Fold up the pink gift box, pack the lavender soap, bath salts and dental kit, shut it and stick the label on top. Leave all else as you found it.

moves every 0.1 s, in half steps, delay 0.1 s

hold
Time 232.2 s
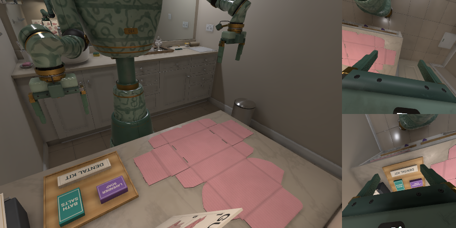C531 R418576370500600500587500549110e404529440 L571551465500600501587499549110e564483535

Re489502498
Re472504493
Re462504491
L498498501
hold
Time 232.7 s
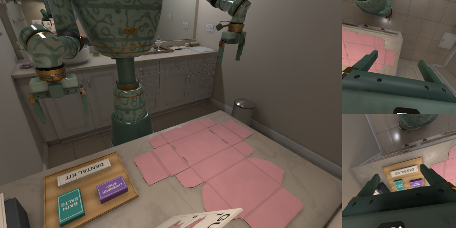C531 R418576369500600500587500549110e399530439 L571551465500600501587499549110e564483535

hold
hold
B500503501
B501512502
R501498502 B503524504
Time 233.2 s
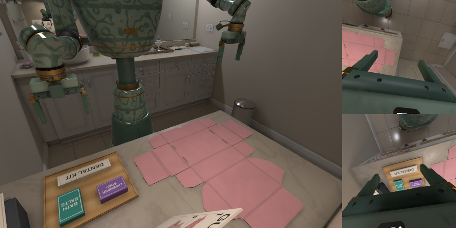C531 R419576370500600500587500549110e400530440 L572551466501600501587499550110e565483537

B504534506
B505540508
B505542508
B505540507
B504534506
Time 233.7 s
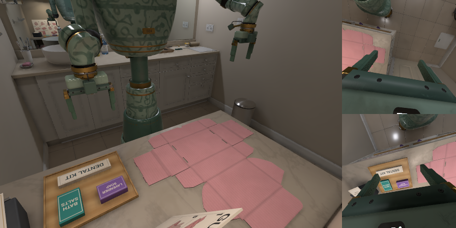C531 R442576378500600500586500552110e420530447 L592551478500600501586499552110e583483548

B503526505
B502514503
hold
hold
hold
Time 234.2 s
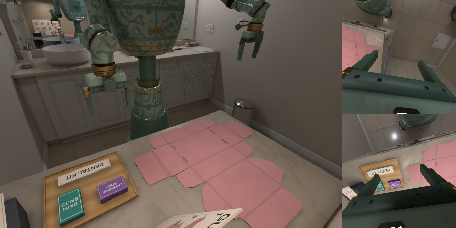C531 R449576381500600500585500552110e427530449 L599551482500600501585499553110e589483552

hold
hold
hold
hold
hold
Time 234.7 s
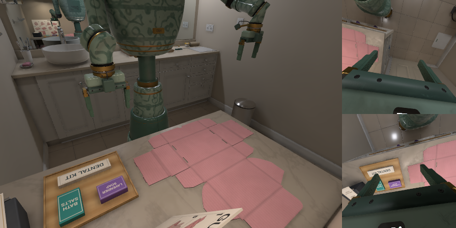C531 R449576381500600500585500552110e427530449 L599551482500600501585499553110e589483552

hold
R494500500499496503500
R484502497496488508500
R471504496493478515500
R459504494491468521500
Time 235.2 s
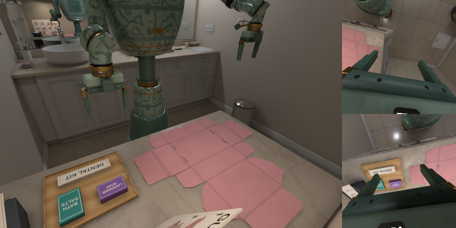C531 R446576380494600497580506560110e425530449 L599551482500600501585499553110e589483552

R450504493490460525500
R441504492489450534500
R437500492489440540500
R434496490490428547500e431498511
R436494490494418553500e423492510
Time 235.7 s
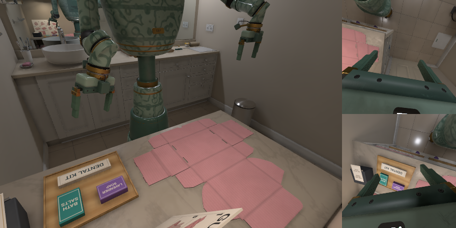C531 R430576378468592478534533588110e411530452 L599551482500600501585499553110e589483552

R440488488497408561500e418488509
R454480485496396570500e414482511
R481472479495386577500
R518464470489386574500
R558456461483392562500e447478490
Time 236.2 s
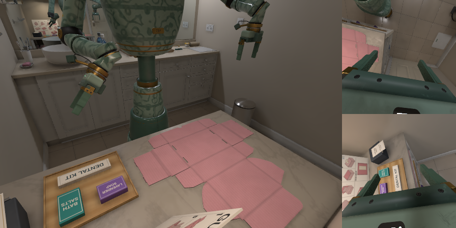C531 R423570373458563434429522567110e390525454 L598551482500600501585499553110e589483552

R593448457475404546500e468484484
R619440458467416532500e488492479
R638430459462422519500e500496472
R650422467463426510500e510498469
R658414481462426506500e516500464
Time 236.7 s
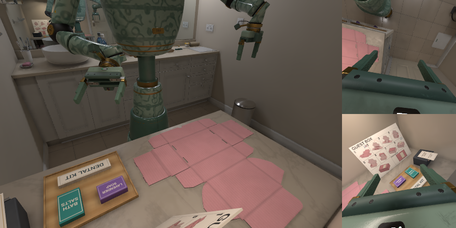C531 R455554362509531405400502491110e387523448 L598551482500600501585499553110e589483552

R662410499460426502500e520500463
R661412519460426502500e522498462
R656416540459424505500e523496459
R647424562460422507500e523496459
R633436580461422510500e523494459
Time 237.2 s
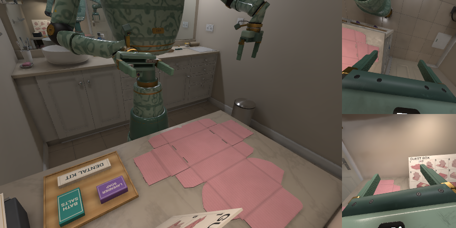C531 R497533369569502427429480432110e393523438 L598551482500600501585499553110e589483552

R619448596460422513500
R600464606460422517500
R581482613459424522500
R559498612460426524500e528492466
R539512609459426526500e530494472
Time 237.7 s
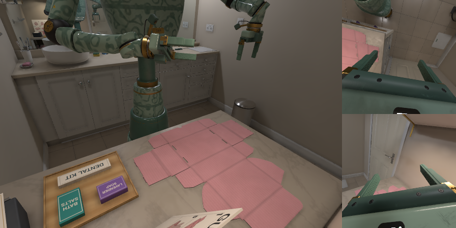C531 R522527397599504489493442419110e399520426 L598551482500600501585499553110e589483552

R518526600460430530500e528490466
R498540586459434533500e524484461
R481550569458438535500e524482461
R466556551458442535500e525480463
R454558532458446537500e523480466
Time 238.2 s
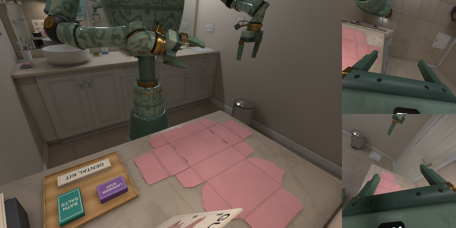C531 R522537418587536534549425454110e404517419 L598551482500600501585499553110e589483552

R445556512459448539500e523478466
R441552492459454539500e524478467
R438548476459458539500e522478468
R435540464458462537500e521480471
R437530453460464536500e520480473
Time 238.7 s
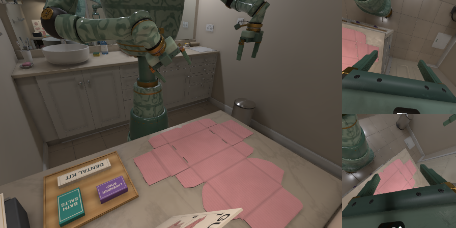C531 R504554417544580541583446515110e409511410 L598551482500600501585499553110e589483552

R441520445464468535500e519480476
R445512439465472532500e518480478
R448506436466476530500e514482480
R453498437467480527500e513482482
R458492439469482526500e513484482
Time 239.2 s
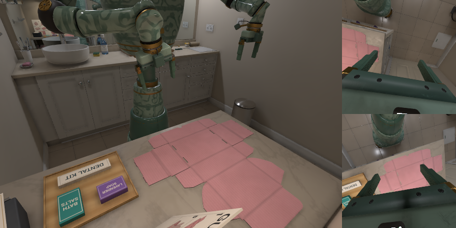C531 R488558402509598520585482549110e412506404 L598551482500600501585499553110e589483552

R466488444474484522500e513486484
R473488450477486519500e510488488
R478486457480488516500e509488490
R482486464483490513500e508490493
R488488473486494509500e506494493
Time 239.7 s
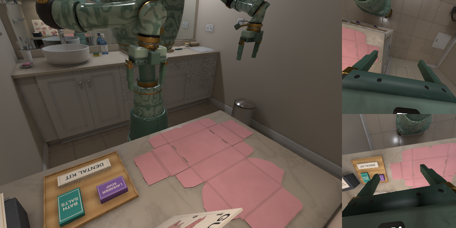C531 R480556390490599500579508561110e414503401 L599551482500600501585499553110e589483552

R490492480492496507500e505496496
R494496489495498504500
hold
hold
hold
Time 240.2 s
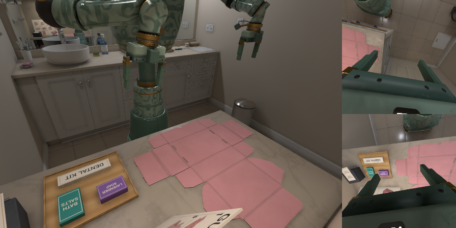C531 R478555387486599495577514562110e414502401 L598551482500600501585499553110e589483552

R501498502500500500460 L471502468502502499460
R499498503502500499460 L444504436505506496460
R498500501502500499460 L434504420506508493460
R499500498500500500460 L431504419507508495460
R500500500500500500460 L433506423505506496460
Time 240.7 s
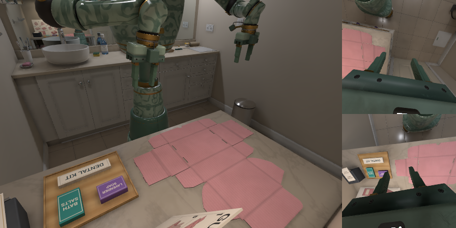C531 R478554387487599496577513562030e414502401 L586552467504600505587494549037e587494537

R501500502500500500470 L433506425505506496463e479544410
L433504425505506496500e474538407
L433504423505506496500e472530404
L433504423506506493500e469522405
L440504431504506494500
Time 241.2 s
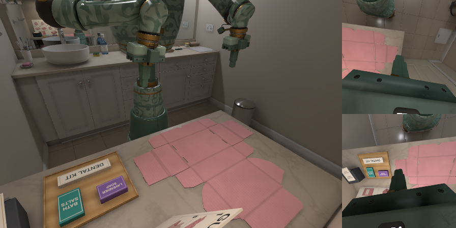C531 R478555387486599496577513562000e415502401 L570554449508599509589489544000e582502517

L460502457503504497500
L486500486
hold
hold
hold
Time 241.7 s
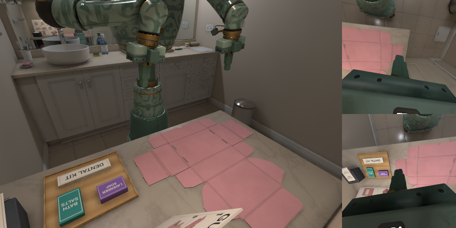C531 R478555387486599496577513562000e415502401 L563554441510599511590486542000e577504504

hold
R498500501 L498502501
R499508503e499498492 L501508502e509498501
R501518502e498502484 L501518502e518500497
R500528500e500512483 L500528500e520510497
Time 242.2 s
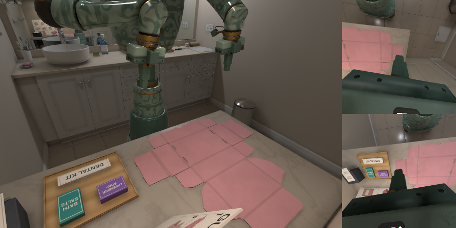C531 R478557388486599496577513562000e414503399 L563557442510599511590486542000e579504504

R499538498e499522485 L499538498e516520496
R499546498e500528487 L500546500e514526497
R498554501e501534491 L500554500e510532498
R499548503e501532491 L500546500e510532498
R500542500e501532491 L500540500e510532498
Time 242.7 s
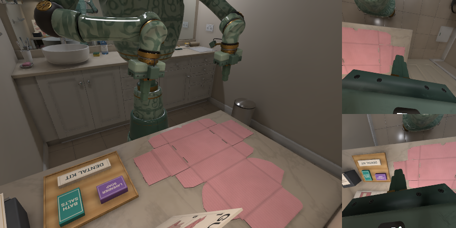C531 R478568387486599496577513562000e414508397 L563568441510599511590486542000e581510503

R500538500e501534491 L498540501e510532498
R498540501e501536491 L500542500e510534498
R499544503e501536491 L501544502e508536499
R500544500e502536493 L500542500e507536497
R500540500e502534493 L500540500e507534497
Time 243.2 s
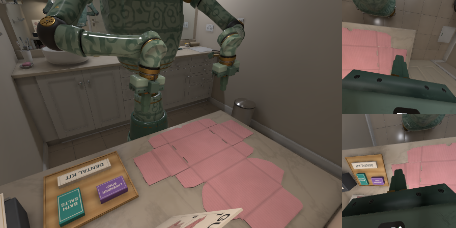C531 R478580387487599496577513562000e414518395 L563580441510599511590486542000e584519502

R498538501e501534491 L500538500e507534497
R500540500e503536490 L498540501e509534496
R500542500e503538490 L498542501e509536496
R500544500501500502500e503540490 L500544500e509538496
R500542500e503538490 L500542500e509538496
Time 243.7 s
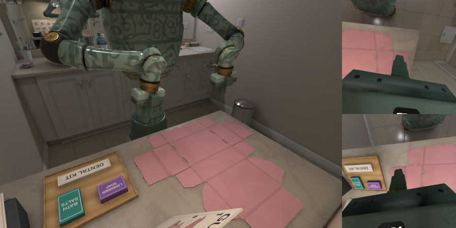C531 R478592387486599496577513562000e414530392 L563592441510599511590486542000e586531501

R500540500e500536489 L501540502e509536496
R499542503e498536490 L500542500e509536496
R499544503e498538490 L500544500e509536495
R500540500e500536489 L500540500e511534496
R500538500e500534487 L500538500e511534496
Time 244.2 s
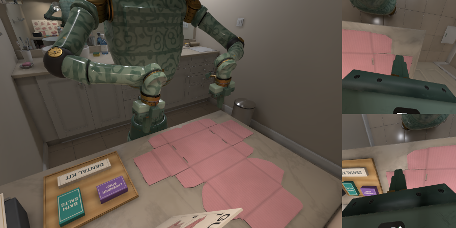C531 R478604387486599496577513562000e415540389 L563604441510599511590486542000e589540499

R498540501e500534487 L500540500e511534494
R500536500e500532487 L500536500e512530493
R500528500e501528485 L498528501e515526494
R500518500e499516485 L498518501e513518495
Re498504490 L500508500e509504496
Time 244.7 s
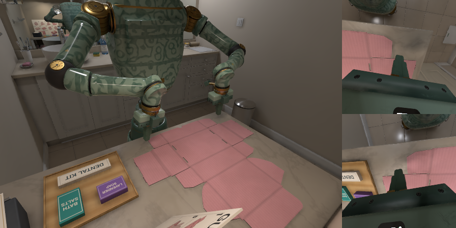C531 R478612387486599496577513562000e415547385 L563612441510599511590487542000e592548498

R501500502499500498500 Le504496499
hold
R498502501
hold
R500502500
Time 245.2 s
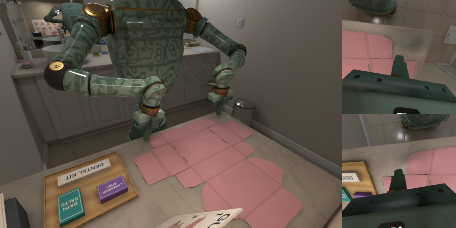C531 R478612387487599496577513562000e414547385 L563612441510599511590486542000e592547497

R503518501 L499520503497500499500
R506540500 L500544504
R507548502 L497554503
R505542502 L496546500
R512526508498500501500 L487526494
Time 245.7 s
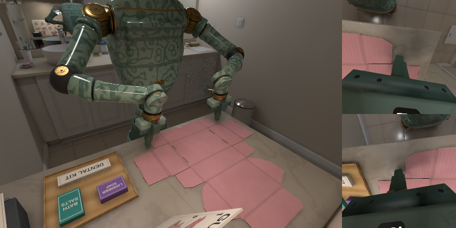C531 R480621387486599496577513562000e417552388 L562622442510599510590487542000e590552498

R520510514 L479508489
R525500516492498495500 L475498486492504495500
R522486513480496486500 L484484487480506486500
R517474511467494468500 L488472490459506481500
R517468517459496449500 L482468492437504481500
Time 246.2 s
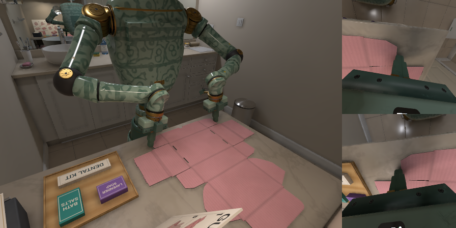C531 R482619388494597479577518561000e415552388 L561620440522597495589482542000e590553500

R522468524478514442500 L471468490439486504500
R527468526514536446500 L467468485455464534500
R535476530546530463500 L460474479483470558500
R542480531563506481500 L454478475506496568500
R553486538561484486500 L444484465513518563500
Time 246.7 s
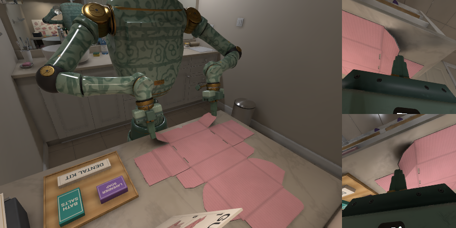C531 R488611393524597490588482544000e403551390 L554612437498596473578518559000e593551512

R557488532546474487500 L449488461507526547500
R551494534529478491500 L446494469502520529500
R548504536514488497500 L448504470503510514500
R544520531505496502500 L453518471506504504500
R539532524498500507500 L460530474507502495500
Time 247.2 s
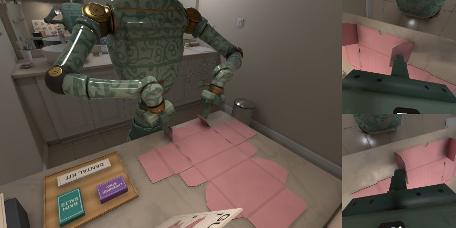C531 R501612401529594518580466550000e414553389 L540613428472594482580534550000e590553501

R531540520495500508500 L470540482505500492500
R522542518495500508500 L476542488504500492500
R501532521 L478532504502500495500
R483514528 L474514522
R471504537500500500500 L467508536
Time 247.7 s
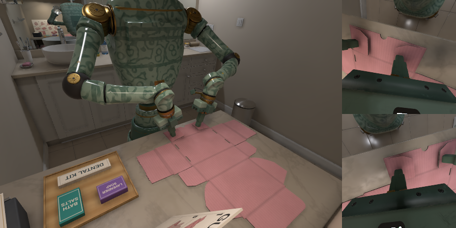C531 R505620407523596515582473551000e421557391 L534620427477596484582528550000e585558495

R468504540 L465508539
R477504530 L474508529
R490502514 L487508516
R494478500498500505500 L501484508505500496500
R489446489493500511500 L512450508509500490500
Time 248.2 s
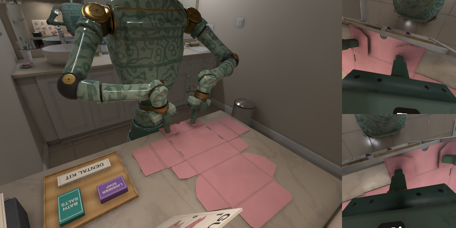C531 R500619412522596514582473551000e417558392 L529620432478596485582527551000e585559498

R490428463491500516500 L537428495511500485500
R494428434490500519500 L562428479513500482500
R499452406491500516500 L582452463511500485500
R500478391492500512500 L596478455508500488500
R501498389493500511500 L602498453507500489500
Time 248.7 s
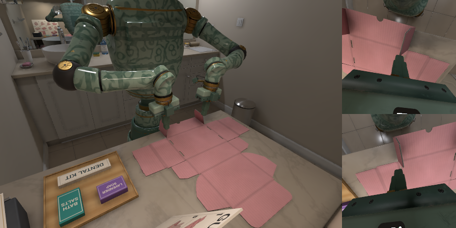C531 R498605393508600505585490552000e422545384 L547605426492600495585510552000e590546489

R502506386493498511500 L604504452505500492500
R502512386492494512500 L604510452508504488500
R502518386491490516500 L603518451511510485500
R506526385491488521500 L600526448515514482500
R507532388489484523500 L598532448516516481500
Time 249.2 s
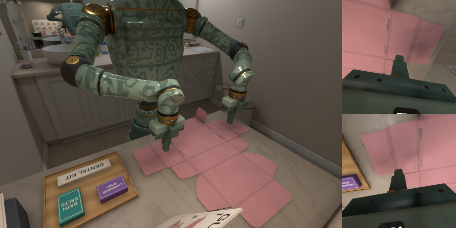C531 R499609362494600500582505558000e434542383 L574609412503600505588495547000e586543479

R505522421491486516500 L568524466512514487500
R501508468494494507500 L527508488505506492500
hold
L498498501
hold
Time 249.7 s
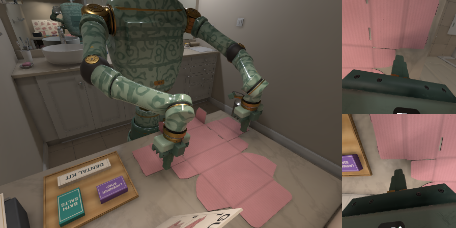C531 R499612352486599496577513562000e443542385 L583612407510599510590486542000e581543472

hold
R508516505 L511518500500502500500
R519540510500502500500 L526542496500504500500
R521550509 L524552495
R513542506500502500500 L507544495
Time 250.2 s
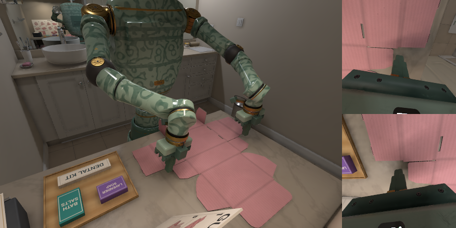C531 R502618353486599496578513561000e446544387 L587618406510599510591486540000e579544471

R514526508 L489526493
R520508514 L476508488
R525498514490498495500 L480494486491502493500
R519484510476496488500 L489480489477504485500
R517472511465494468500 L490470491456506480500
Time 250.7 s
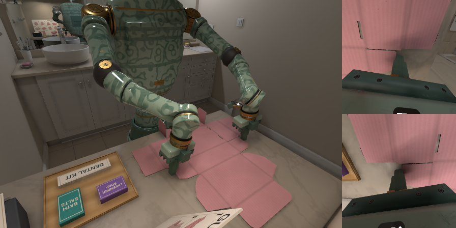C531 R505620354488598487578518560000e447546388 L585621404517598504590483540000e578547472

R516466515458494450500 L481466490437504481500
R522468524477514445500 L472466489439486504500
R526470524512538446500 L467470487458464535500
R535476525545532462500 L463476482486470559500
R541478529562506479500 L455478476508494567500
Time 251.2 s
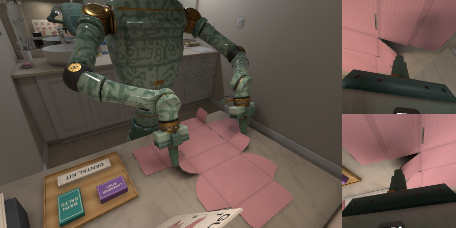C531 R508612357521595478590490542000e428547385 L581612403509595470581511558000e589548488

R555484537561482486500 L444486470514516559500
R555486533544474488500 L446486465508526544500
R551494534529478491500 L446494469504524528500
R549506533515488499500 L448504470506512515500
R545518530504496505500 L453518473506504504500
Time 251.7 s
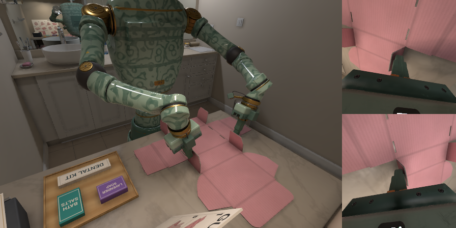C531 R521610365530594516581466548000e438547386 L568611395472594480581534548000e583547478

R539530524498500507500 L459530477505500496500
R530538518496500506500 L468540484505500492500
R521542516494500507500 L476542488505500492500
R501532508496498506500 L476530494502498493500
R484514502 L471514498501496497500
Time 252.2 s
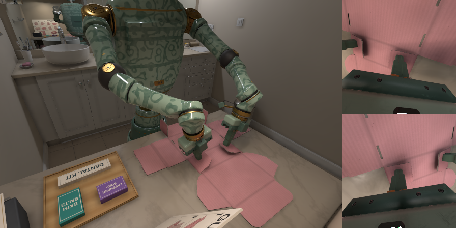C531 R530619370524596515582472549000e452549392 L559620390476596486582528549000e573549468

R478504500498498501500 L475502501500496500500
hold
R490480497498500505500 L500480504503500497500
R483448496493500511500e486468475 L507446512507500491500
R469422503492500512500e467456463 L509422529508500486500
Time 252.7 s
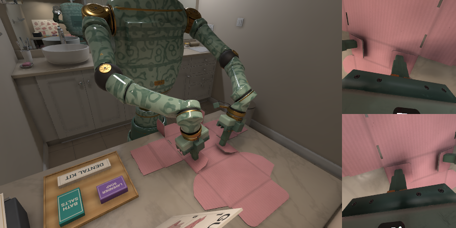C531 R526615369519597512583477551000e449547389 L557615391480597487583523551000e574548468

R453418518492500514500 L503418548508500486500e553456527
R460442519495500510500 L500442545505500492500
R480474510 L500474523503500497500
hold
hold
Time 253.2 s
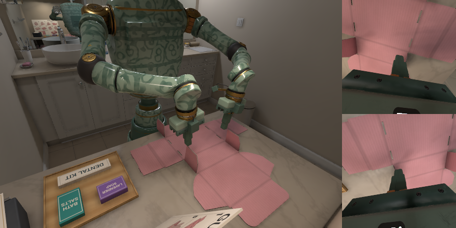C531 R519603372513599508584485552000e441541384 L557604398487599491584516552000e582542473

hold
hold
R501498502
R501496502 L500498500
hold
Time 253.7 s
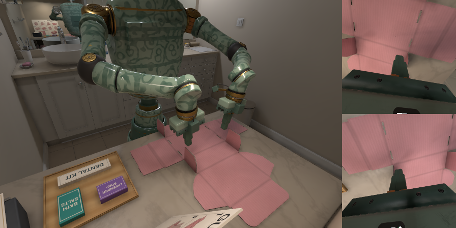C531 R519603372513599508584485552000e442541384 L557604398487599491584516552000e582542473

hold
L499498503
hold
R495498510496490500540 L496498508497512499540
R485492533482460504540 L484494525490552495540
R474488557471432507540 L471492543483588494540
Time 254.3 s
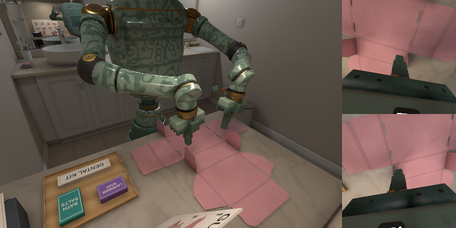C531 R519602373513599508583485554009e441540384 L557603399487599491586516549000e582542473

R470484569467420508521 L464492548480604493540
R471488571467420508500 L460496541480606493540
R472494574469422508500 L457508527480606493540
R476500584471426507500 L454520513480604493530
R477504592471432509500 L451530501480600493500
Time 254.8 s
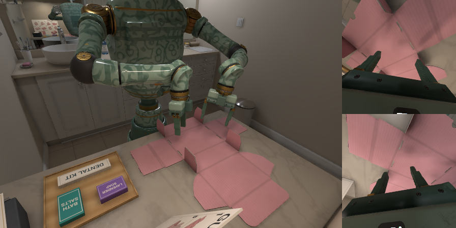C531 R511600393509598482523515596060e437540383 L546603409482597487587510451110e585547482

R477512598473436508500 L456544495483586494500
R477520598475438507500 L473570495490552495500
R475528593477444507500 L490582497497520497500
R472544585481450505500 L498568501
R475556569484462504500 L501542502
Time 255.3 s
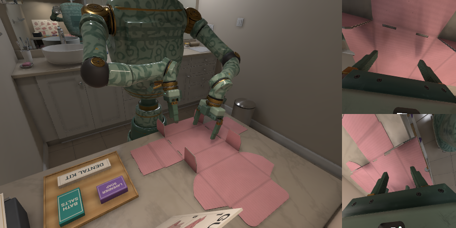C531 R505605418518592466467538586060e444547388 L539619409479597488551501414110e578556481

R486558537490476502500 L501520502
R498556507496488501500
R508554486
R513544482
R512518481
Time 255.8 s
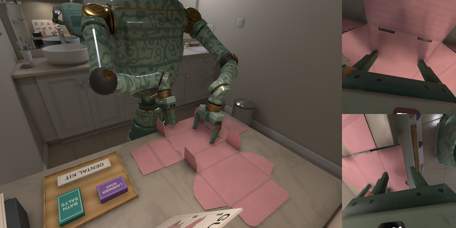C531 R504620423521590463453543577060e444554392 L539621409479597488551500414110e578557481

R509492484
R508472486503500501500
R508460486508500504500
R512454481511502507500
R517454472517502511500
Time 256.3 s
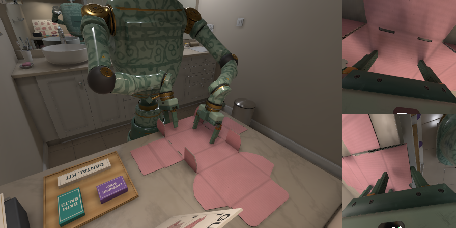C531 R505617421520592466453539579061e444551390 L539621409479597488551500414110e578557481

R525456463522500513500
R529464457525500516500
R530474450529502519500
R529490453530502518500
R522518466522502513500
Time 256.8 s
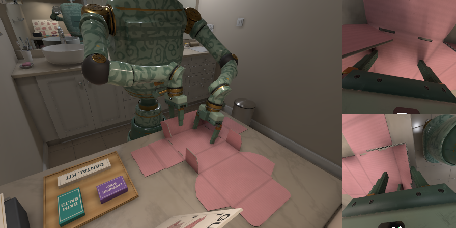C531 R511607411505599490449511585061e445540385 L539621409479597488552500414109e578557481

R512546481513502506500
R505562490505502502500
R502560495503500501500
R501536497
hold
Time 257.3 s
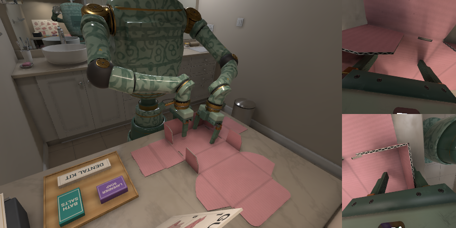C531 R513618408500600500449500586060e446546388 L539621409479597488552500414109e578557481

hold
R499502498
R500502500500500500460
R497502503501500502460
R495500504503500501460
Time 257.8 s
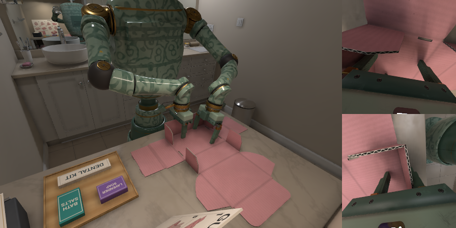C531 R513620409500600500448500586022e446547388 L539621409479597488552500414109e578557481

R495500504503500501478
R495500504503500503500
R493500505503500503500
R492502507 L499506503
R492508507503502503500 L506482498499498498500
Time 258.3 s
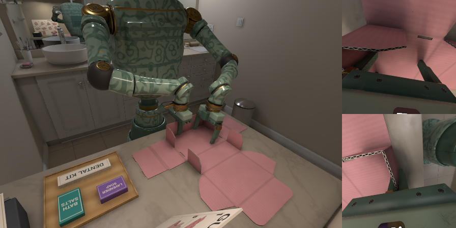C531 R512620410500600501446499584003e445547388 L539621409479597488551500414109e578557481

R493512505 L522462483500496494500
R493514505 L556462456502496482500
L584480434505498473500
L595488430507498467500
L591490447506498470500
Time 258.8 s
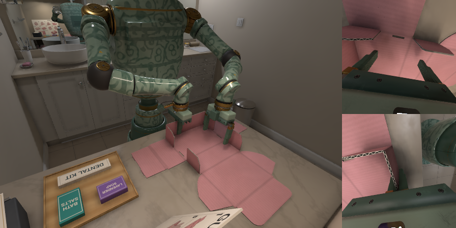C531 R512620410499600501446499584003e445547388 L555615396497599490553493415110e575549470

L580492485502500482500
L563496515499500492500
L537498518
hold
L497500499
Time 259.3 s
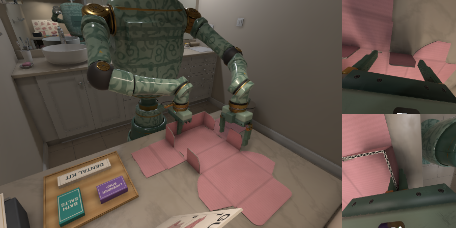C531 R512620410499600501446499584003e445547388 L568614396505599491552489415110e577547471

hold
hold
hold
L499502498
hold
hold
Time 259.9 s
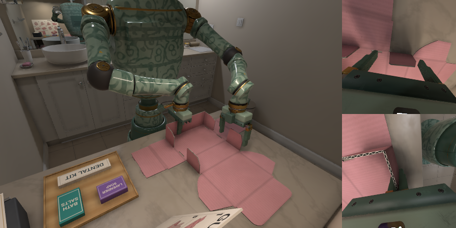C531 R512620410499600501446499584003e445547388 L568614396505599491552489415110e577547470

hold
L494498513500498500500
L488494526501496502500
L486484531505498502500
L483472528508500504500
L478468532512500508500
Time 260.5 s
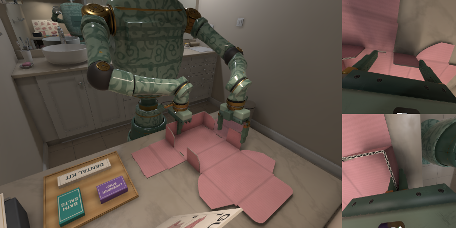C531 R512620410499600502446498584003e445547388 L566612401505600492554491416110e580546474

L475466537515500511500
L471468543517500511500
L466474547517500511500
L462486553515500511500
L461498555514502510500
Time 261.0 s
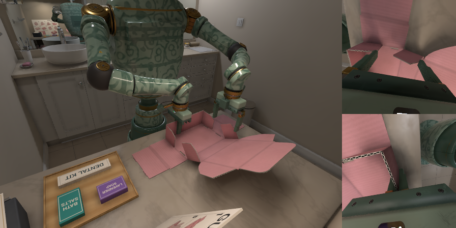C531 R511620411499600502445498584003e445547388 L559602410497600503555504416110e585542477

L462512557514502510500
L465522554514500510500
L470526545514500508500
L480524533
L492518518
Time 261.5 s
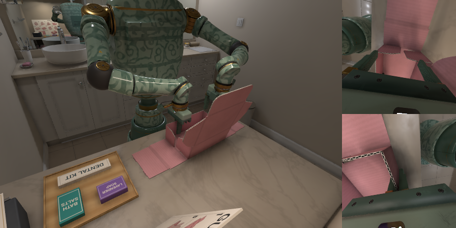C531 R511620411499600502445498584003e445547388 L551602423494600508554510416109e588542481

hold
hold
hold
L497520503499496498500
L492528507491494493500
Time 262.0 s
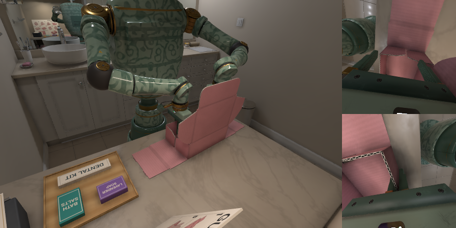C531 R511620411499600502445498584003e445547388 L550602424494599508554510416109e588543482

L490532508486494490500
L494530507488494490500
L494524507496496495500
hold
L496516506507498506500
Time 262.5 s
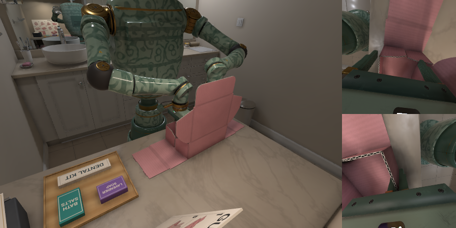C531 R511620411499600502445498584003e445547388 L548606424504600494557492418110e588545486

hold
L496516508
R497512499501504502537
R497508499
R500498500
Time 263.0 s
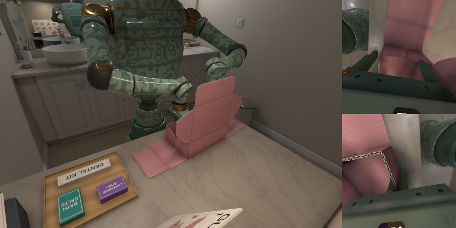C531 R511621411498600502446497584029e445548389 L548606424504600493558492419110e589546486

R503474497
R502450499
R500424500
R500406500500504500500
R498414494499516498500
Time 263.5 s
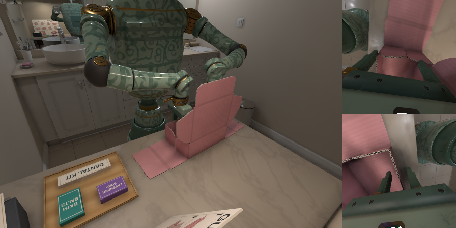C531 R511608411499600502447497585040e445538384 L548606424504600493558492419110e589546486

R495434487500532494500
R494464479498554488500
R491486471496570482500
R488496468495576481500
R488498468495576481500e457506493
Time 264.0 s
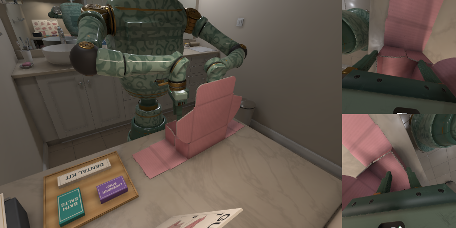C531 R509596405510600498489503599040e436532380 L548606424504600493558492419110e589546486

R488498468495576481500e463508497
R487500466493576481500
R491506465494574483500
R494516462496572482500
R502532459496568482500
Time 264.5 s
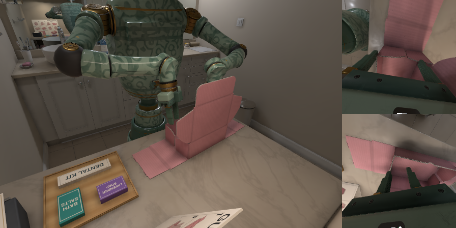C531 R506596396520596482556504582040e429534380 L548606424504600493558492419110e589546486

R507542461494560485500
R506530476496536491500
R503512490
hold
hold
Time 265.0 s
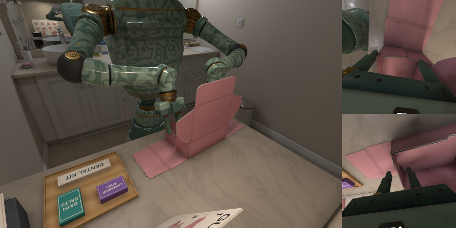C531 R507603389520594472581500558040e429539381 L548606424504600493558492419110e589545486

hold
hold
R502500499
hold
R502502499
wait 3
R507532491
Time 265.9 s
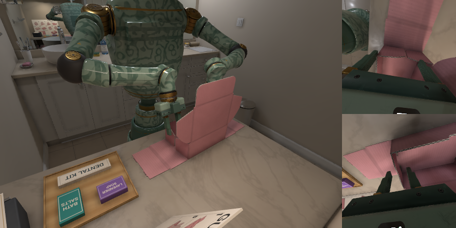C531 R507603389520594472581500558040e429539381 L548606424504600493558492419110e589545486

R514562480
R516570479
R513560482
R508548488
R506534493 L496514506
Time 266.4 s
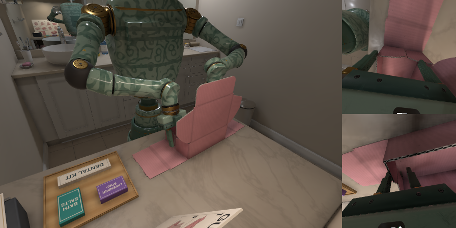C531 R510618385520594472581500558040e432547385 L548606424504600493558492419110e589545486

R503516497 L499506503
R501508497 L499498498
L501496497
hold
hold
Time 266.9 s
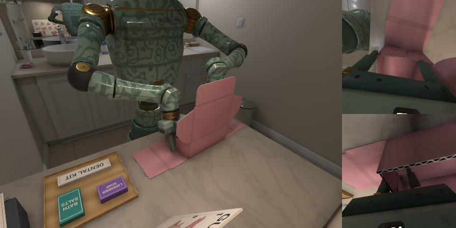C531 R510620384520594472581500558040e432547385 L548605424502600496558495419110e588545485

hold
hold
hold
L501502497
hold
hold
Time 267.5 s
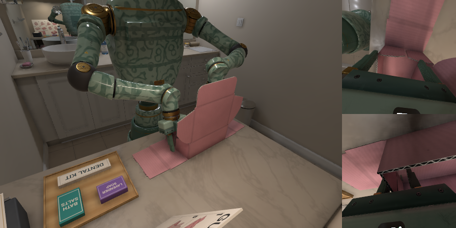C531 R510620384520594472581500558040e432547385 L549605424502600496558496419110e588545485

hold
R499508498500500500460
hold
hold
hold
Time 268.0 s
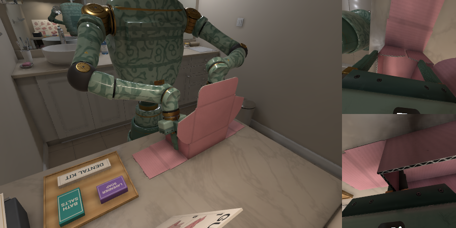C531 R510620384521594472581499558002e432547385 L549605424502600496558496419110e588545485

L500496500
L499484503
L503466507
L509450518
L509454518
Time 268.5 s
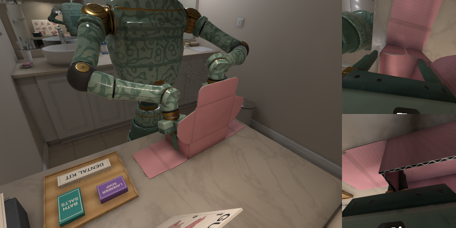C531 R510620384521594472581499559002e431547385 L549598426502600496558496419110e591540486

L506478511
hold
hold
L500500500
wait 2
L500498500
hold
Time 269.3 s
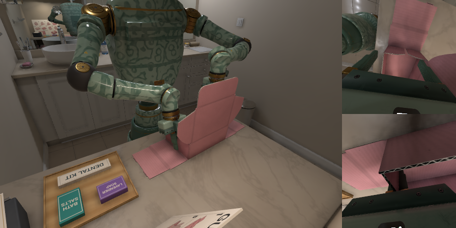C531 R510620384521594472581499559002e431547385 L550595427502600497558496419110e592538486

hold
hold
L529504519504464516460
R502508499502500499500 L556508541505428530460
R502508499503500497500 L570510549505412537460
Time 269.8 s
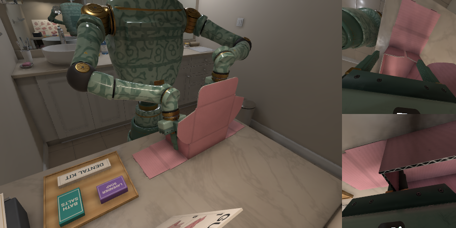C531 R510620384521594473581499559002e431547385 L555596432492600498577505436071e596538495

L573510545505412537460
R500508500505500496500 L575516540504416535460
R500508500506500493500 L581526538504416533467
R500508500506500493500 L584534535504418533500
R500508500506500493500 L586538530506424532500
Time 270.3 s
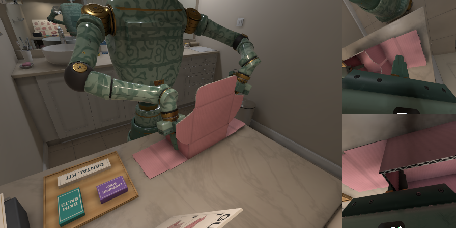C531 R510620384525594475581494559002e429547385 L576601442466593485593535509000e600536520

R500508500506500493500 L583542527503428531500
R500508500506502493500 L573548524502436529500
L543560512498460524500
R500510500503500497500 L510568498494482517500
L481550484492496512500
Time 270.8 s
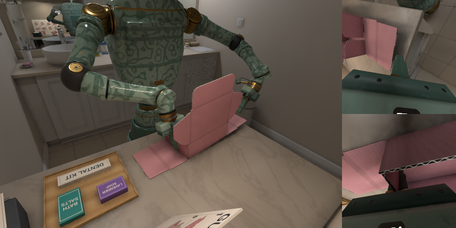C531 R510620384529593478581489558002e426548385 L590615447455583468568555548000e598541527

L467520476492500507500
R501510502501500502500 L467484474491500510500
R501510502498500505500 L467458476490500514500
R501510502496500508500 L465446475489500515500
R503510501495500508500 L453446466487502516500
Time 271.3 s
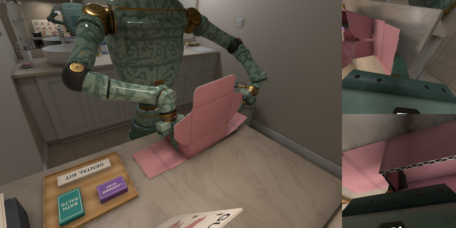C531 R510620384526594476581492558003e427548385 L583612441447576462562565544000e597543527

R503510501495500508500 L447450462490502514500
R503510501495500508500 L447456462493502511500
L465474475496500506500
L479494484
L496502495
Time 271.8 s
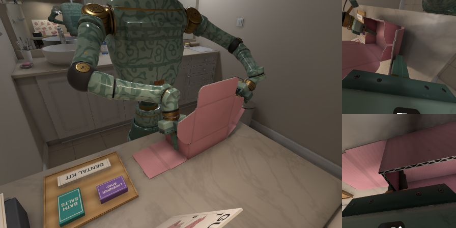C531 R510620384521594472581499558003e432548386 L572602434441568457556573540000e597543525

R500508500499500503500
hold
hold
L484496487501500497540
L467492474503500497540
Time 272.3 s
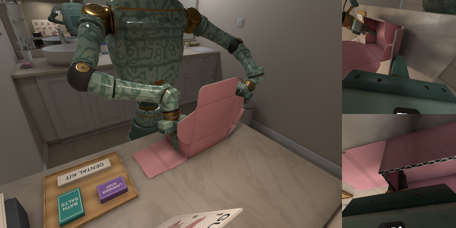C531 R510620384520594472581500559003e431548385 L571602433441569457556573540015e597543525

L452494464505500496535
L447500460504500494500
L446504458503498490500
L448506458502496489500
L452510456500494487500
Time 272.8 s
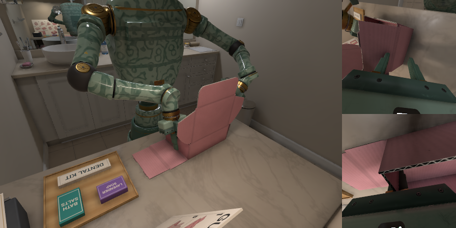C531 R510620384520594472581500559003e432548385 L559602424446573458560568542050e597545517

L457512459498492484500
L469512469505492473500
L484516480511492462500
L495516487515492456500
L500514489517492453500
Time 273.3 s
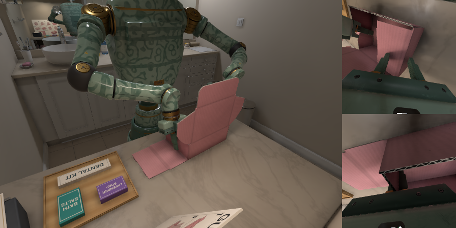C531 R510620384520594472581500558003e432548385 L551605416468585459571550549050e595546506

L504514488516492451500
L506518487512492453500
L510524488508494454500
L512528487503496456500
L515530490499496462500
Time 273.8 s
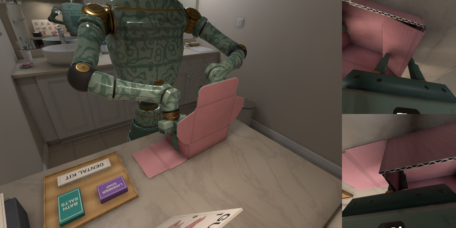C531 R510620384520594472581500558003e432548385 L552610412513593466582509557050e588547487

L519528495496498472500
L521528499494500483500
L520526501492500490500
L515516501
hold
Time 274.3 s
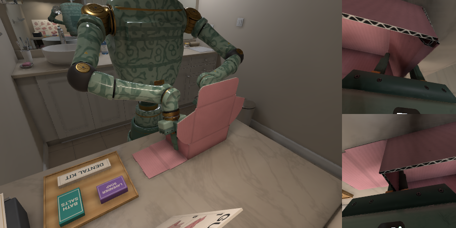C531 R510620384520594472581500558003e432548385 L556616412527588461582500558050e586551487

hold
hold
L503504503500500500460e504494499
L506506504500500500460
L508506504500500500460
L510508505501498497490
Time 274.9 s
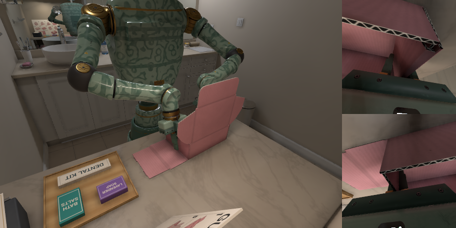C531 R511620384520594472581500558003e432548385 L556616412526588460582502558022e587550488

L507510502503500497490
L502510499503500497493
L502502499501500497486
hold
hold
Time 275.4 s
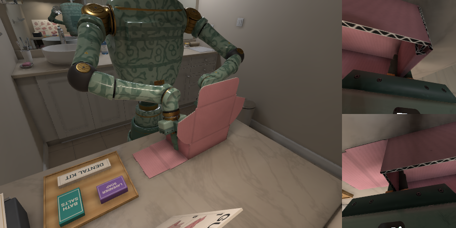C531 R510620384520594472581500558002e432548385 L558617413527588461582500558008e587551488

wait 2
R500508500500500500508 L498506501500500500508
L498510501
L497514499
L498518501
L498522501500500500508
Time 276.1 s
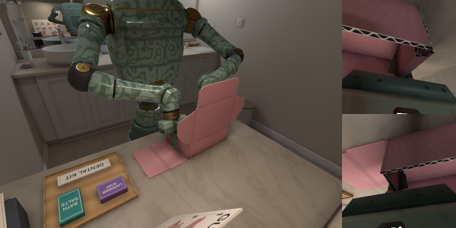C531 R510620384520594472581500558003e432548385 L558618413527588461582500558009e586551488

L498526501
hold
L499522498
hold
hold
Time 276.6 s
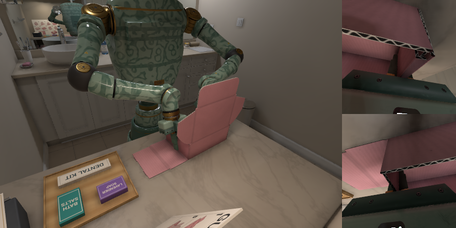C531 R510620384520594472581500558003e432548386 L558619413527589462582500558009e586551487

hold
R501504502501500502527 L499520498497500499490
R499496503
R495468510e496480489 L499510498
R489434515e489464481 L499500498
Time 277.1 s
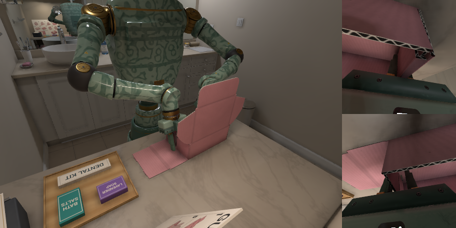C531 R510617385520594472581500558030e431546385 L558619413526589463582500558009e586551488

R479406525e483452477
R477398530e485446478
R484430521 L500500500
hold
hold
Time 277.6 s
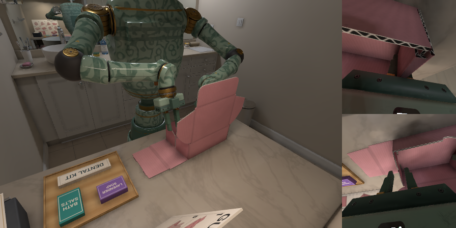C531 R506599390520594472581500558030e428537380 L558619413526589462582500557009e586551488

hold
R498498501
hold
hold
hold
R465494481515498494470 L500500500497498499500
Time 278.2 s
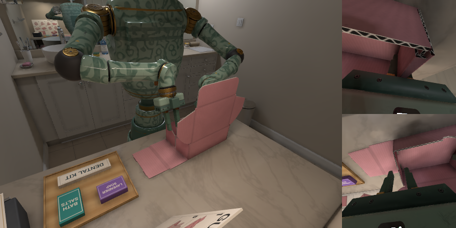C531 R506599390520594472581500558030e428536380 L558619413526589462582500557009e586551488

R432488461530496489500 L502500499496498501500
R415488449536496487500 L500500500494500502500
R419494449536496487500
R428506446534496487500 L500502500495500504500
R433518440532496488500 L500502500493500505500
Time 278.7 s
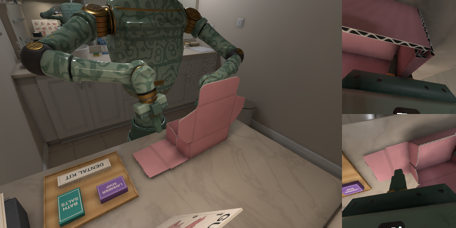C531 R488597379530595498578476558000e398532383 L558619413525589461581503558009e587551489

R439528435530496489500 L500500500491500505500
R445536433530496489500 L503500501491500505500
R450540435528496489500 L503502501494500507500
R458546445526496488500 L502502499493500505500
R478560470518498487500
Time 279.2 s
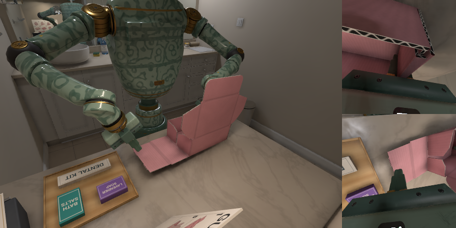C531 R472606362540588525572453550000e394536386 L558619413519588457581510558009e589551493

R500566496512498487500
R520548514507500489500
R533520524505500492500 L500502500497500499500
R535482525507500489500 L500500500499500496500
R533456524510500486500 L499500498500500496500
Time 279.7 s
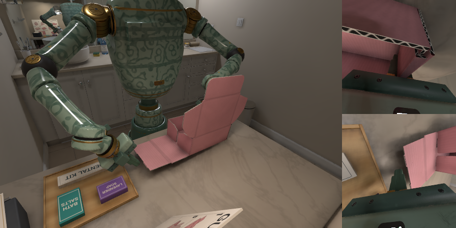C531 R476617363549580534566440545000e399543387 L558619413519588457581511558009e589551492

R535444525511500485500 L497500499504502492500
R544446533513500484500 L495500498503502490500
R550450537510500486500 L497500499504500488500
R551458539507500491500 L497500497505500490500
R536474527504500494500
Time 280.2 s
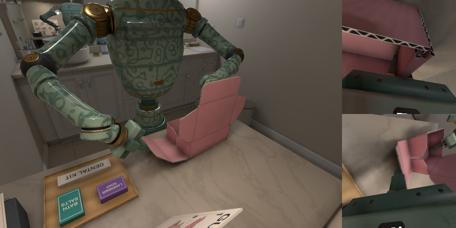C531 R486603370559570540558429540000e398542387 L558619413527589462581500558009e586551488

L494500496
R506500504
L497500499
L497500499497500497500
R503500503500500500540
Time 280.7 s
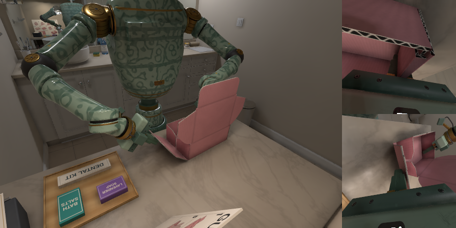C531 R489601372560568542556427539000e398542387 L558619413527589462582500558009e586551488

R517496511499500503540e509492495
R533492524497500503540e515492490
R547494534496500506511
R553500538494500507500
R555504537491502505500
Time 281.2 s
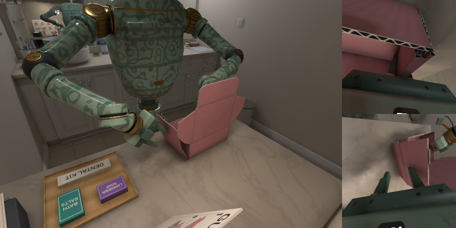C531 R497600378558571540558429540049e403541385 L558619413527589462582500558009e586552488

R556508536489506506500
R556510535489508504500
R552510530484508504500
R539512519474508512500
R522516507465508522500
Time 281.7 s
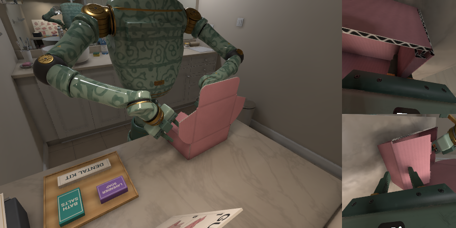C531 R511602386556578528564438545049e413541383 L558619413527589462581500558009e586552488

R512514498461508527500 L497500499497500499500
R509514495460508530500
R508514493457508529500
R509516490459506526500
R510520486459506522500
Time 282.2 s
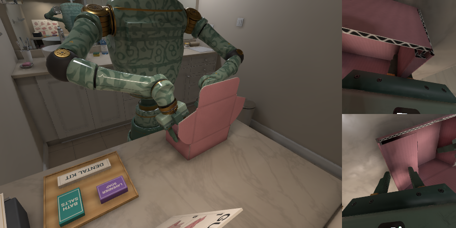C531 R514605386537593498578470555050e424537380 L558619413527589463581500558009e586552488

R509526484459504515500
R504528483465502509500
R498528484474502504500
R493528481480502499500e507512506
R491524482488500496500e495510504
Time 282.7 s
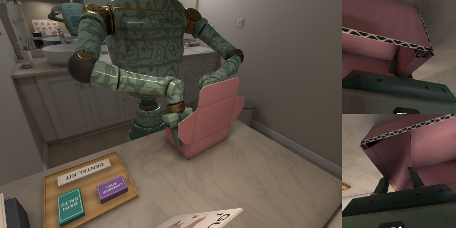C531 R516612382525591467582498557050e436539382 L558619413527589462581500558009e586552488

R494514489495500498500
R496506495
hold
hold
R497502497500500500460
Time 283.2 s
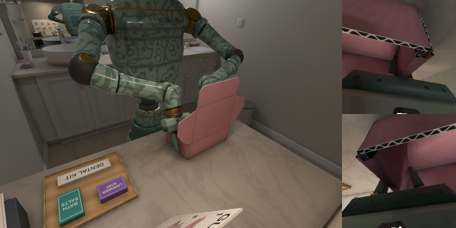C531 R515615379526589462582500557050e436541383 L558619413527589462581500558009e586552488

R494504496500500500460
R494506496500500500460
R491508493498502501490
R494508496497502503490
R497508497499500503491
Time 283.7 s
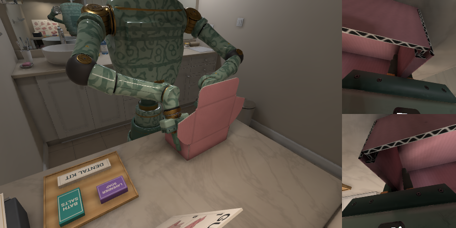C531 R514615379528588462582498557018e434541383 L557619413526589462581500558009e586552488

R497508497499500503492
R497508499499502503494
R500506500499502503495
R500506500499502503495
R501506502501502502495
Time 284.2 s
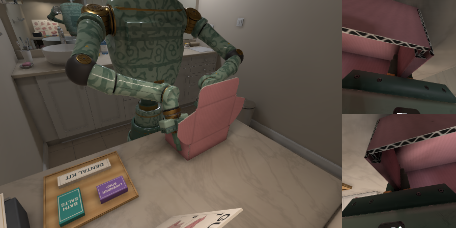C531 R514615378527588461582500557009e434541383 L557619413527589462581500558009e586552488

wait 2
R501510502501502502508 L502500499497500497508
R501514502
R501520502
R501520502500502500508
R501522502
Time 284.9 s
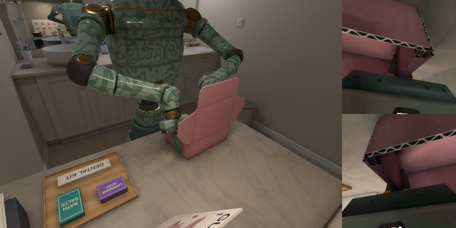C531 R514617378527588462582500557010e434542383 L558619413527589462581500558009e586552488

R501522502
R500522500498500501500
hold
hold
hold
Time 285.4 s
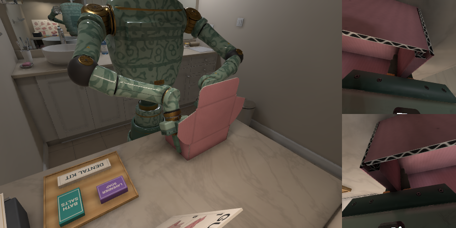C531 R514618379526589463582500557010e435542383 L558619413527589462581500558009e586552488

R499518498493502503540 L506506498502502493526
R496518495490500508540 L509510496507504489500
R493518494489500511540 L513516500508504486500
R495518493488502509518 L513518500506500487500
R496518495491502505500 L510518498
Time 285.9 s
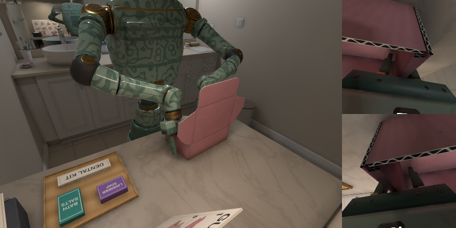C531 R513618378521589459582507557067e437542384 L559619413532588465582492556035e584552485

R498512501 L506510500
R492478514498500494500 L493474511496500501500e514486508
R486436531500500489500 L479430523491502505500e529472519
R479406536502500489500e464454477 L471400532488506509500e535462530
R470406535505494492500 L477398536488516509500
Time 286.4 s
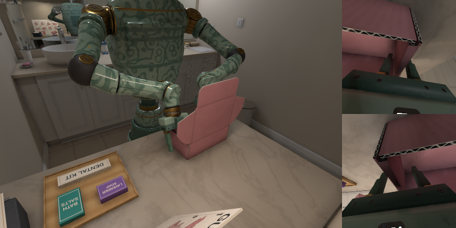C531 R511610382523589459582505557067e432537381 L556610416530588463583495556035e590547489

R450430508506472504500 L503416531488540507500
R426456479508450516500 L528432528485564506500
R410474459508436522500 L540438528482576504500
R409484451507432523500 L541442529482580503500
R419494445506438521500 L539448524483574500500e521428601
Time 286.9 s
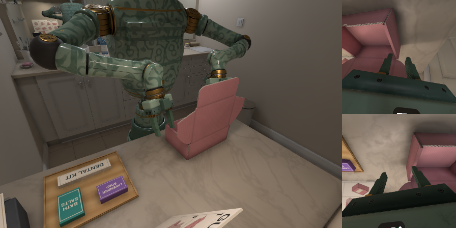C531 R493595379526593475554507584067e408524379 L560590425501584445599505510035e602531516

R435500441505446519500 L537454518484566502500e510438573
R445506439503450518500 L538458511486560503500
R450510435503452518500 L544464496485558501500
R453514432503454518500 L549466482485558501500e500502494
R453518426504452518500 L555468469485562501500e500522466
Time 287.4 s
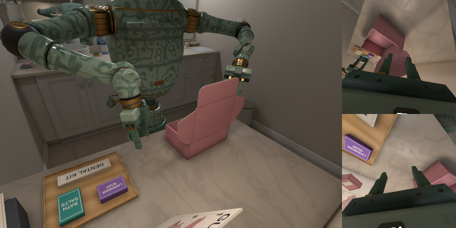C531 R478596364520597488512510599067e399521380 L570580428469576443590505458035e603522527

R449520416504446518500 L561468458484568504500e499528430
R443520406503440520500 L560470454484566504500
R441520400502438523500 L533480473490538502500
R445518412503444520500 L508494493496512500500
R467508451502466512500 L499498503
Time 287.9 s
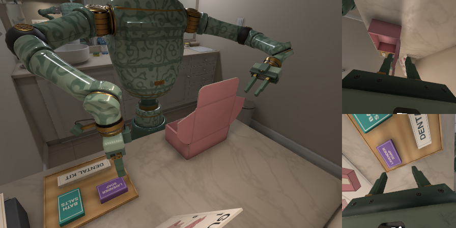C531 R462602338504600500456502590067e406524379 L584573418441569458557499418035e602527511

hold
hold
R497528497498496501495
R492556496498490501500
R493560498
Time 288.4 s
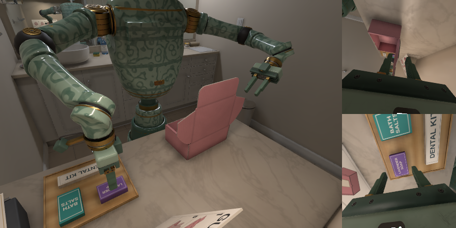C531 R458607334500600501446499584062e409527379 L584572418441569458557498418035e602527512

R496544500
R499538503
R501534502
R500522500
R500508500
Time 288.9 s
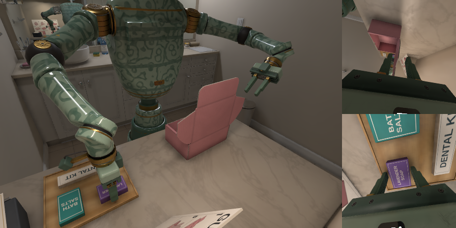C531 R458618334500600500444500583062e412533380 L584572418441569458557498418035e602527512

hold
hold
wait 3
R498498501
hold
hold
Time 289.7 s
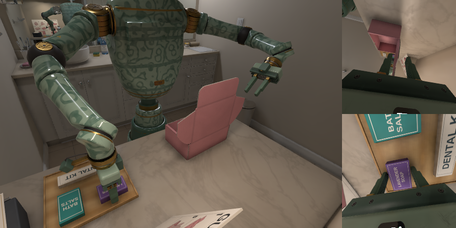C531 R458619334500600500444500583062e411533380 L584573418441569458557498418035e602527512

hold
R501498502500500500497
hold
R498500501500500500497
Re501494497
R500500500500500500497
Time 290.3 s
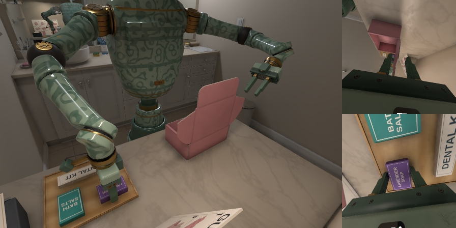C531 R457619334500600500444500583057e411532380 L584573418441569458557498418035e602527512

hold
R500498500499500498497
hold
R500498500500500500497
hold
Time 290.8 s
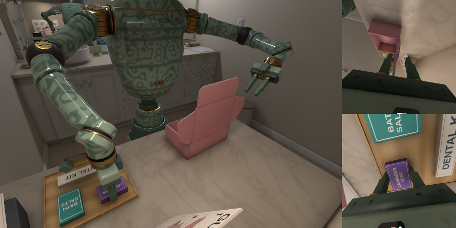C531 R458619334500600500444500583052e411532380 L584572418441569458557498418035e603527512

R501478502
R498440501
R504418511
R517420528
R535440553
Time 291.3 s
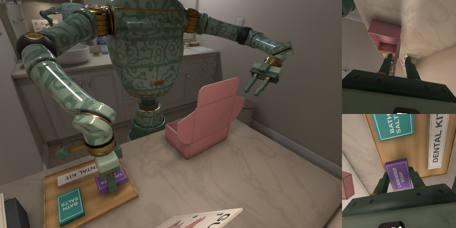C531 R459605337500600500444501583052e406525379 L584572418441569458557498418035e603527512

R552460581500498500500
R563472600e509476495
R568474607
R571476608
R574480605503498501500
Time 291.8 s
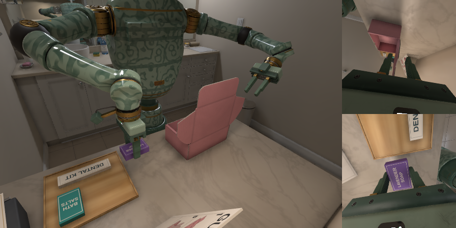C531 R474597359500600499443501582052e407520378 L584573418441569458557498418035e603527512

R578484599
R586490594500498500500
R592496585
R598500579
R602502577
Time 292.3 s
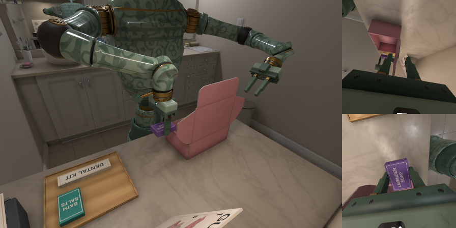C531 R500595385500600499442500582052e432519377 L584573418441569458557498418035e603527512

R603504575
R605504574
R605504576
R603504575
R605504574
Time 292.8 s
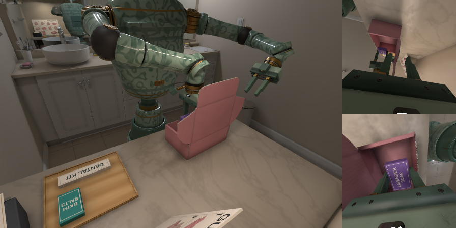C531 R528596405499600500442500582052e462522387 L584573418441569458557498418035e603527512

R579502558
R538500528
hold
hold
hold
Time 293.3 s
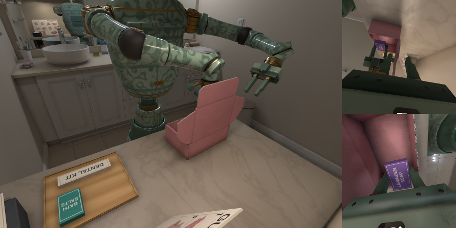C531 R539597412500600500442500582052e472523394 L584573418441569458557498418035e603527512

hold
R502538499
R501578497e506544517
R501592497
R500584496
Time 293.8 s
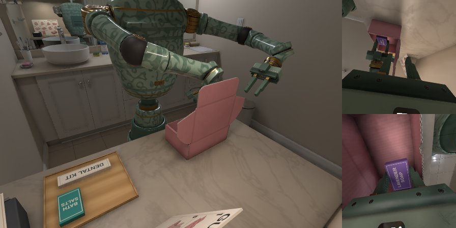C531 R539610412500600500442499582052e473531397 L584573418441569458557498418035e603527512

R499564498
R498544501
R500520500
hold
hold
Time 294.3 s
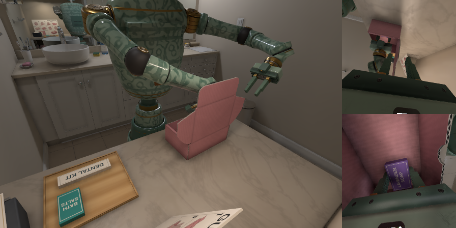C531 R539620411500600500442500582052e474538400 L584573418441569458557498418035e603527512

R498498501
R498498501500500500515
hold
hold
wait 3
R500492500
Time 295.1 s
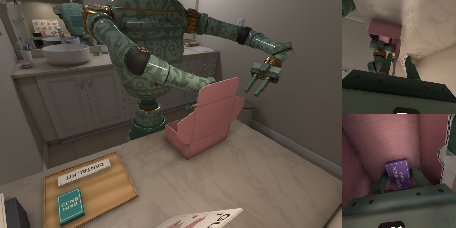C531 R539620411500600500442500582067e474538400 L584573418441569458557498418035e603527512

R500452500
R497408499
R494390496
R484398491500504500500
R451432467500516500500e455442453
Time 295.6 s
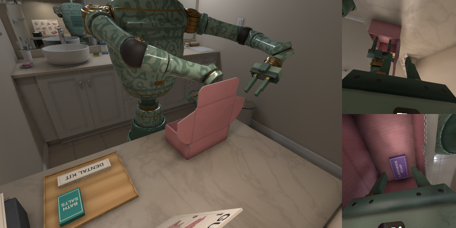C531 R539601411500600500443500582067e470525393 L584573418441569458557498418035e603527512

R417470444500528500500
R396488428501534502500
R389494426501536502500
R389496426501536502500
R392496427501536502500
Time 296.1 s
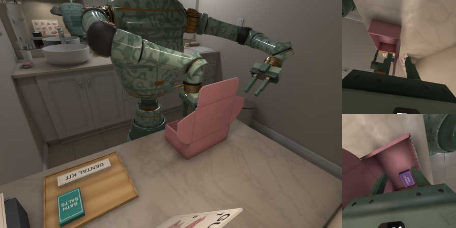C531 R515594395501600499466501594067e445517379 L584573418441569458557498418035e603527512

R391496426501536502500
R390498424501536502500
R394502422500538500500
R401504418500540500500
R407506411501542502500
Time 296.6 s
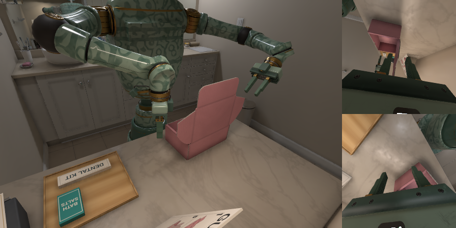C531 R490594377501600500496500600067e421515376 L584573418441569458557498418035e603527512

R411510405501544502500
R415514404499546503500
R418516402498546501500
R420516402498546501500
R420514400498548501500e484504504
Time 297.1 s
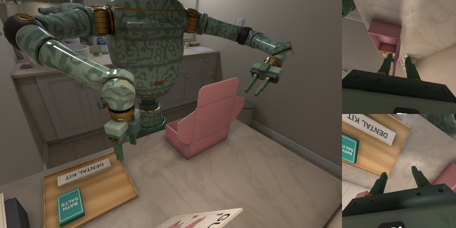C531 R464598349500600500540500591067e402517379 L584573418441569458557498418035e603527512

R420514402498546501500
R420514402498546501500
R418516402498546501500
R424512407498544501500
R455508442498528501500
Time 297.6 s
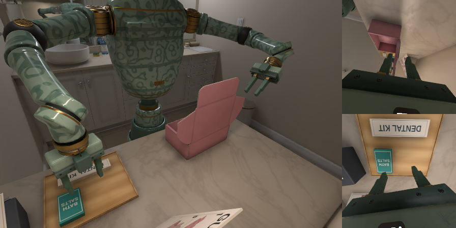C531 R441602323500600500575500566067e405522379 L584573418441569458557498418035e603527512

R486502480
hold
hold
hold
hold
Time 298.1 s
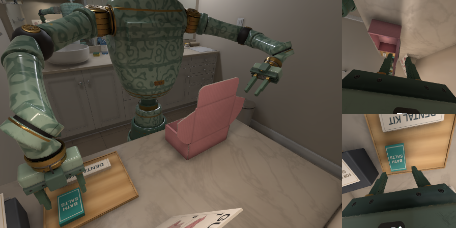C531 R437603318500600500581500559067e406522379 L584573418441569458557498418035e603527512

hold
R502500499
R502500499
hold
hold
R485526516500508500500
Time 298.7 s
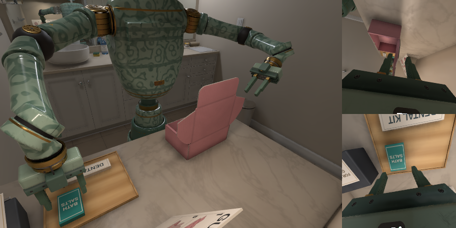C531 R438603318500600500580500559067e407523379 L584573418441569458557498418035e603527512

R473550530500514500500
R477556524500512500500
R491548510
R499542503e519520499
R501538502e522518500
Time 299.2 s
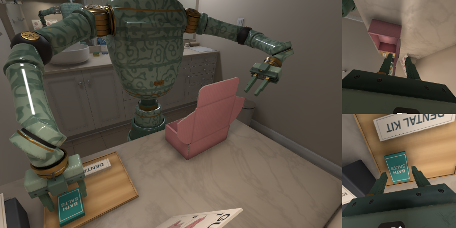C531 R434615322500600500585500553067e405528380 L584573418441569458557498418035e602527512

R500524500
hold
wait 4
R498498501
hold
R499498503
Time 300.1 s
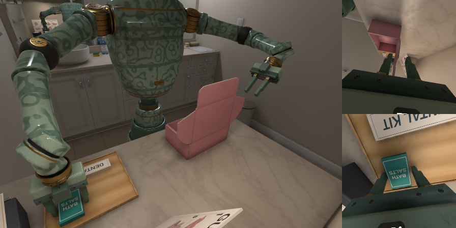C531 R434619322500600500585500553067e407530380 L584573418441569458557498418035e602527512

hold
hold
R500498500500500500497
hold
R500498500500500500497
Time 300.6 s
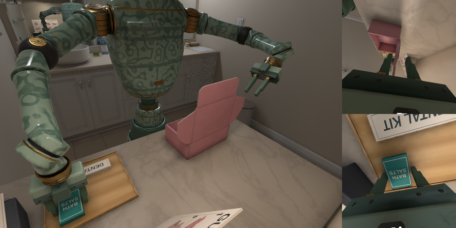C531 R434619322500600500585500553064e407530380 L584573418441569458557498418035e602527512

hold
R498500501500500500497
hold
R498500501500500500497
hold
R500494500500500500497
R500460500
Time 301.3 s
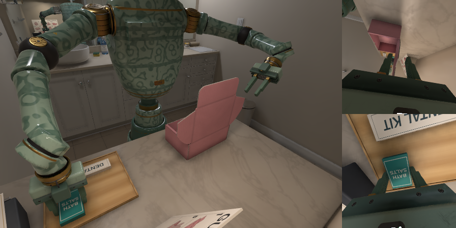C531 R434619322500600500585500553057e407529380 L584573418441569458557498418035e602527512

R503424503
R515418518
R531432537
R555456561500498500500
R577472580e491470499
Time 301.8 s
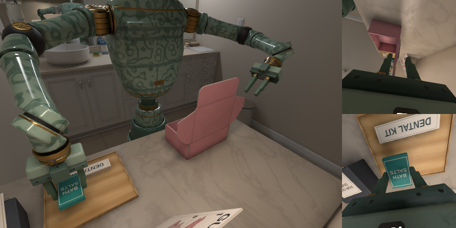C531 R439602327500600499585501553057e398519381 L584573418441569458557498418035e602527512

R586482592502498499500e507476495
R586484594502498499500e519482493
R589484595
R589484595500498500500
R589484595502496499500
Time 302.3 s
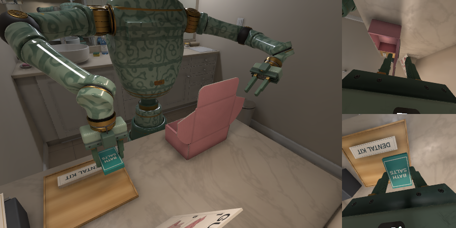C531 R462597351500600499584501555057e403514379 L584572418441569458557498418035e602527511

R588484591502496499500
R589486590
R592490587500498500500e582488491
R599494582e599490495
R601500575e601498503
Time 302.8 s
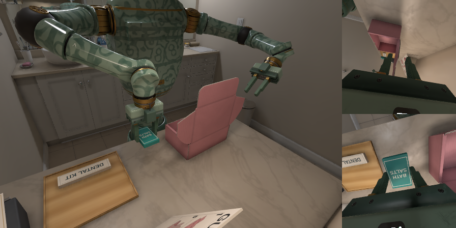C531 R487594375499600499582501557057e424511376 L584573418441569458557498418035e602527511

R604504572502498499500e611506512
R607506569
R609508568499498498500
R603506564
R564504540
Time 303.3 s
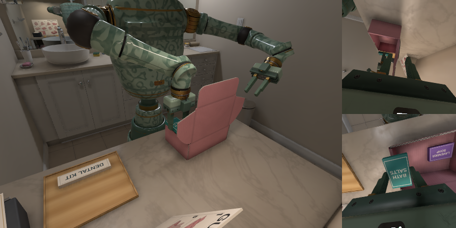C531 R515596393499600500582501558057e453513382 L584573418441569458557498418035e602527512

R522500513
hold
hold
hold
hold
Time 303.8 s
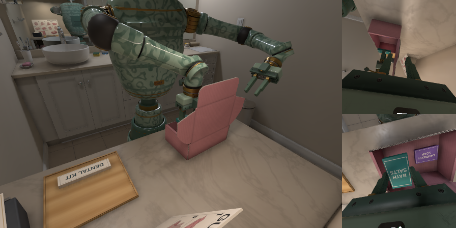C531 R521596396500600500582500558057e456514383 L584573418441569458557498418035e602527511

R499538498
R499578498
R501592497
R501584497
R500564500
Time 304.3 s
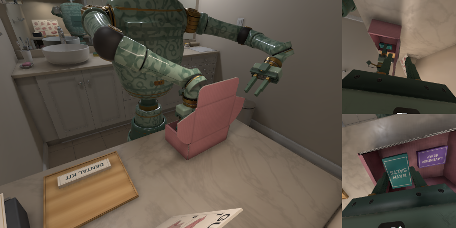C531 R521612396499600500582500558057e458526386 L584573418441569458557498418035e602527512

R498542501
R499520498
hold
R500498500
hold
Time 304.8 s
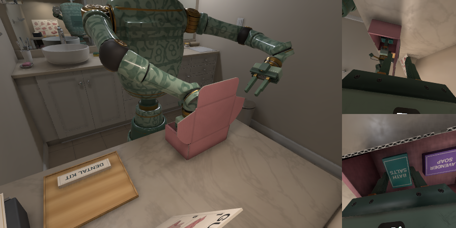C531 R521620396500600500582500558057e459530387 L584573418441569458557498418035e602527512

R498498501500500500516
hold
hold
hold
R500492500
R500450500
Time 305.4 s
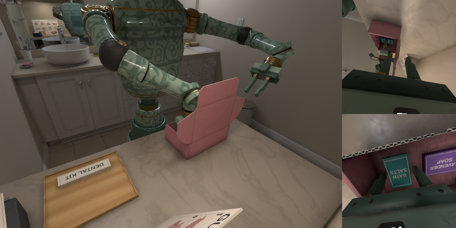C531 R521620396500600500582500558073e458530387 L584573418441569458557498418035e602527512

R500406500
R493390498500498500500
R481398490500492500500
R446434469501476502500
R410468448501458502500e406474467
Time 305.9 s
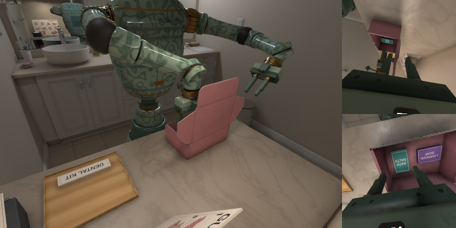C531 R516596393500600499577500564073e450514381 L584573418441569458557498418035e602527512

R389488437503448501500
R382494435503446501500
R380498436501444502500
R382502437501444502500
R381508440501442502500
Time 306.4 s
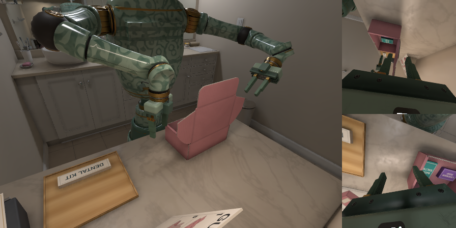C531 R489594378500600500541500591073e424514376 L584573418441569458557498418035e602527512

R379514441501442502500
R381516444501442502500
R381520444501440502500
R383520446500440500500
R381520444500440500500
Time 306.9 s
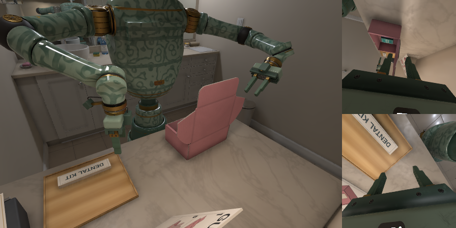C531 R454599361500600500483500598073e390518384 L584573418441569458557498418035e602527512

R383520446500440500500
R391518449500444500500
R431510470500464500500
R475502490
hold
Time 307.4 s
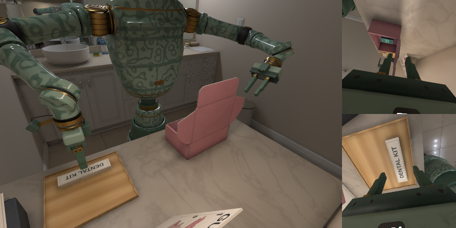C531 R432602351501600500447500585073e379519391 L584572418441569458557498418035e602527512

hold
hold
hold
R503500501
hold
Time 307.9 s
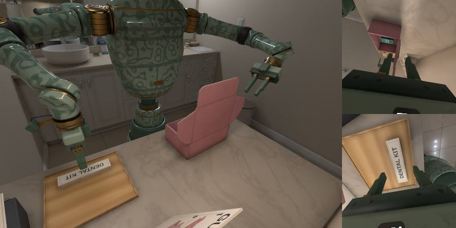C531 R432602351500600500447500585073e379519390 L584573418441569458557498418035e602527511

hold
hold
R500540500500500500477e517508489
R499578498
R499578498
R498556501
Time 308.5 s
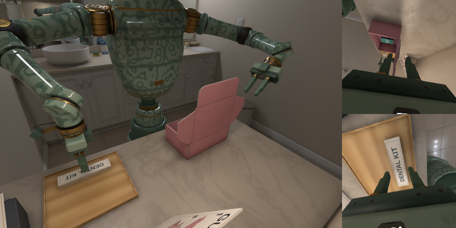C531 R432613351500600500447500585050e383523388 L584573418441569458557498418035e602527512

R498528501
hold
hold
hold
R501500502500500500497
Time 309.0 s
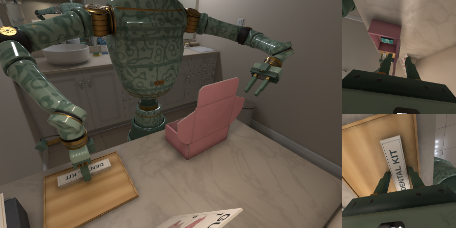C531 R432618351500600500447500585050e384524388 L584573418441569458557498418035e602527512

hold
R498498501500500500497
R498498501
R500498500500500500497
hold
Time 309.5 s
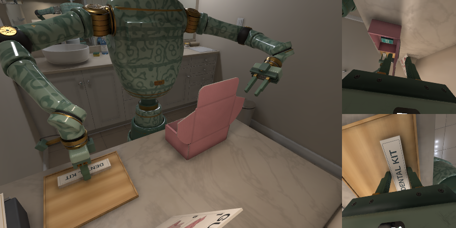C531 R432618351500600500447500585041e384524388 L584573418441569458557498418035e602527512

R500500500500500500497
hold
R498500501500500500497
hold
R500478500
R500442500
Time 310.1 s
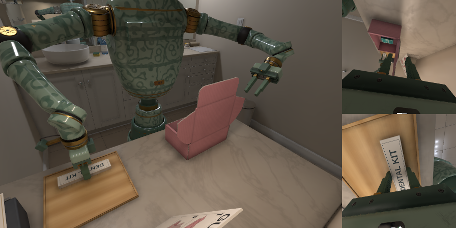C531 R432617351500600500447500585039e384524388 L584573418441569458557498418035e602527512

R510422505
R526424514
R555444526500498500500
R583462539
R602476549500498500500e558492467
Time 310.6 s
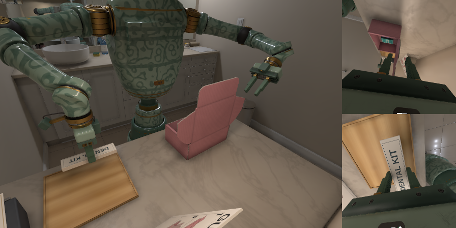C531 R441601354500600499447501585039e382519388 L584572418441569458557498418035e602527512

R610480555500496500500
R610480555
R610482555500498500500
R610482555500498500500
R611484557
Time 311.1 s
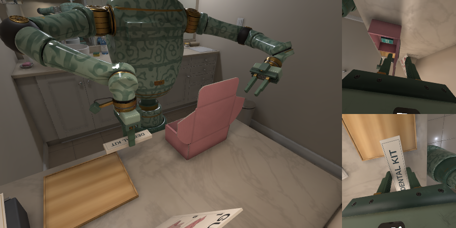C531 R473596370500600499445500583039e406517378 L584573418441569458557498418035e602527512

R605490559500498500500
R603496564e604496493
R603500568e605498501
R603502568499498498500e609504510
R601504571e608508519
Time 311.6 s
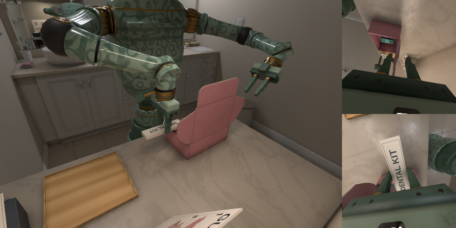C531 R502595387499600499444500583039e435517377 L584572418441569458557498418035e602527512

R601506571e604510527
R601506571e608512536
R601506571
R578504554501498497500
R536500527
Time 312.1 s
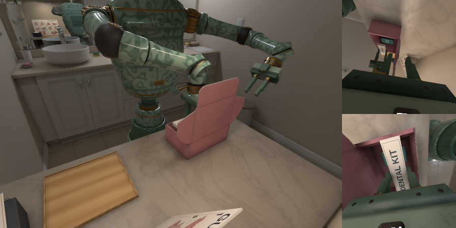C531 R528597405499600500443500582039e462520387 L584573418441569458557498418035e602527512

hold
R497500499
R499500498
hold
R499516498
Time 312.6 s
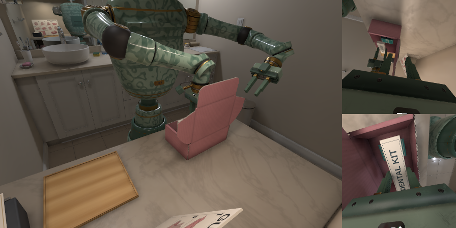C531 R529597405500600500443500582039e462521387 L584573418441569458557498418035e602527512

R499548498
R501568497
R501568497
R501554497
R500540500
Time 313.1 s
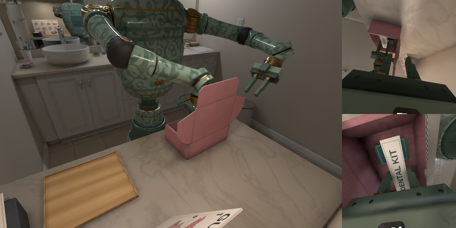C531 R530612404500600500443500582039e464531390 L584573418441569458557498418035e603527512

R498522501
R498508501
hold
hold
R500500500498500501516
hold
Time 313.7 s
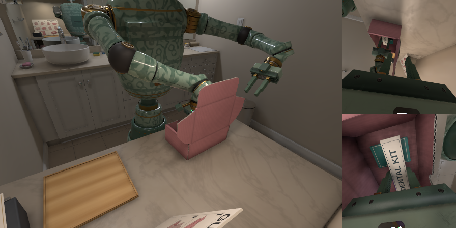C531 R530615405500600500443500582039e464533391 L584573418441569458557498418035e602527512

R500500500500500500500
hold
R498474501
R498432501
R494406496501500497500
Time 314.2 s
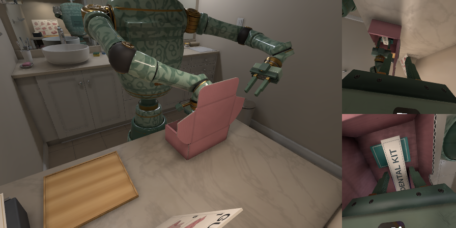C531 R529611404500600500443500582055e463529389 L584573418441569458557498418035e602527512

R485406489505500496500
R464424473509500490500
R443446455515500482500
R428460444519500476500e370492455
R422464442519500476500
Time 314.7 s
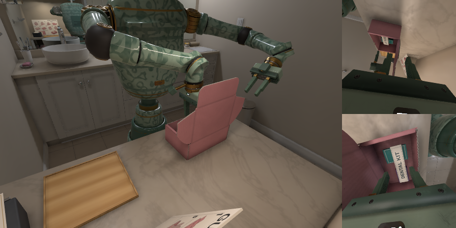C531 R521591397511599507443500582055e442520379 L584573418441569458557498418035e602527512

R422464442519500476500
R425464443521500475500
R429464441521500475500
R434464437521500475500
R452464430520500473500
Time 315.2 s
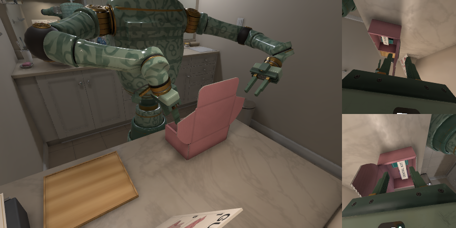C531 R500581381534591524443500582055e408522378 L584573418441569458557498418035e602527512

R481466422521500471500
R506466412523500470500
R522466406522500468500
R524474427518500474500
R513488467
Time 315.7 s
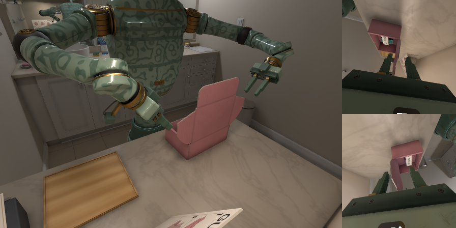C531 R498572358557572540443500582055e410527379 L584573418441569458557498418035e602527512

R504496494501500497500
hold
hold
R524532519500502500468 L474530486501498502489
R548560536 L449560472503496501500
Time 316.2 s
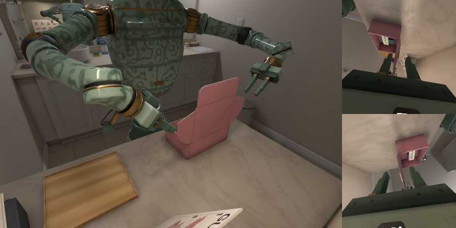C531 R500572356559569541443500582055e412528379 L584573418441569458557498418030e602528511

R551562539e533528503 L448566468
R542548531497500499500e526516501 L458550473500498500500
R522528519e515510501 L475526486
Re507508502
R500498500500500500500
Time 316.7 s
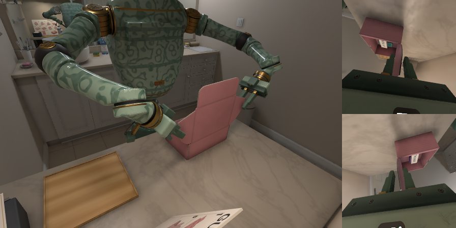C531 R510584364559569541443501582023e417533379 L573586412441569457558500419024e600534506

hold
hold
R498498501500500500477 L500500500500500500476
hold
L498498501
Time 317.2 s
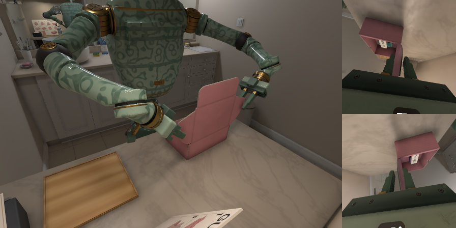C531 R510584364559569541443500582006e417533379 L573586412442569457558499419007e600534506

hold
R499500503500504500500 L497498503499496498500
R494502513497524497500 L491500510496476495500
R488504524494544496500 L484504519492458495500
R486504531493550494500 L478504521492452495500
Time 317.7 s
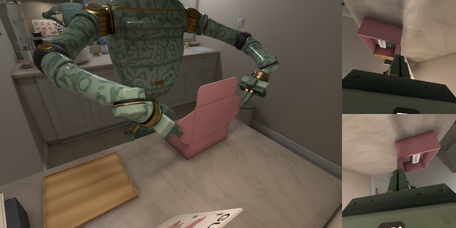C531 R510584364563569535449502586002e413533380 L573586412445569453564498423002e601533509

R492506529496548495500e441478507 L478506517492454496500e509476546
R494506524499546496500e458470503 L480506514496456500500e504484533
R495506526500542496500 L477508513496458501500e496514529
R497508527500540496500e479514512 L476508511496460501500e485546527
R500508528500540494500e481552522 L476510509494460502500e477564524
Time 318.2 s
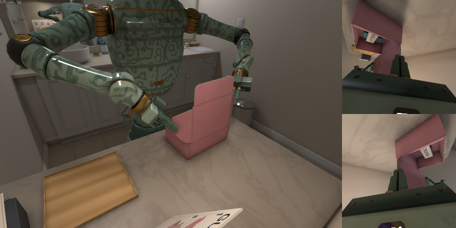C531 R507585371576565498495509599002e396530383 L566586418476565428592491461002e601534524

R502508529502544493500e487582533 L475512507494456502500e472572511
R506510534501556491500e503606542 L468514506494442502500e460592496
R511508536502566489500 L465516503491434505500
R516506532501570487500 L467516497489430506500
R519504529503568486500 L467514493490432508500
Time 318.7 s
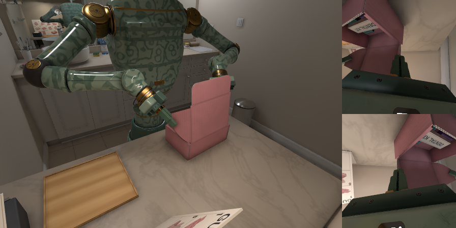C531 R507586380570558458546508588002e400557395 L559587419515557419599492513002e587560522

R520502525503562486500 L471512492492438507500
R519502523503556486500 L475512490492442507500
R516504520499548485500e571566569 L478514491489450504500
R511508517494536485500e548542555 L482516496487462499500
R503514514485520482500e513522534 L488522502482478492500
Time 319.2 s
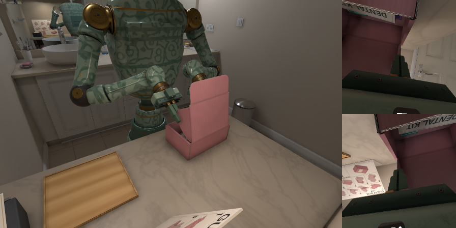C531 R512588386546551427585499553002e418578413 L552588417553549431579502562002e560582512

R496518512478508481500e484508515 L491528510477492485500
R490524512471500479500e472500504 L495532515474500478500
R489526511469498480500e474498504 L495534515474502476500
R490526508467496480500e480500503 L497534514474504476500
R492522507470496483500 L498530511477504479500
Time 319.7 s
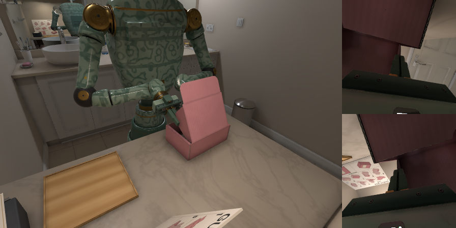C531 R510594389550522417586495551002e413578415 L549594420561521423577505563002e562581517

R493512505484498491500 L499518509489502487500
hold
R500498500500500500500
R500498500 L501504502
L501504502500498500540
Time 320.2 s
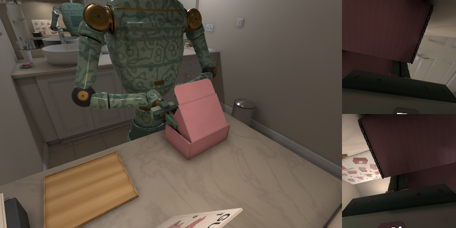C531 R510596389553511416585496553002e412578415 L549597421560510421579504561002e562581518

L501504502500498500540
L501502502502498499540
L502500499502500499538
L500500500500500500500
hold
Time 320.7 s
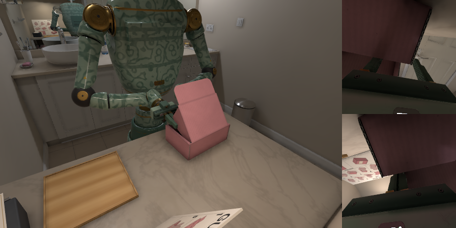C531 R509596389553511416585495553002e412578415 L549598421561510421579504561080e562581518

L493498511
L469494544e492502524
L465488571506504500500e504494545
L512484577520516497500e561458567
L563478564535528496500e616412570
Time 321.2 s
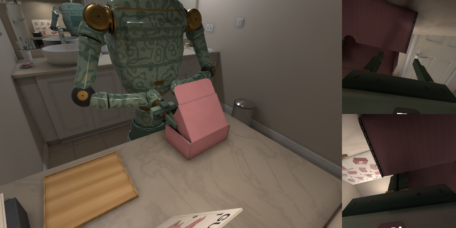C531 R509596389553511416585495553002e412578415 L546595433557515419582500558080e566578527

L579472545545538494500e635376558
L569464525553544493500e624360539
L547456500557548493500e599366514
L530450482562550494500e576376491
L522450479560548495500e556392479
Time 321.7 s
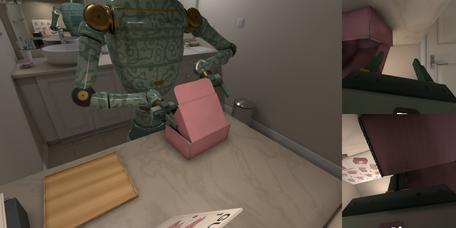C531 R509596389553511416585496553002e412578415 L561586437525553419596475514080e595544534

L521452481555546494500
L517452483556546496500
L507452480554544497500
L495448476556546496500
L471442464562552496500
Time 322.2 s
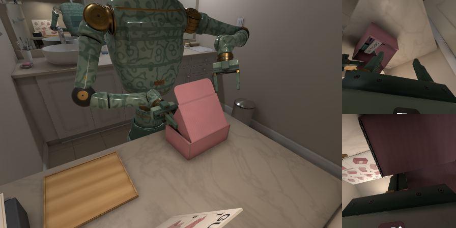C531 R509596389553511416585496553002e412578415 L565574432501587450589476461080e603526520

L448436453566556494500
L433442442561552492500
L427454436551542494500
L416476431533526496500
L410496425516512498500
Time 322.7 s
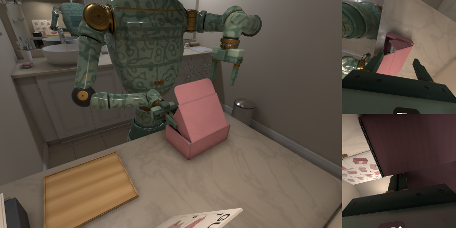C531 R509596388552512415585495552003e412578415 L549561417496600498563501422080e592511477

L403508417506504500500
L408512419504502499500
L416514435504502500500
L426520457503502501500
L447530490501502502500
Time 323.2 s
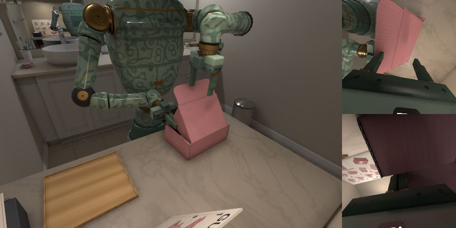C531 R509596389553512416585495553002e412578415 L527563399497600505560506420080e574510456

L464540518501500502500
L476550528498498501500
L481556524493498498500
L489560515486498492500
L496560506482498485500
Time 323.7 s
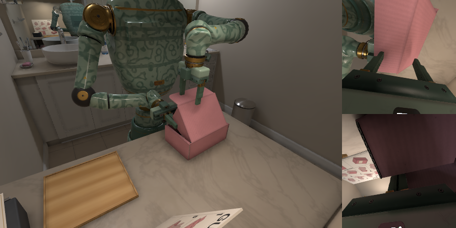C531 R509597389553510416585495553002e412578415 L519576402499600501560501420079e570517454

L506556493479500484500e503540507
L513546484477500485500e500538506
L512528487483500489500
hold
hold
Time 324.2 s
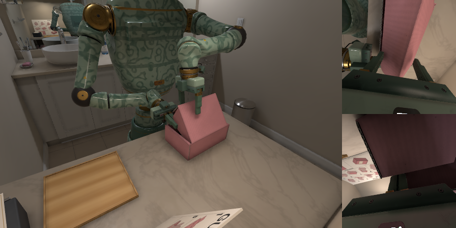C531 R509596389553511416585495553002e412578415 L521584400509599487558484420080e570523454

L503504501
L503504501500498500468
L501504497501496502500
L502500495501494502500
hold
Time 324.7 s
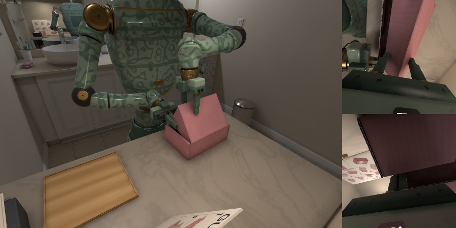C531 R509596389553511416585495553002e412578415 L521585400509599488560485421054e569523454

L497502499
L497502499498498501491
hold
R501498502497500499524
hold
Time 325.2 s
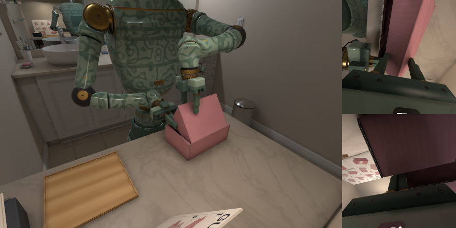C531 R509596389553511416585495553013e412578415 L521584399510599488560485421051e569523454

hold
L500504500499498503505
R496498506
R474494540
R449490564e459508526
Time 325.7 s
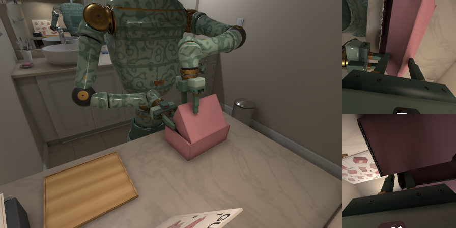C531 R509596391553510416585496553026e412578416 L521584399509599488560485421051e569523454

R427490523e439488502
R418492463e421460472
R410494431495500508500e414440458
R406494431489500517500e416432459 L499506503499498498500
R403494434483498528500e418424464 L495516508488498492500
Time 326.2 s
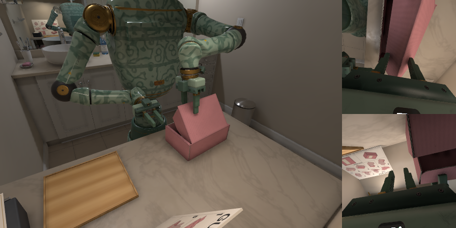C531 R485594386553511416585503553026e390568412 L521584399510599487560484422050e569523454

R399492435475498537500e422416469 L492526512478500482500
R398492438473498542500e429412475 L490532514475500479500
R397492436471498543500 L490532514475500479500
R397492436471498543500 L492532514476500481500
R397490436471498543500 L493530511477500483500
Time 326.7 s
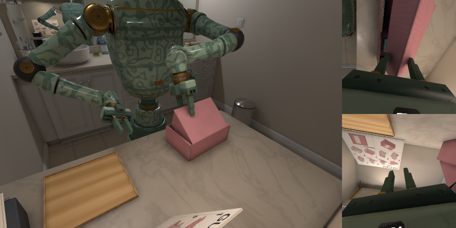C531 R458592370551510415574546550026e371545406 L519591402526590466555457429049e567526453

R397492436473498542500 L495528508477500485508
R398494438475496541500 L495526508479500484490
R398498438474496540500 L496524508481500484497
R397502436474498540500 L496522508482500485505
R405506440477498534500 L499514503
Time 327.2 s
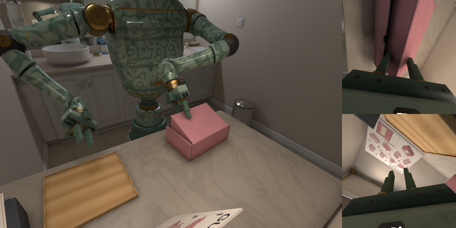C531 R430591353550509414547580536026e362526409 L517598404538577449547436439049e562532452

R444504464486500520500 L500506500497500499497
R528498517507502491500 L502500499
hold
hold
L500498500
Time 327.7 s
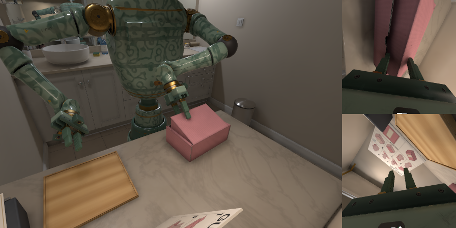C531 R428591352550509414545582535026e361526409 L518598404539576448547435440047e561532452

hold
R484502491496498506500 L500498500508500505509
R444506465487498518500 L500498504530500523500
R411512444481498529500 L496498508548500537500
R399514435478498534500 L495494508555498544500
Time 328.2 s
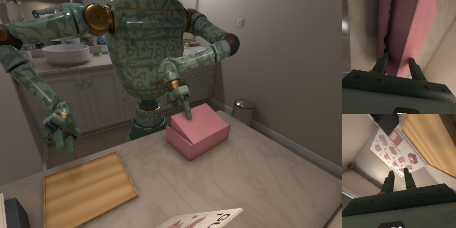C531 R417592345550508414535589529026e361524409 L517597405527589464555455429056e566530453

R398514434479498536500 L493494509555500544500
R399514435478498534500 L492498507552500542500
R399514435478498534500 L494506507547500540500
R398516434477498534500 L496520506535500530500
R413512445482498530500 L498528505522500518500
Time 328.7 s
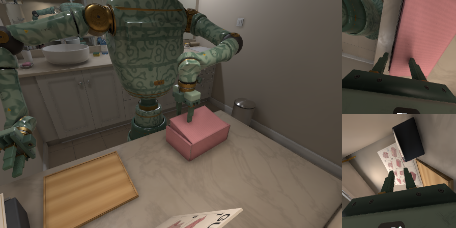C531 R390596328550507414504599510026e362528409 L516598407494600507561509421056e567532455

R453506473491500516500 L497528503
L499520503
hold
hold
hold
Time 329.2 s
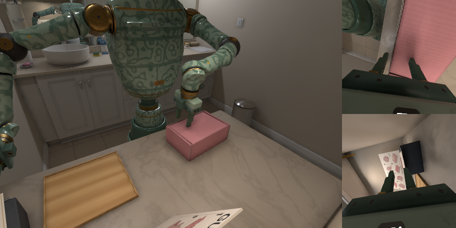C531 R384597324549507413496600506026e363531408 L516602407491599511561514422056e566534455

R515516482
R528530466
R533526464500498500500
R527514470
R524506474
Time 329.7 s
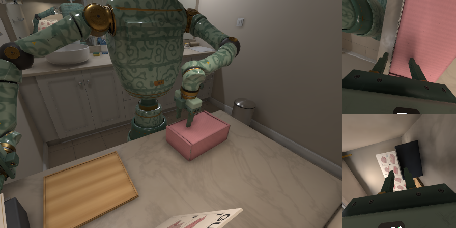C531 R389602318550507414496600506026e367538406 L516602407492599511561514422056e566534455

R523502476
R515500484
Re507500491
R501500502
hold
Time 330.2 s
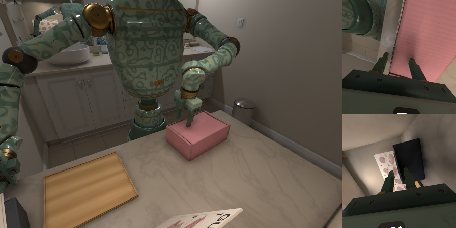C531 R393602314550507414496600506026e371541404 L516602407492599511561514422056e566534455

hold
R500498500500500500474 L501500502500500500460
L501500502500500500460
L498500501500500500466
L498500501
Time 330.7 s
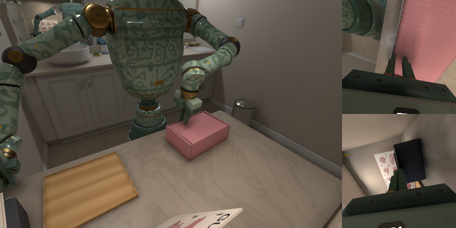C531 R393602314550507414496600506000e371540404 L516602407492599511561514422014e566535455

R497504503 L501496497
R487502516 L517480487497500497500
R473500530 L533462475493500494500
R457494546 L538454471491500493500
R453490552 L540452470491500493500
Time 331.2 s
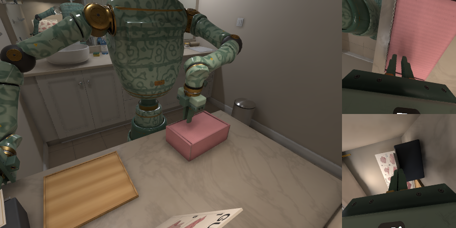C531 R389602317550507414496600506000e370539405 L520597403494600508561510421014e567532455

R451486551 L539454468491500493500
R452484554 L541454467491500493500
R460482558 L539454468491502493500
R481482556 L534458472492502495500
R531486555500502500500 L523474483494500496500
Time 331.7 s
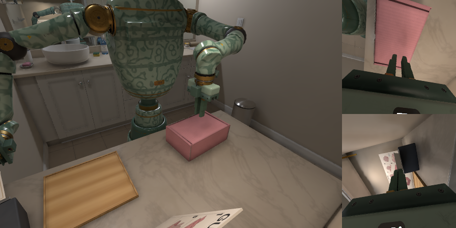C531 R378598332550507414496600506000e362530410 L530585394501600499561499421014e570524455

R578488554 L511490494
R603488553499502498500
R610486555
R612486554498500501500
R610488553498500501500
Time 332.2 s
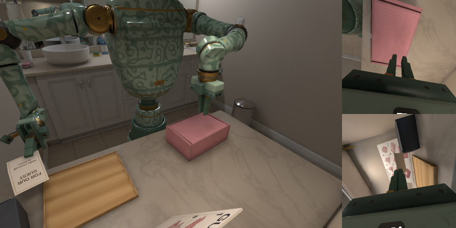C531 R403595347548507412496600506000e359522411 L533583393502600497561497421014e570522455

R612488554
R612488554499500498500
R610488553500502500500
R610488555e524550489
R608486554
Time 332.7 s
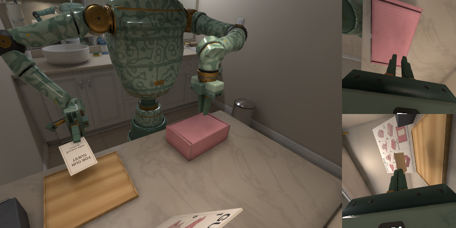C531 R433592362546507412496600507000e363531409 L533583393502600497561497421014e570522455

R610488553500500500500
R610490553
R608490554499502498500
R608490554e566586499
R605492552e574584502
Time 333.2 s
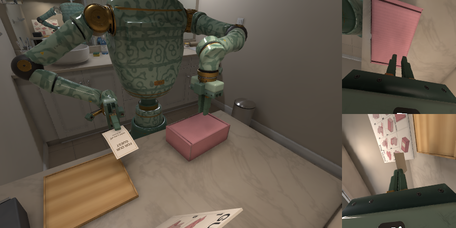C531 R462589375545507411497600507000e376553408 L533583393502600497561497421014e570522455

R605494552498500501500e580582508
R603496553e587580516
R601496552500500500500e591572521
R600498550e595564526
R602498549500502500500e602558532
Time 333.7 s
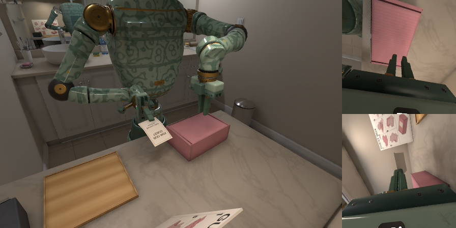C531 R487589387544507410497600506000e394570411 L533583393502600497561497421014e570522455

R600498550e603548536
R601498552e602538539
R601498552500500500500e603528540
R601498552e604520544
R593498548500500500500e595512543
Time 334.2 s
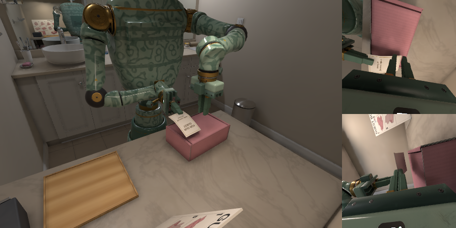C531 R515589400542507410497600506000e422582421 L533583393502600497561497421014e570522455

R556498530
R519500510
hold
hold
hold
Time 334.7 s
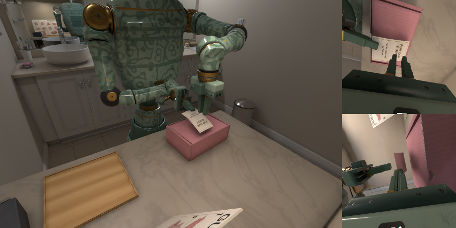C531 R525589405542507410497600506000e436584427 L532583393502600497561497421014e570522455

hold
hold
hold
R498500501
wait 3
R500512500502502499500 L500516500
R499524498503502501500 L500532500
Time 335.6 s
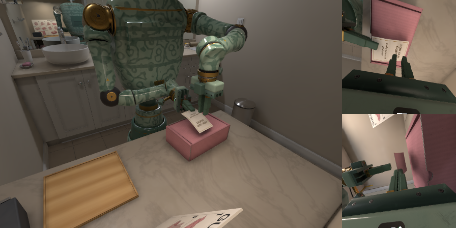C531 R525589405542507410497600506000e436584427 L533583393502600497561497421014e570523455

R498528501508502504500 L500538500
R497526503511500507500 L500538500
R496524506513500506500 L500538500
R496522506513500506500 L498538501
R498514505510500505500 L500538500
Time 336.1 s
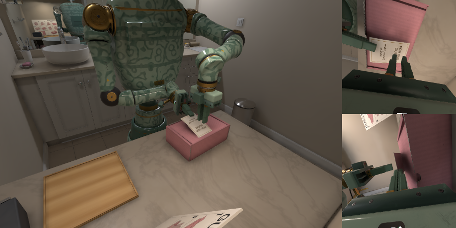C531 R524596406541516410493599515000e435585429 L533594393502600498561497421014e568529455

L500536500500502500500
L500528500
L500524500
L500520500
L501518502
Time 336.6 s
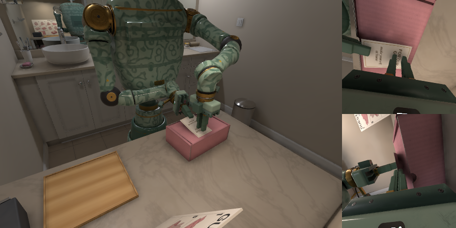C531 R524597406540520411492598518000e434585430 L533601393502600498560497420014e567533455

L501512502
hold
hold
R498498501499500498513
hold
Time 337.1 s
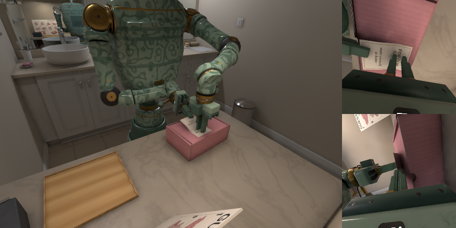C531 R524597406541520411491598518002e434585430 L533603393501600498560498420014e567534455

L500508500
hold
R500498500
R500494500
R493492509
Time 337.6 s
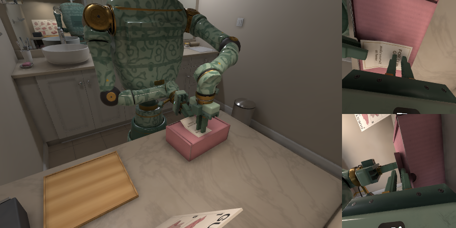C531 R524597406541520411492598518013e434585430 L533603393502600498560497420014e566534455

R479494525
R467496532e476506509
R461494527500496500500
R447490501500490500500
R427488459500480500500
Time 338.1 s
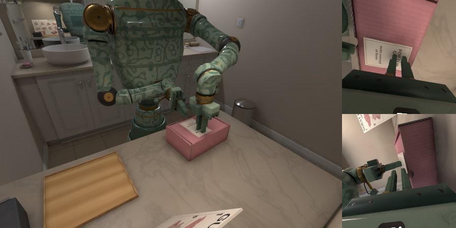C531 R517595412543520412491598518013e425585429 L533603393502600498560497420014e566534455

R413484432500474500500
R409480423500472500500e372416388
R410480425500470500500e373392396
R410480425500472500500e375376419
R429484441500478500500
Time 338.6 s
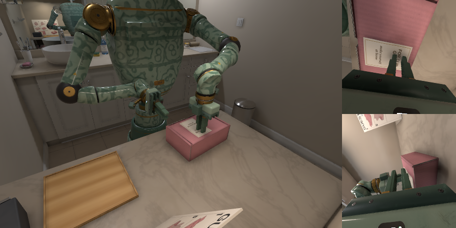C531 R493590395564520425487598515013e391562404 L533603393502600498560497420014e566534455

R466494472
R491500493
hold
hold
hold
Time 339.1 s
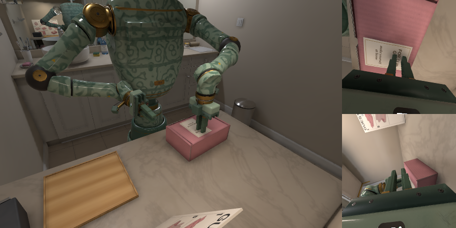C531 R486589390569520430486598514013e385555402 L533603393502600498560497420014e566534455

R501500497
R503500497
hold
hold
hold
L499498503
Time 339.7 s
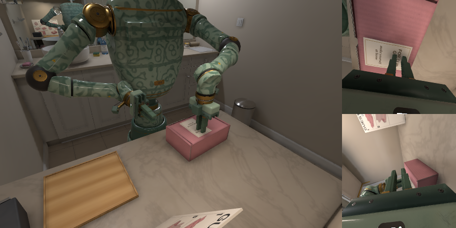C531 R486589390568520430486598514013e386555402 L533603393502600498560497420014e566534455

L495490508
L477488530
L461490551
L466500545
L481510524
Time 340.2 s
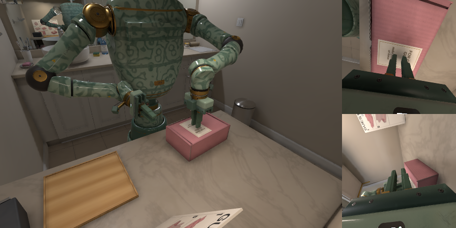C531 R486589390568520430486598514013e386555402 L527601401502600497560497420014e570533457

L492516507
L496514501
L499508503
hold
hold
hold
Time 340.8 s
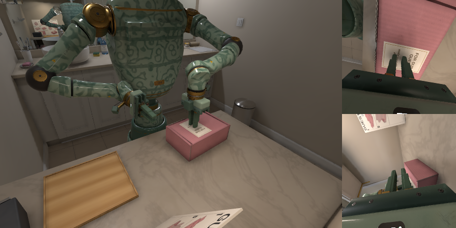C531 R486589390568520430486598514013e386555402 L526603402502600497560497420014e570534457

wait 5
L499506503
L499498503
L496490506
L489486515
L481490524
L483502523
L489510515
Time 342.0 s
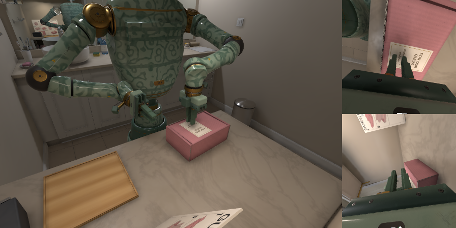C531 R486589390568520430486598514013e386555402 L523602406502600497560497420014e571534458

L493514509
L497514503
hold
L500508500
hold
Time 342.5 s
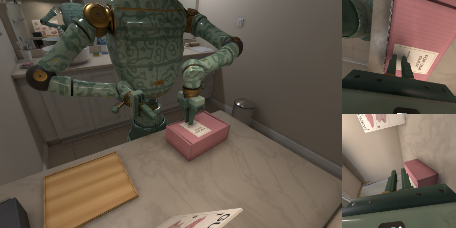C531 R486589390568520430486598514013e386555402 L522603407502600498560497420014e571535458

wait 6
L500506500
L500492500
L500480500
L500480500
hold
hold
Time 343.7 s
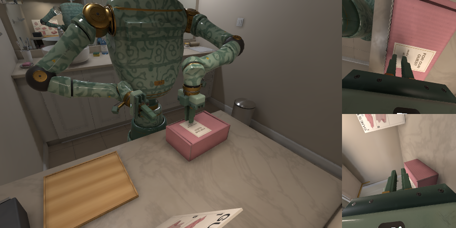C531 R486589390568520430486598514013e386555402 L522601407501600498560497420014e571533458

L500498500
R500500500500500500537 L501492502500500500536
L508466510
L521440522
L543440541
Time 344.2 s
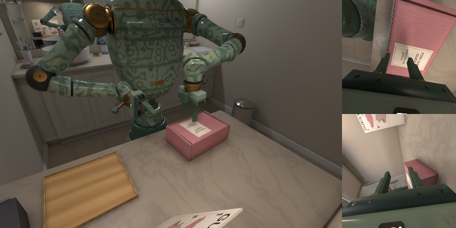C531 R487589389568520430486598514050e386555402 L524594409502600497560497420050e575528459

L563456560
L570466568
L571468569
L571468569
L571466569
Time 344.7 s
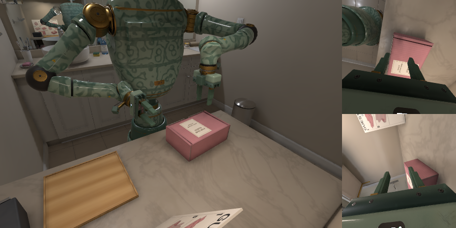C531 R487589389569520430486598514050e386555402 L542584426501600497560497420050e592521477

L571468569
L567470565
L541482540
L515492516
hold
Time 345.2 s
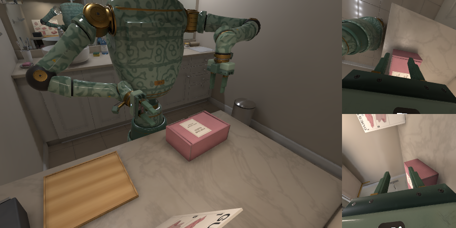C531 R487589390568520430486598514050e386555402 L555578438501600497560497420050e600516494

L500500500
hold
hold
R499498503
L501500502
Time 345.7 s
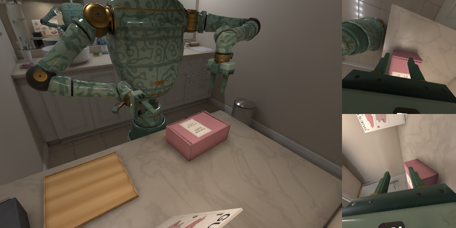C531 R487589390568520430486598514050e386555402 L555578438501600498560497420050e600516494

R499498503
hold
hold
hold
hold
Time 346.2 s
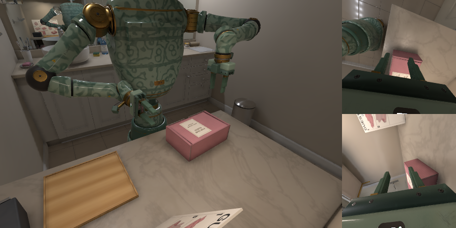C531 R486589390568520430486598514050e386555402 L555578438501600498560497420050e600516494

hold
hold
hold
hold
hold
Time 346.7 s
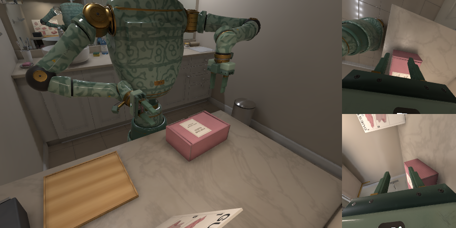C531 R486589390568520430486598514050e386555402 L555578438501600498560497420050e600516494

done
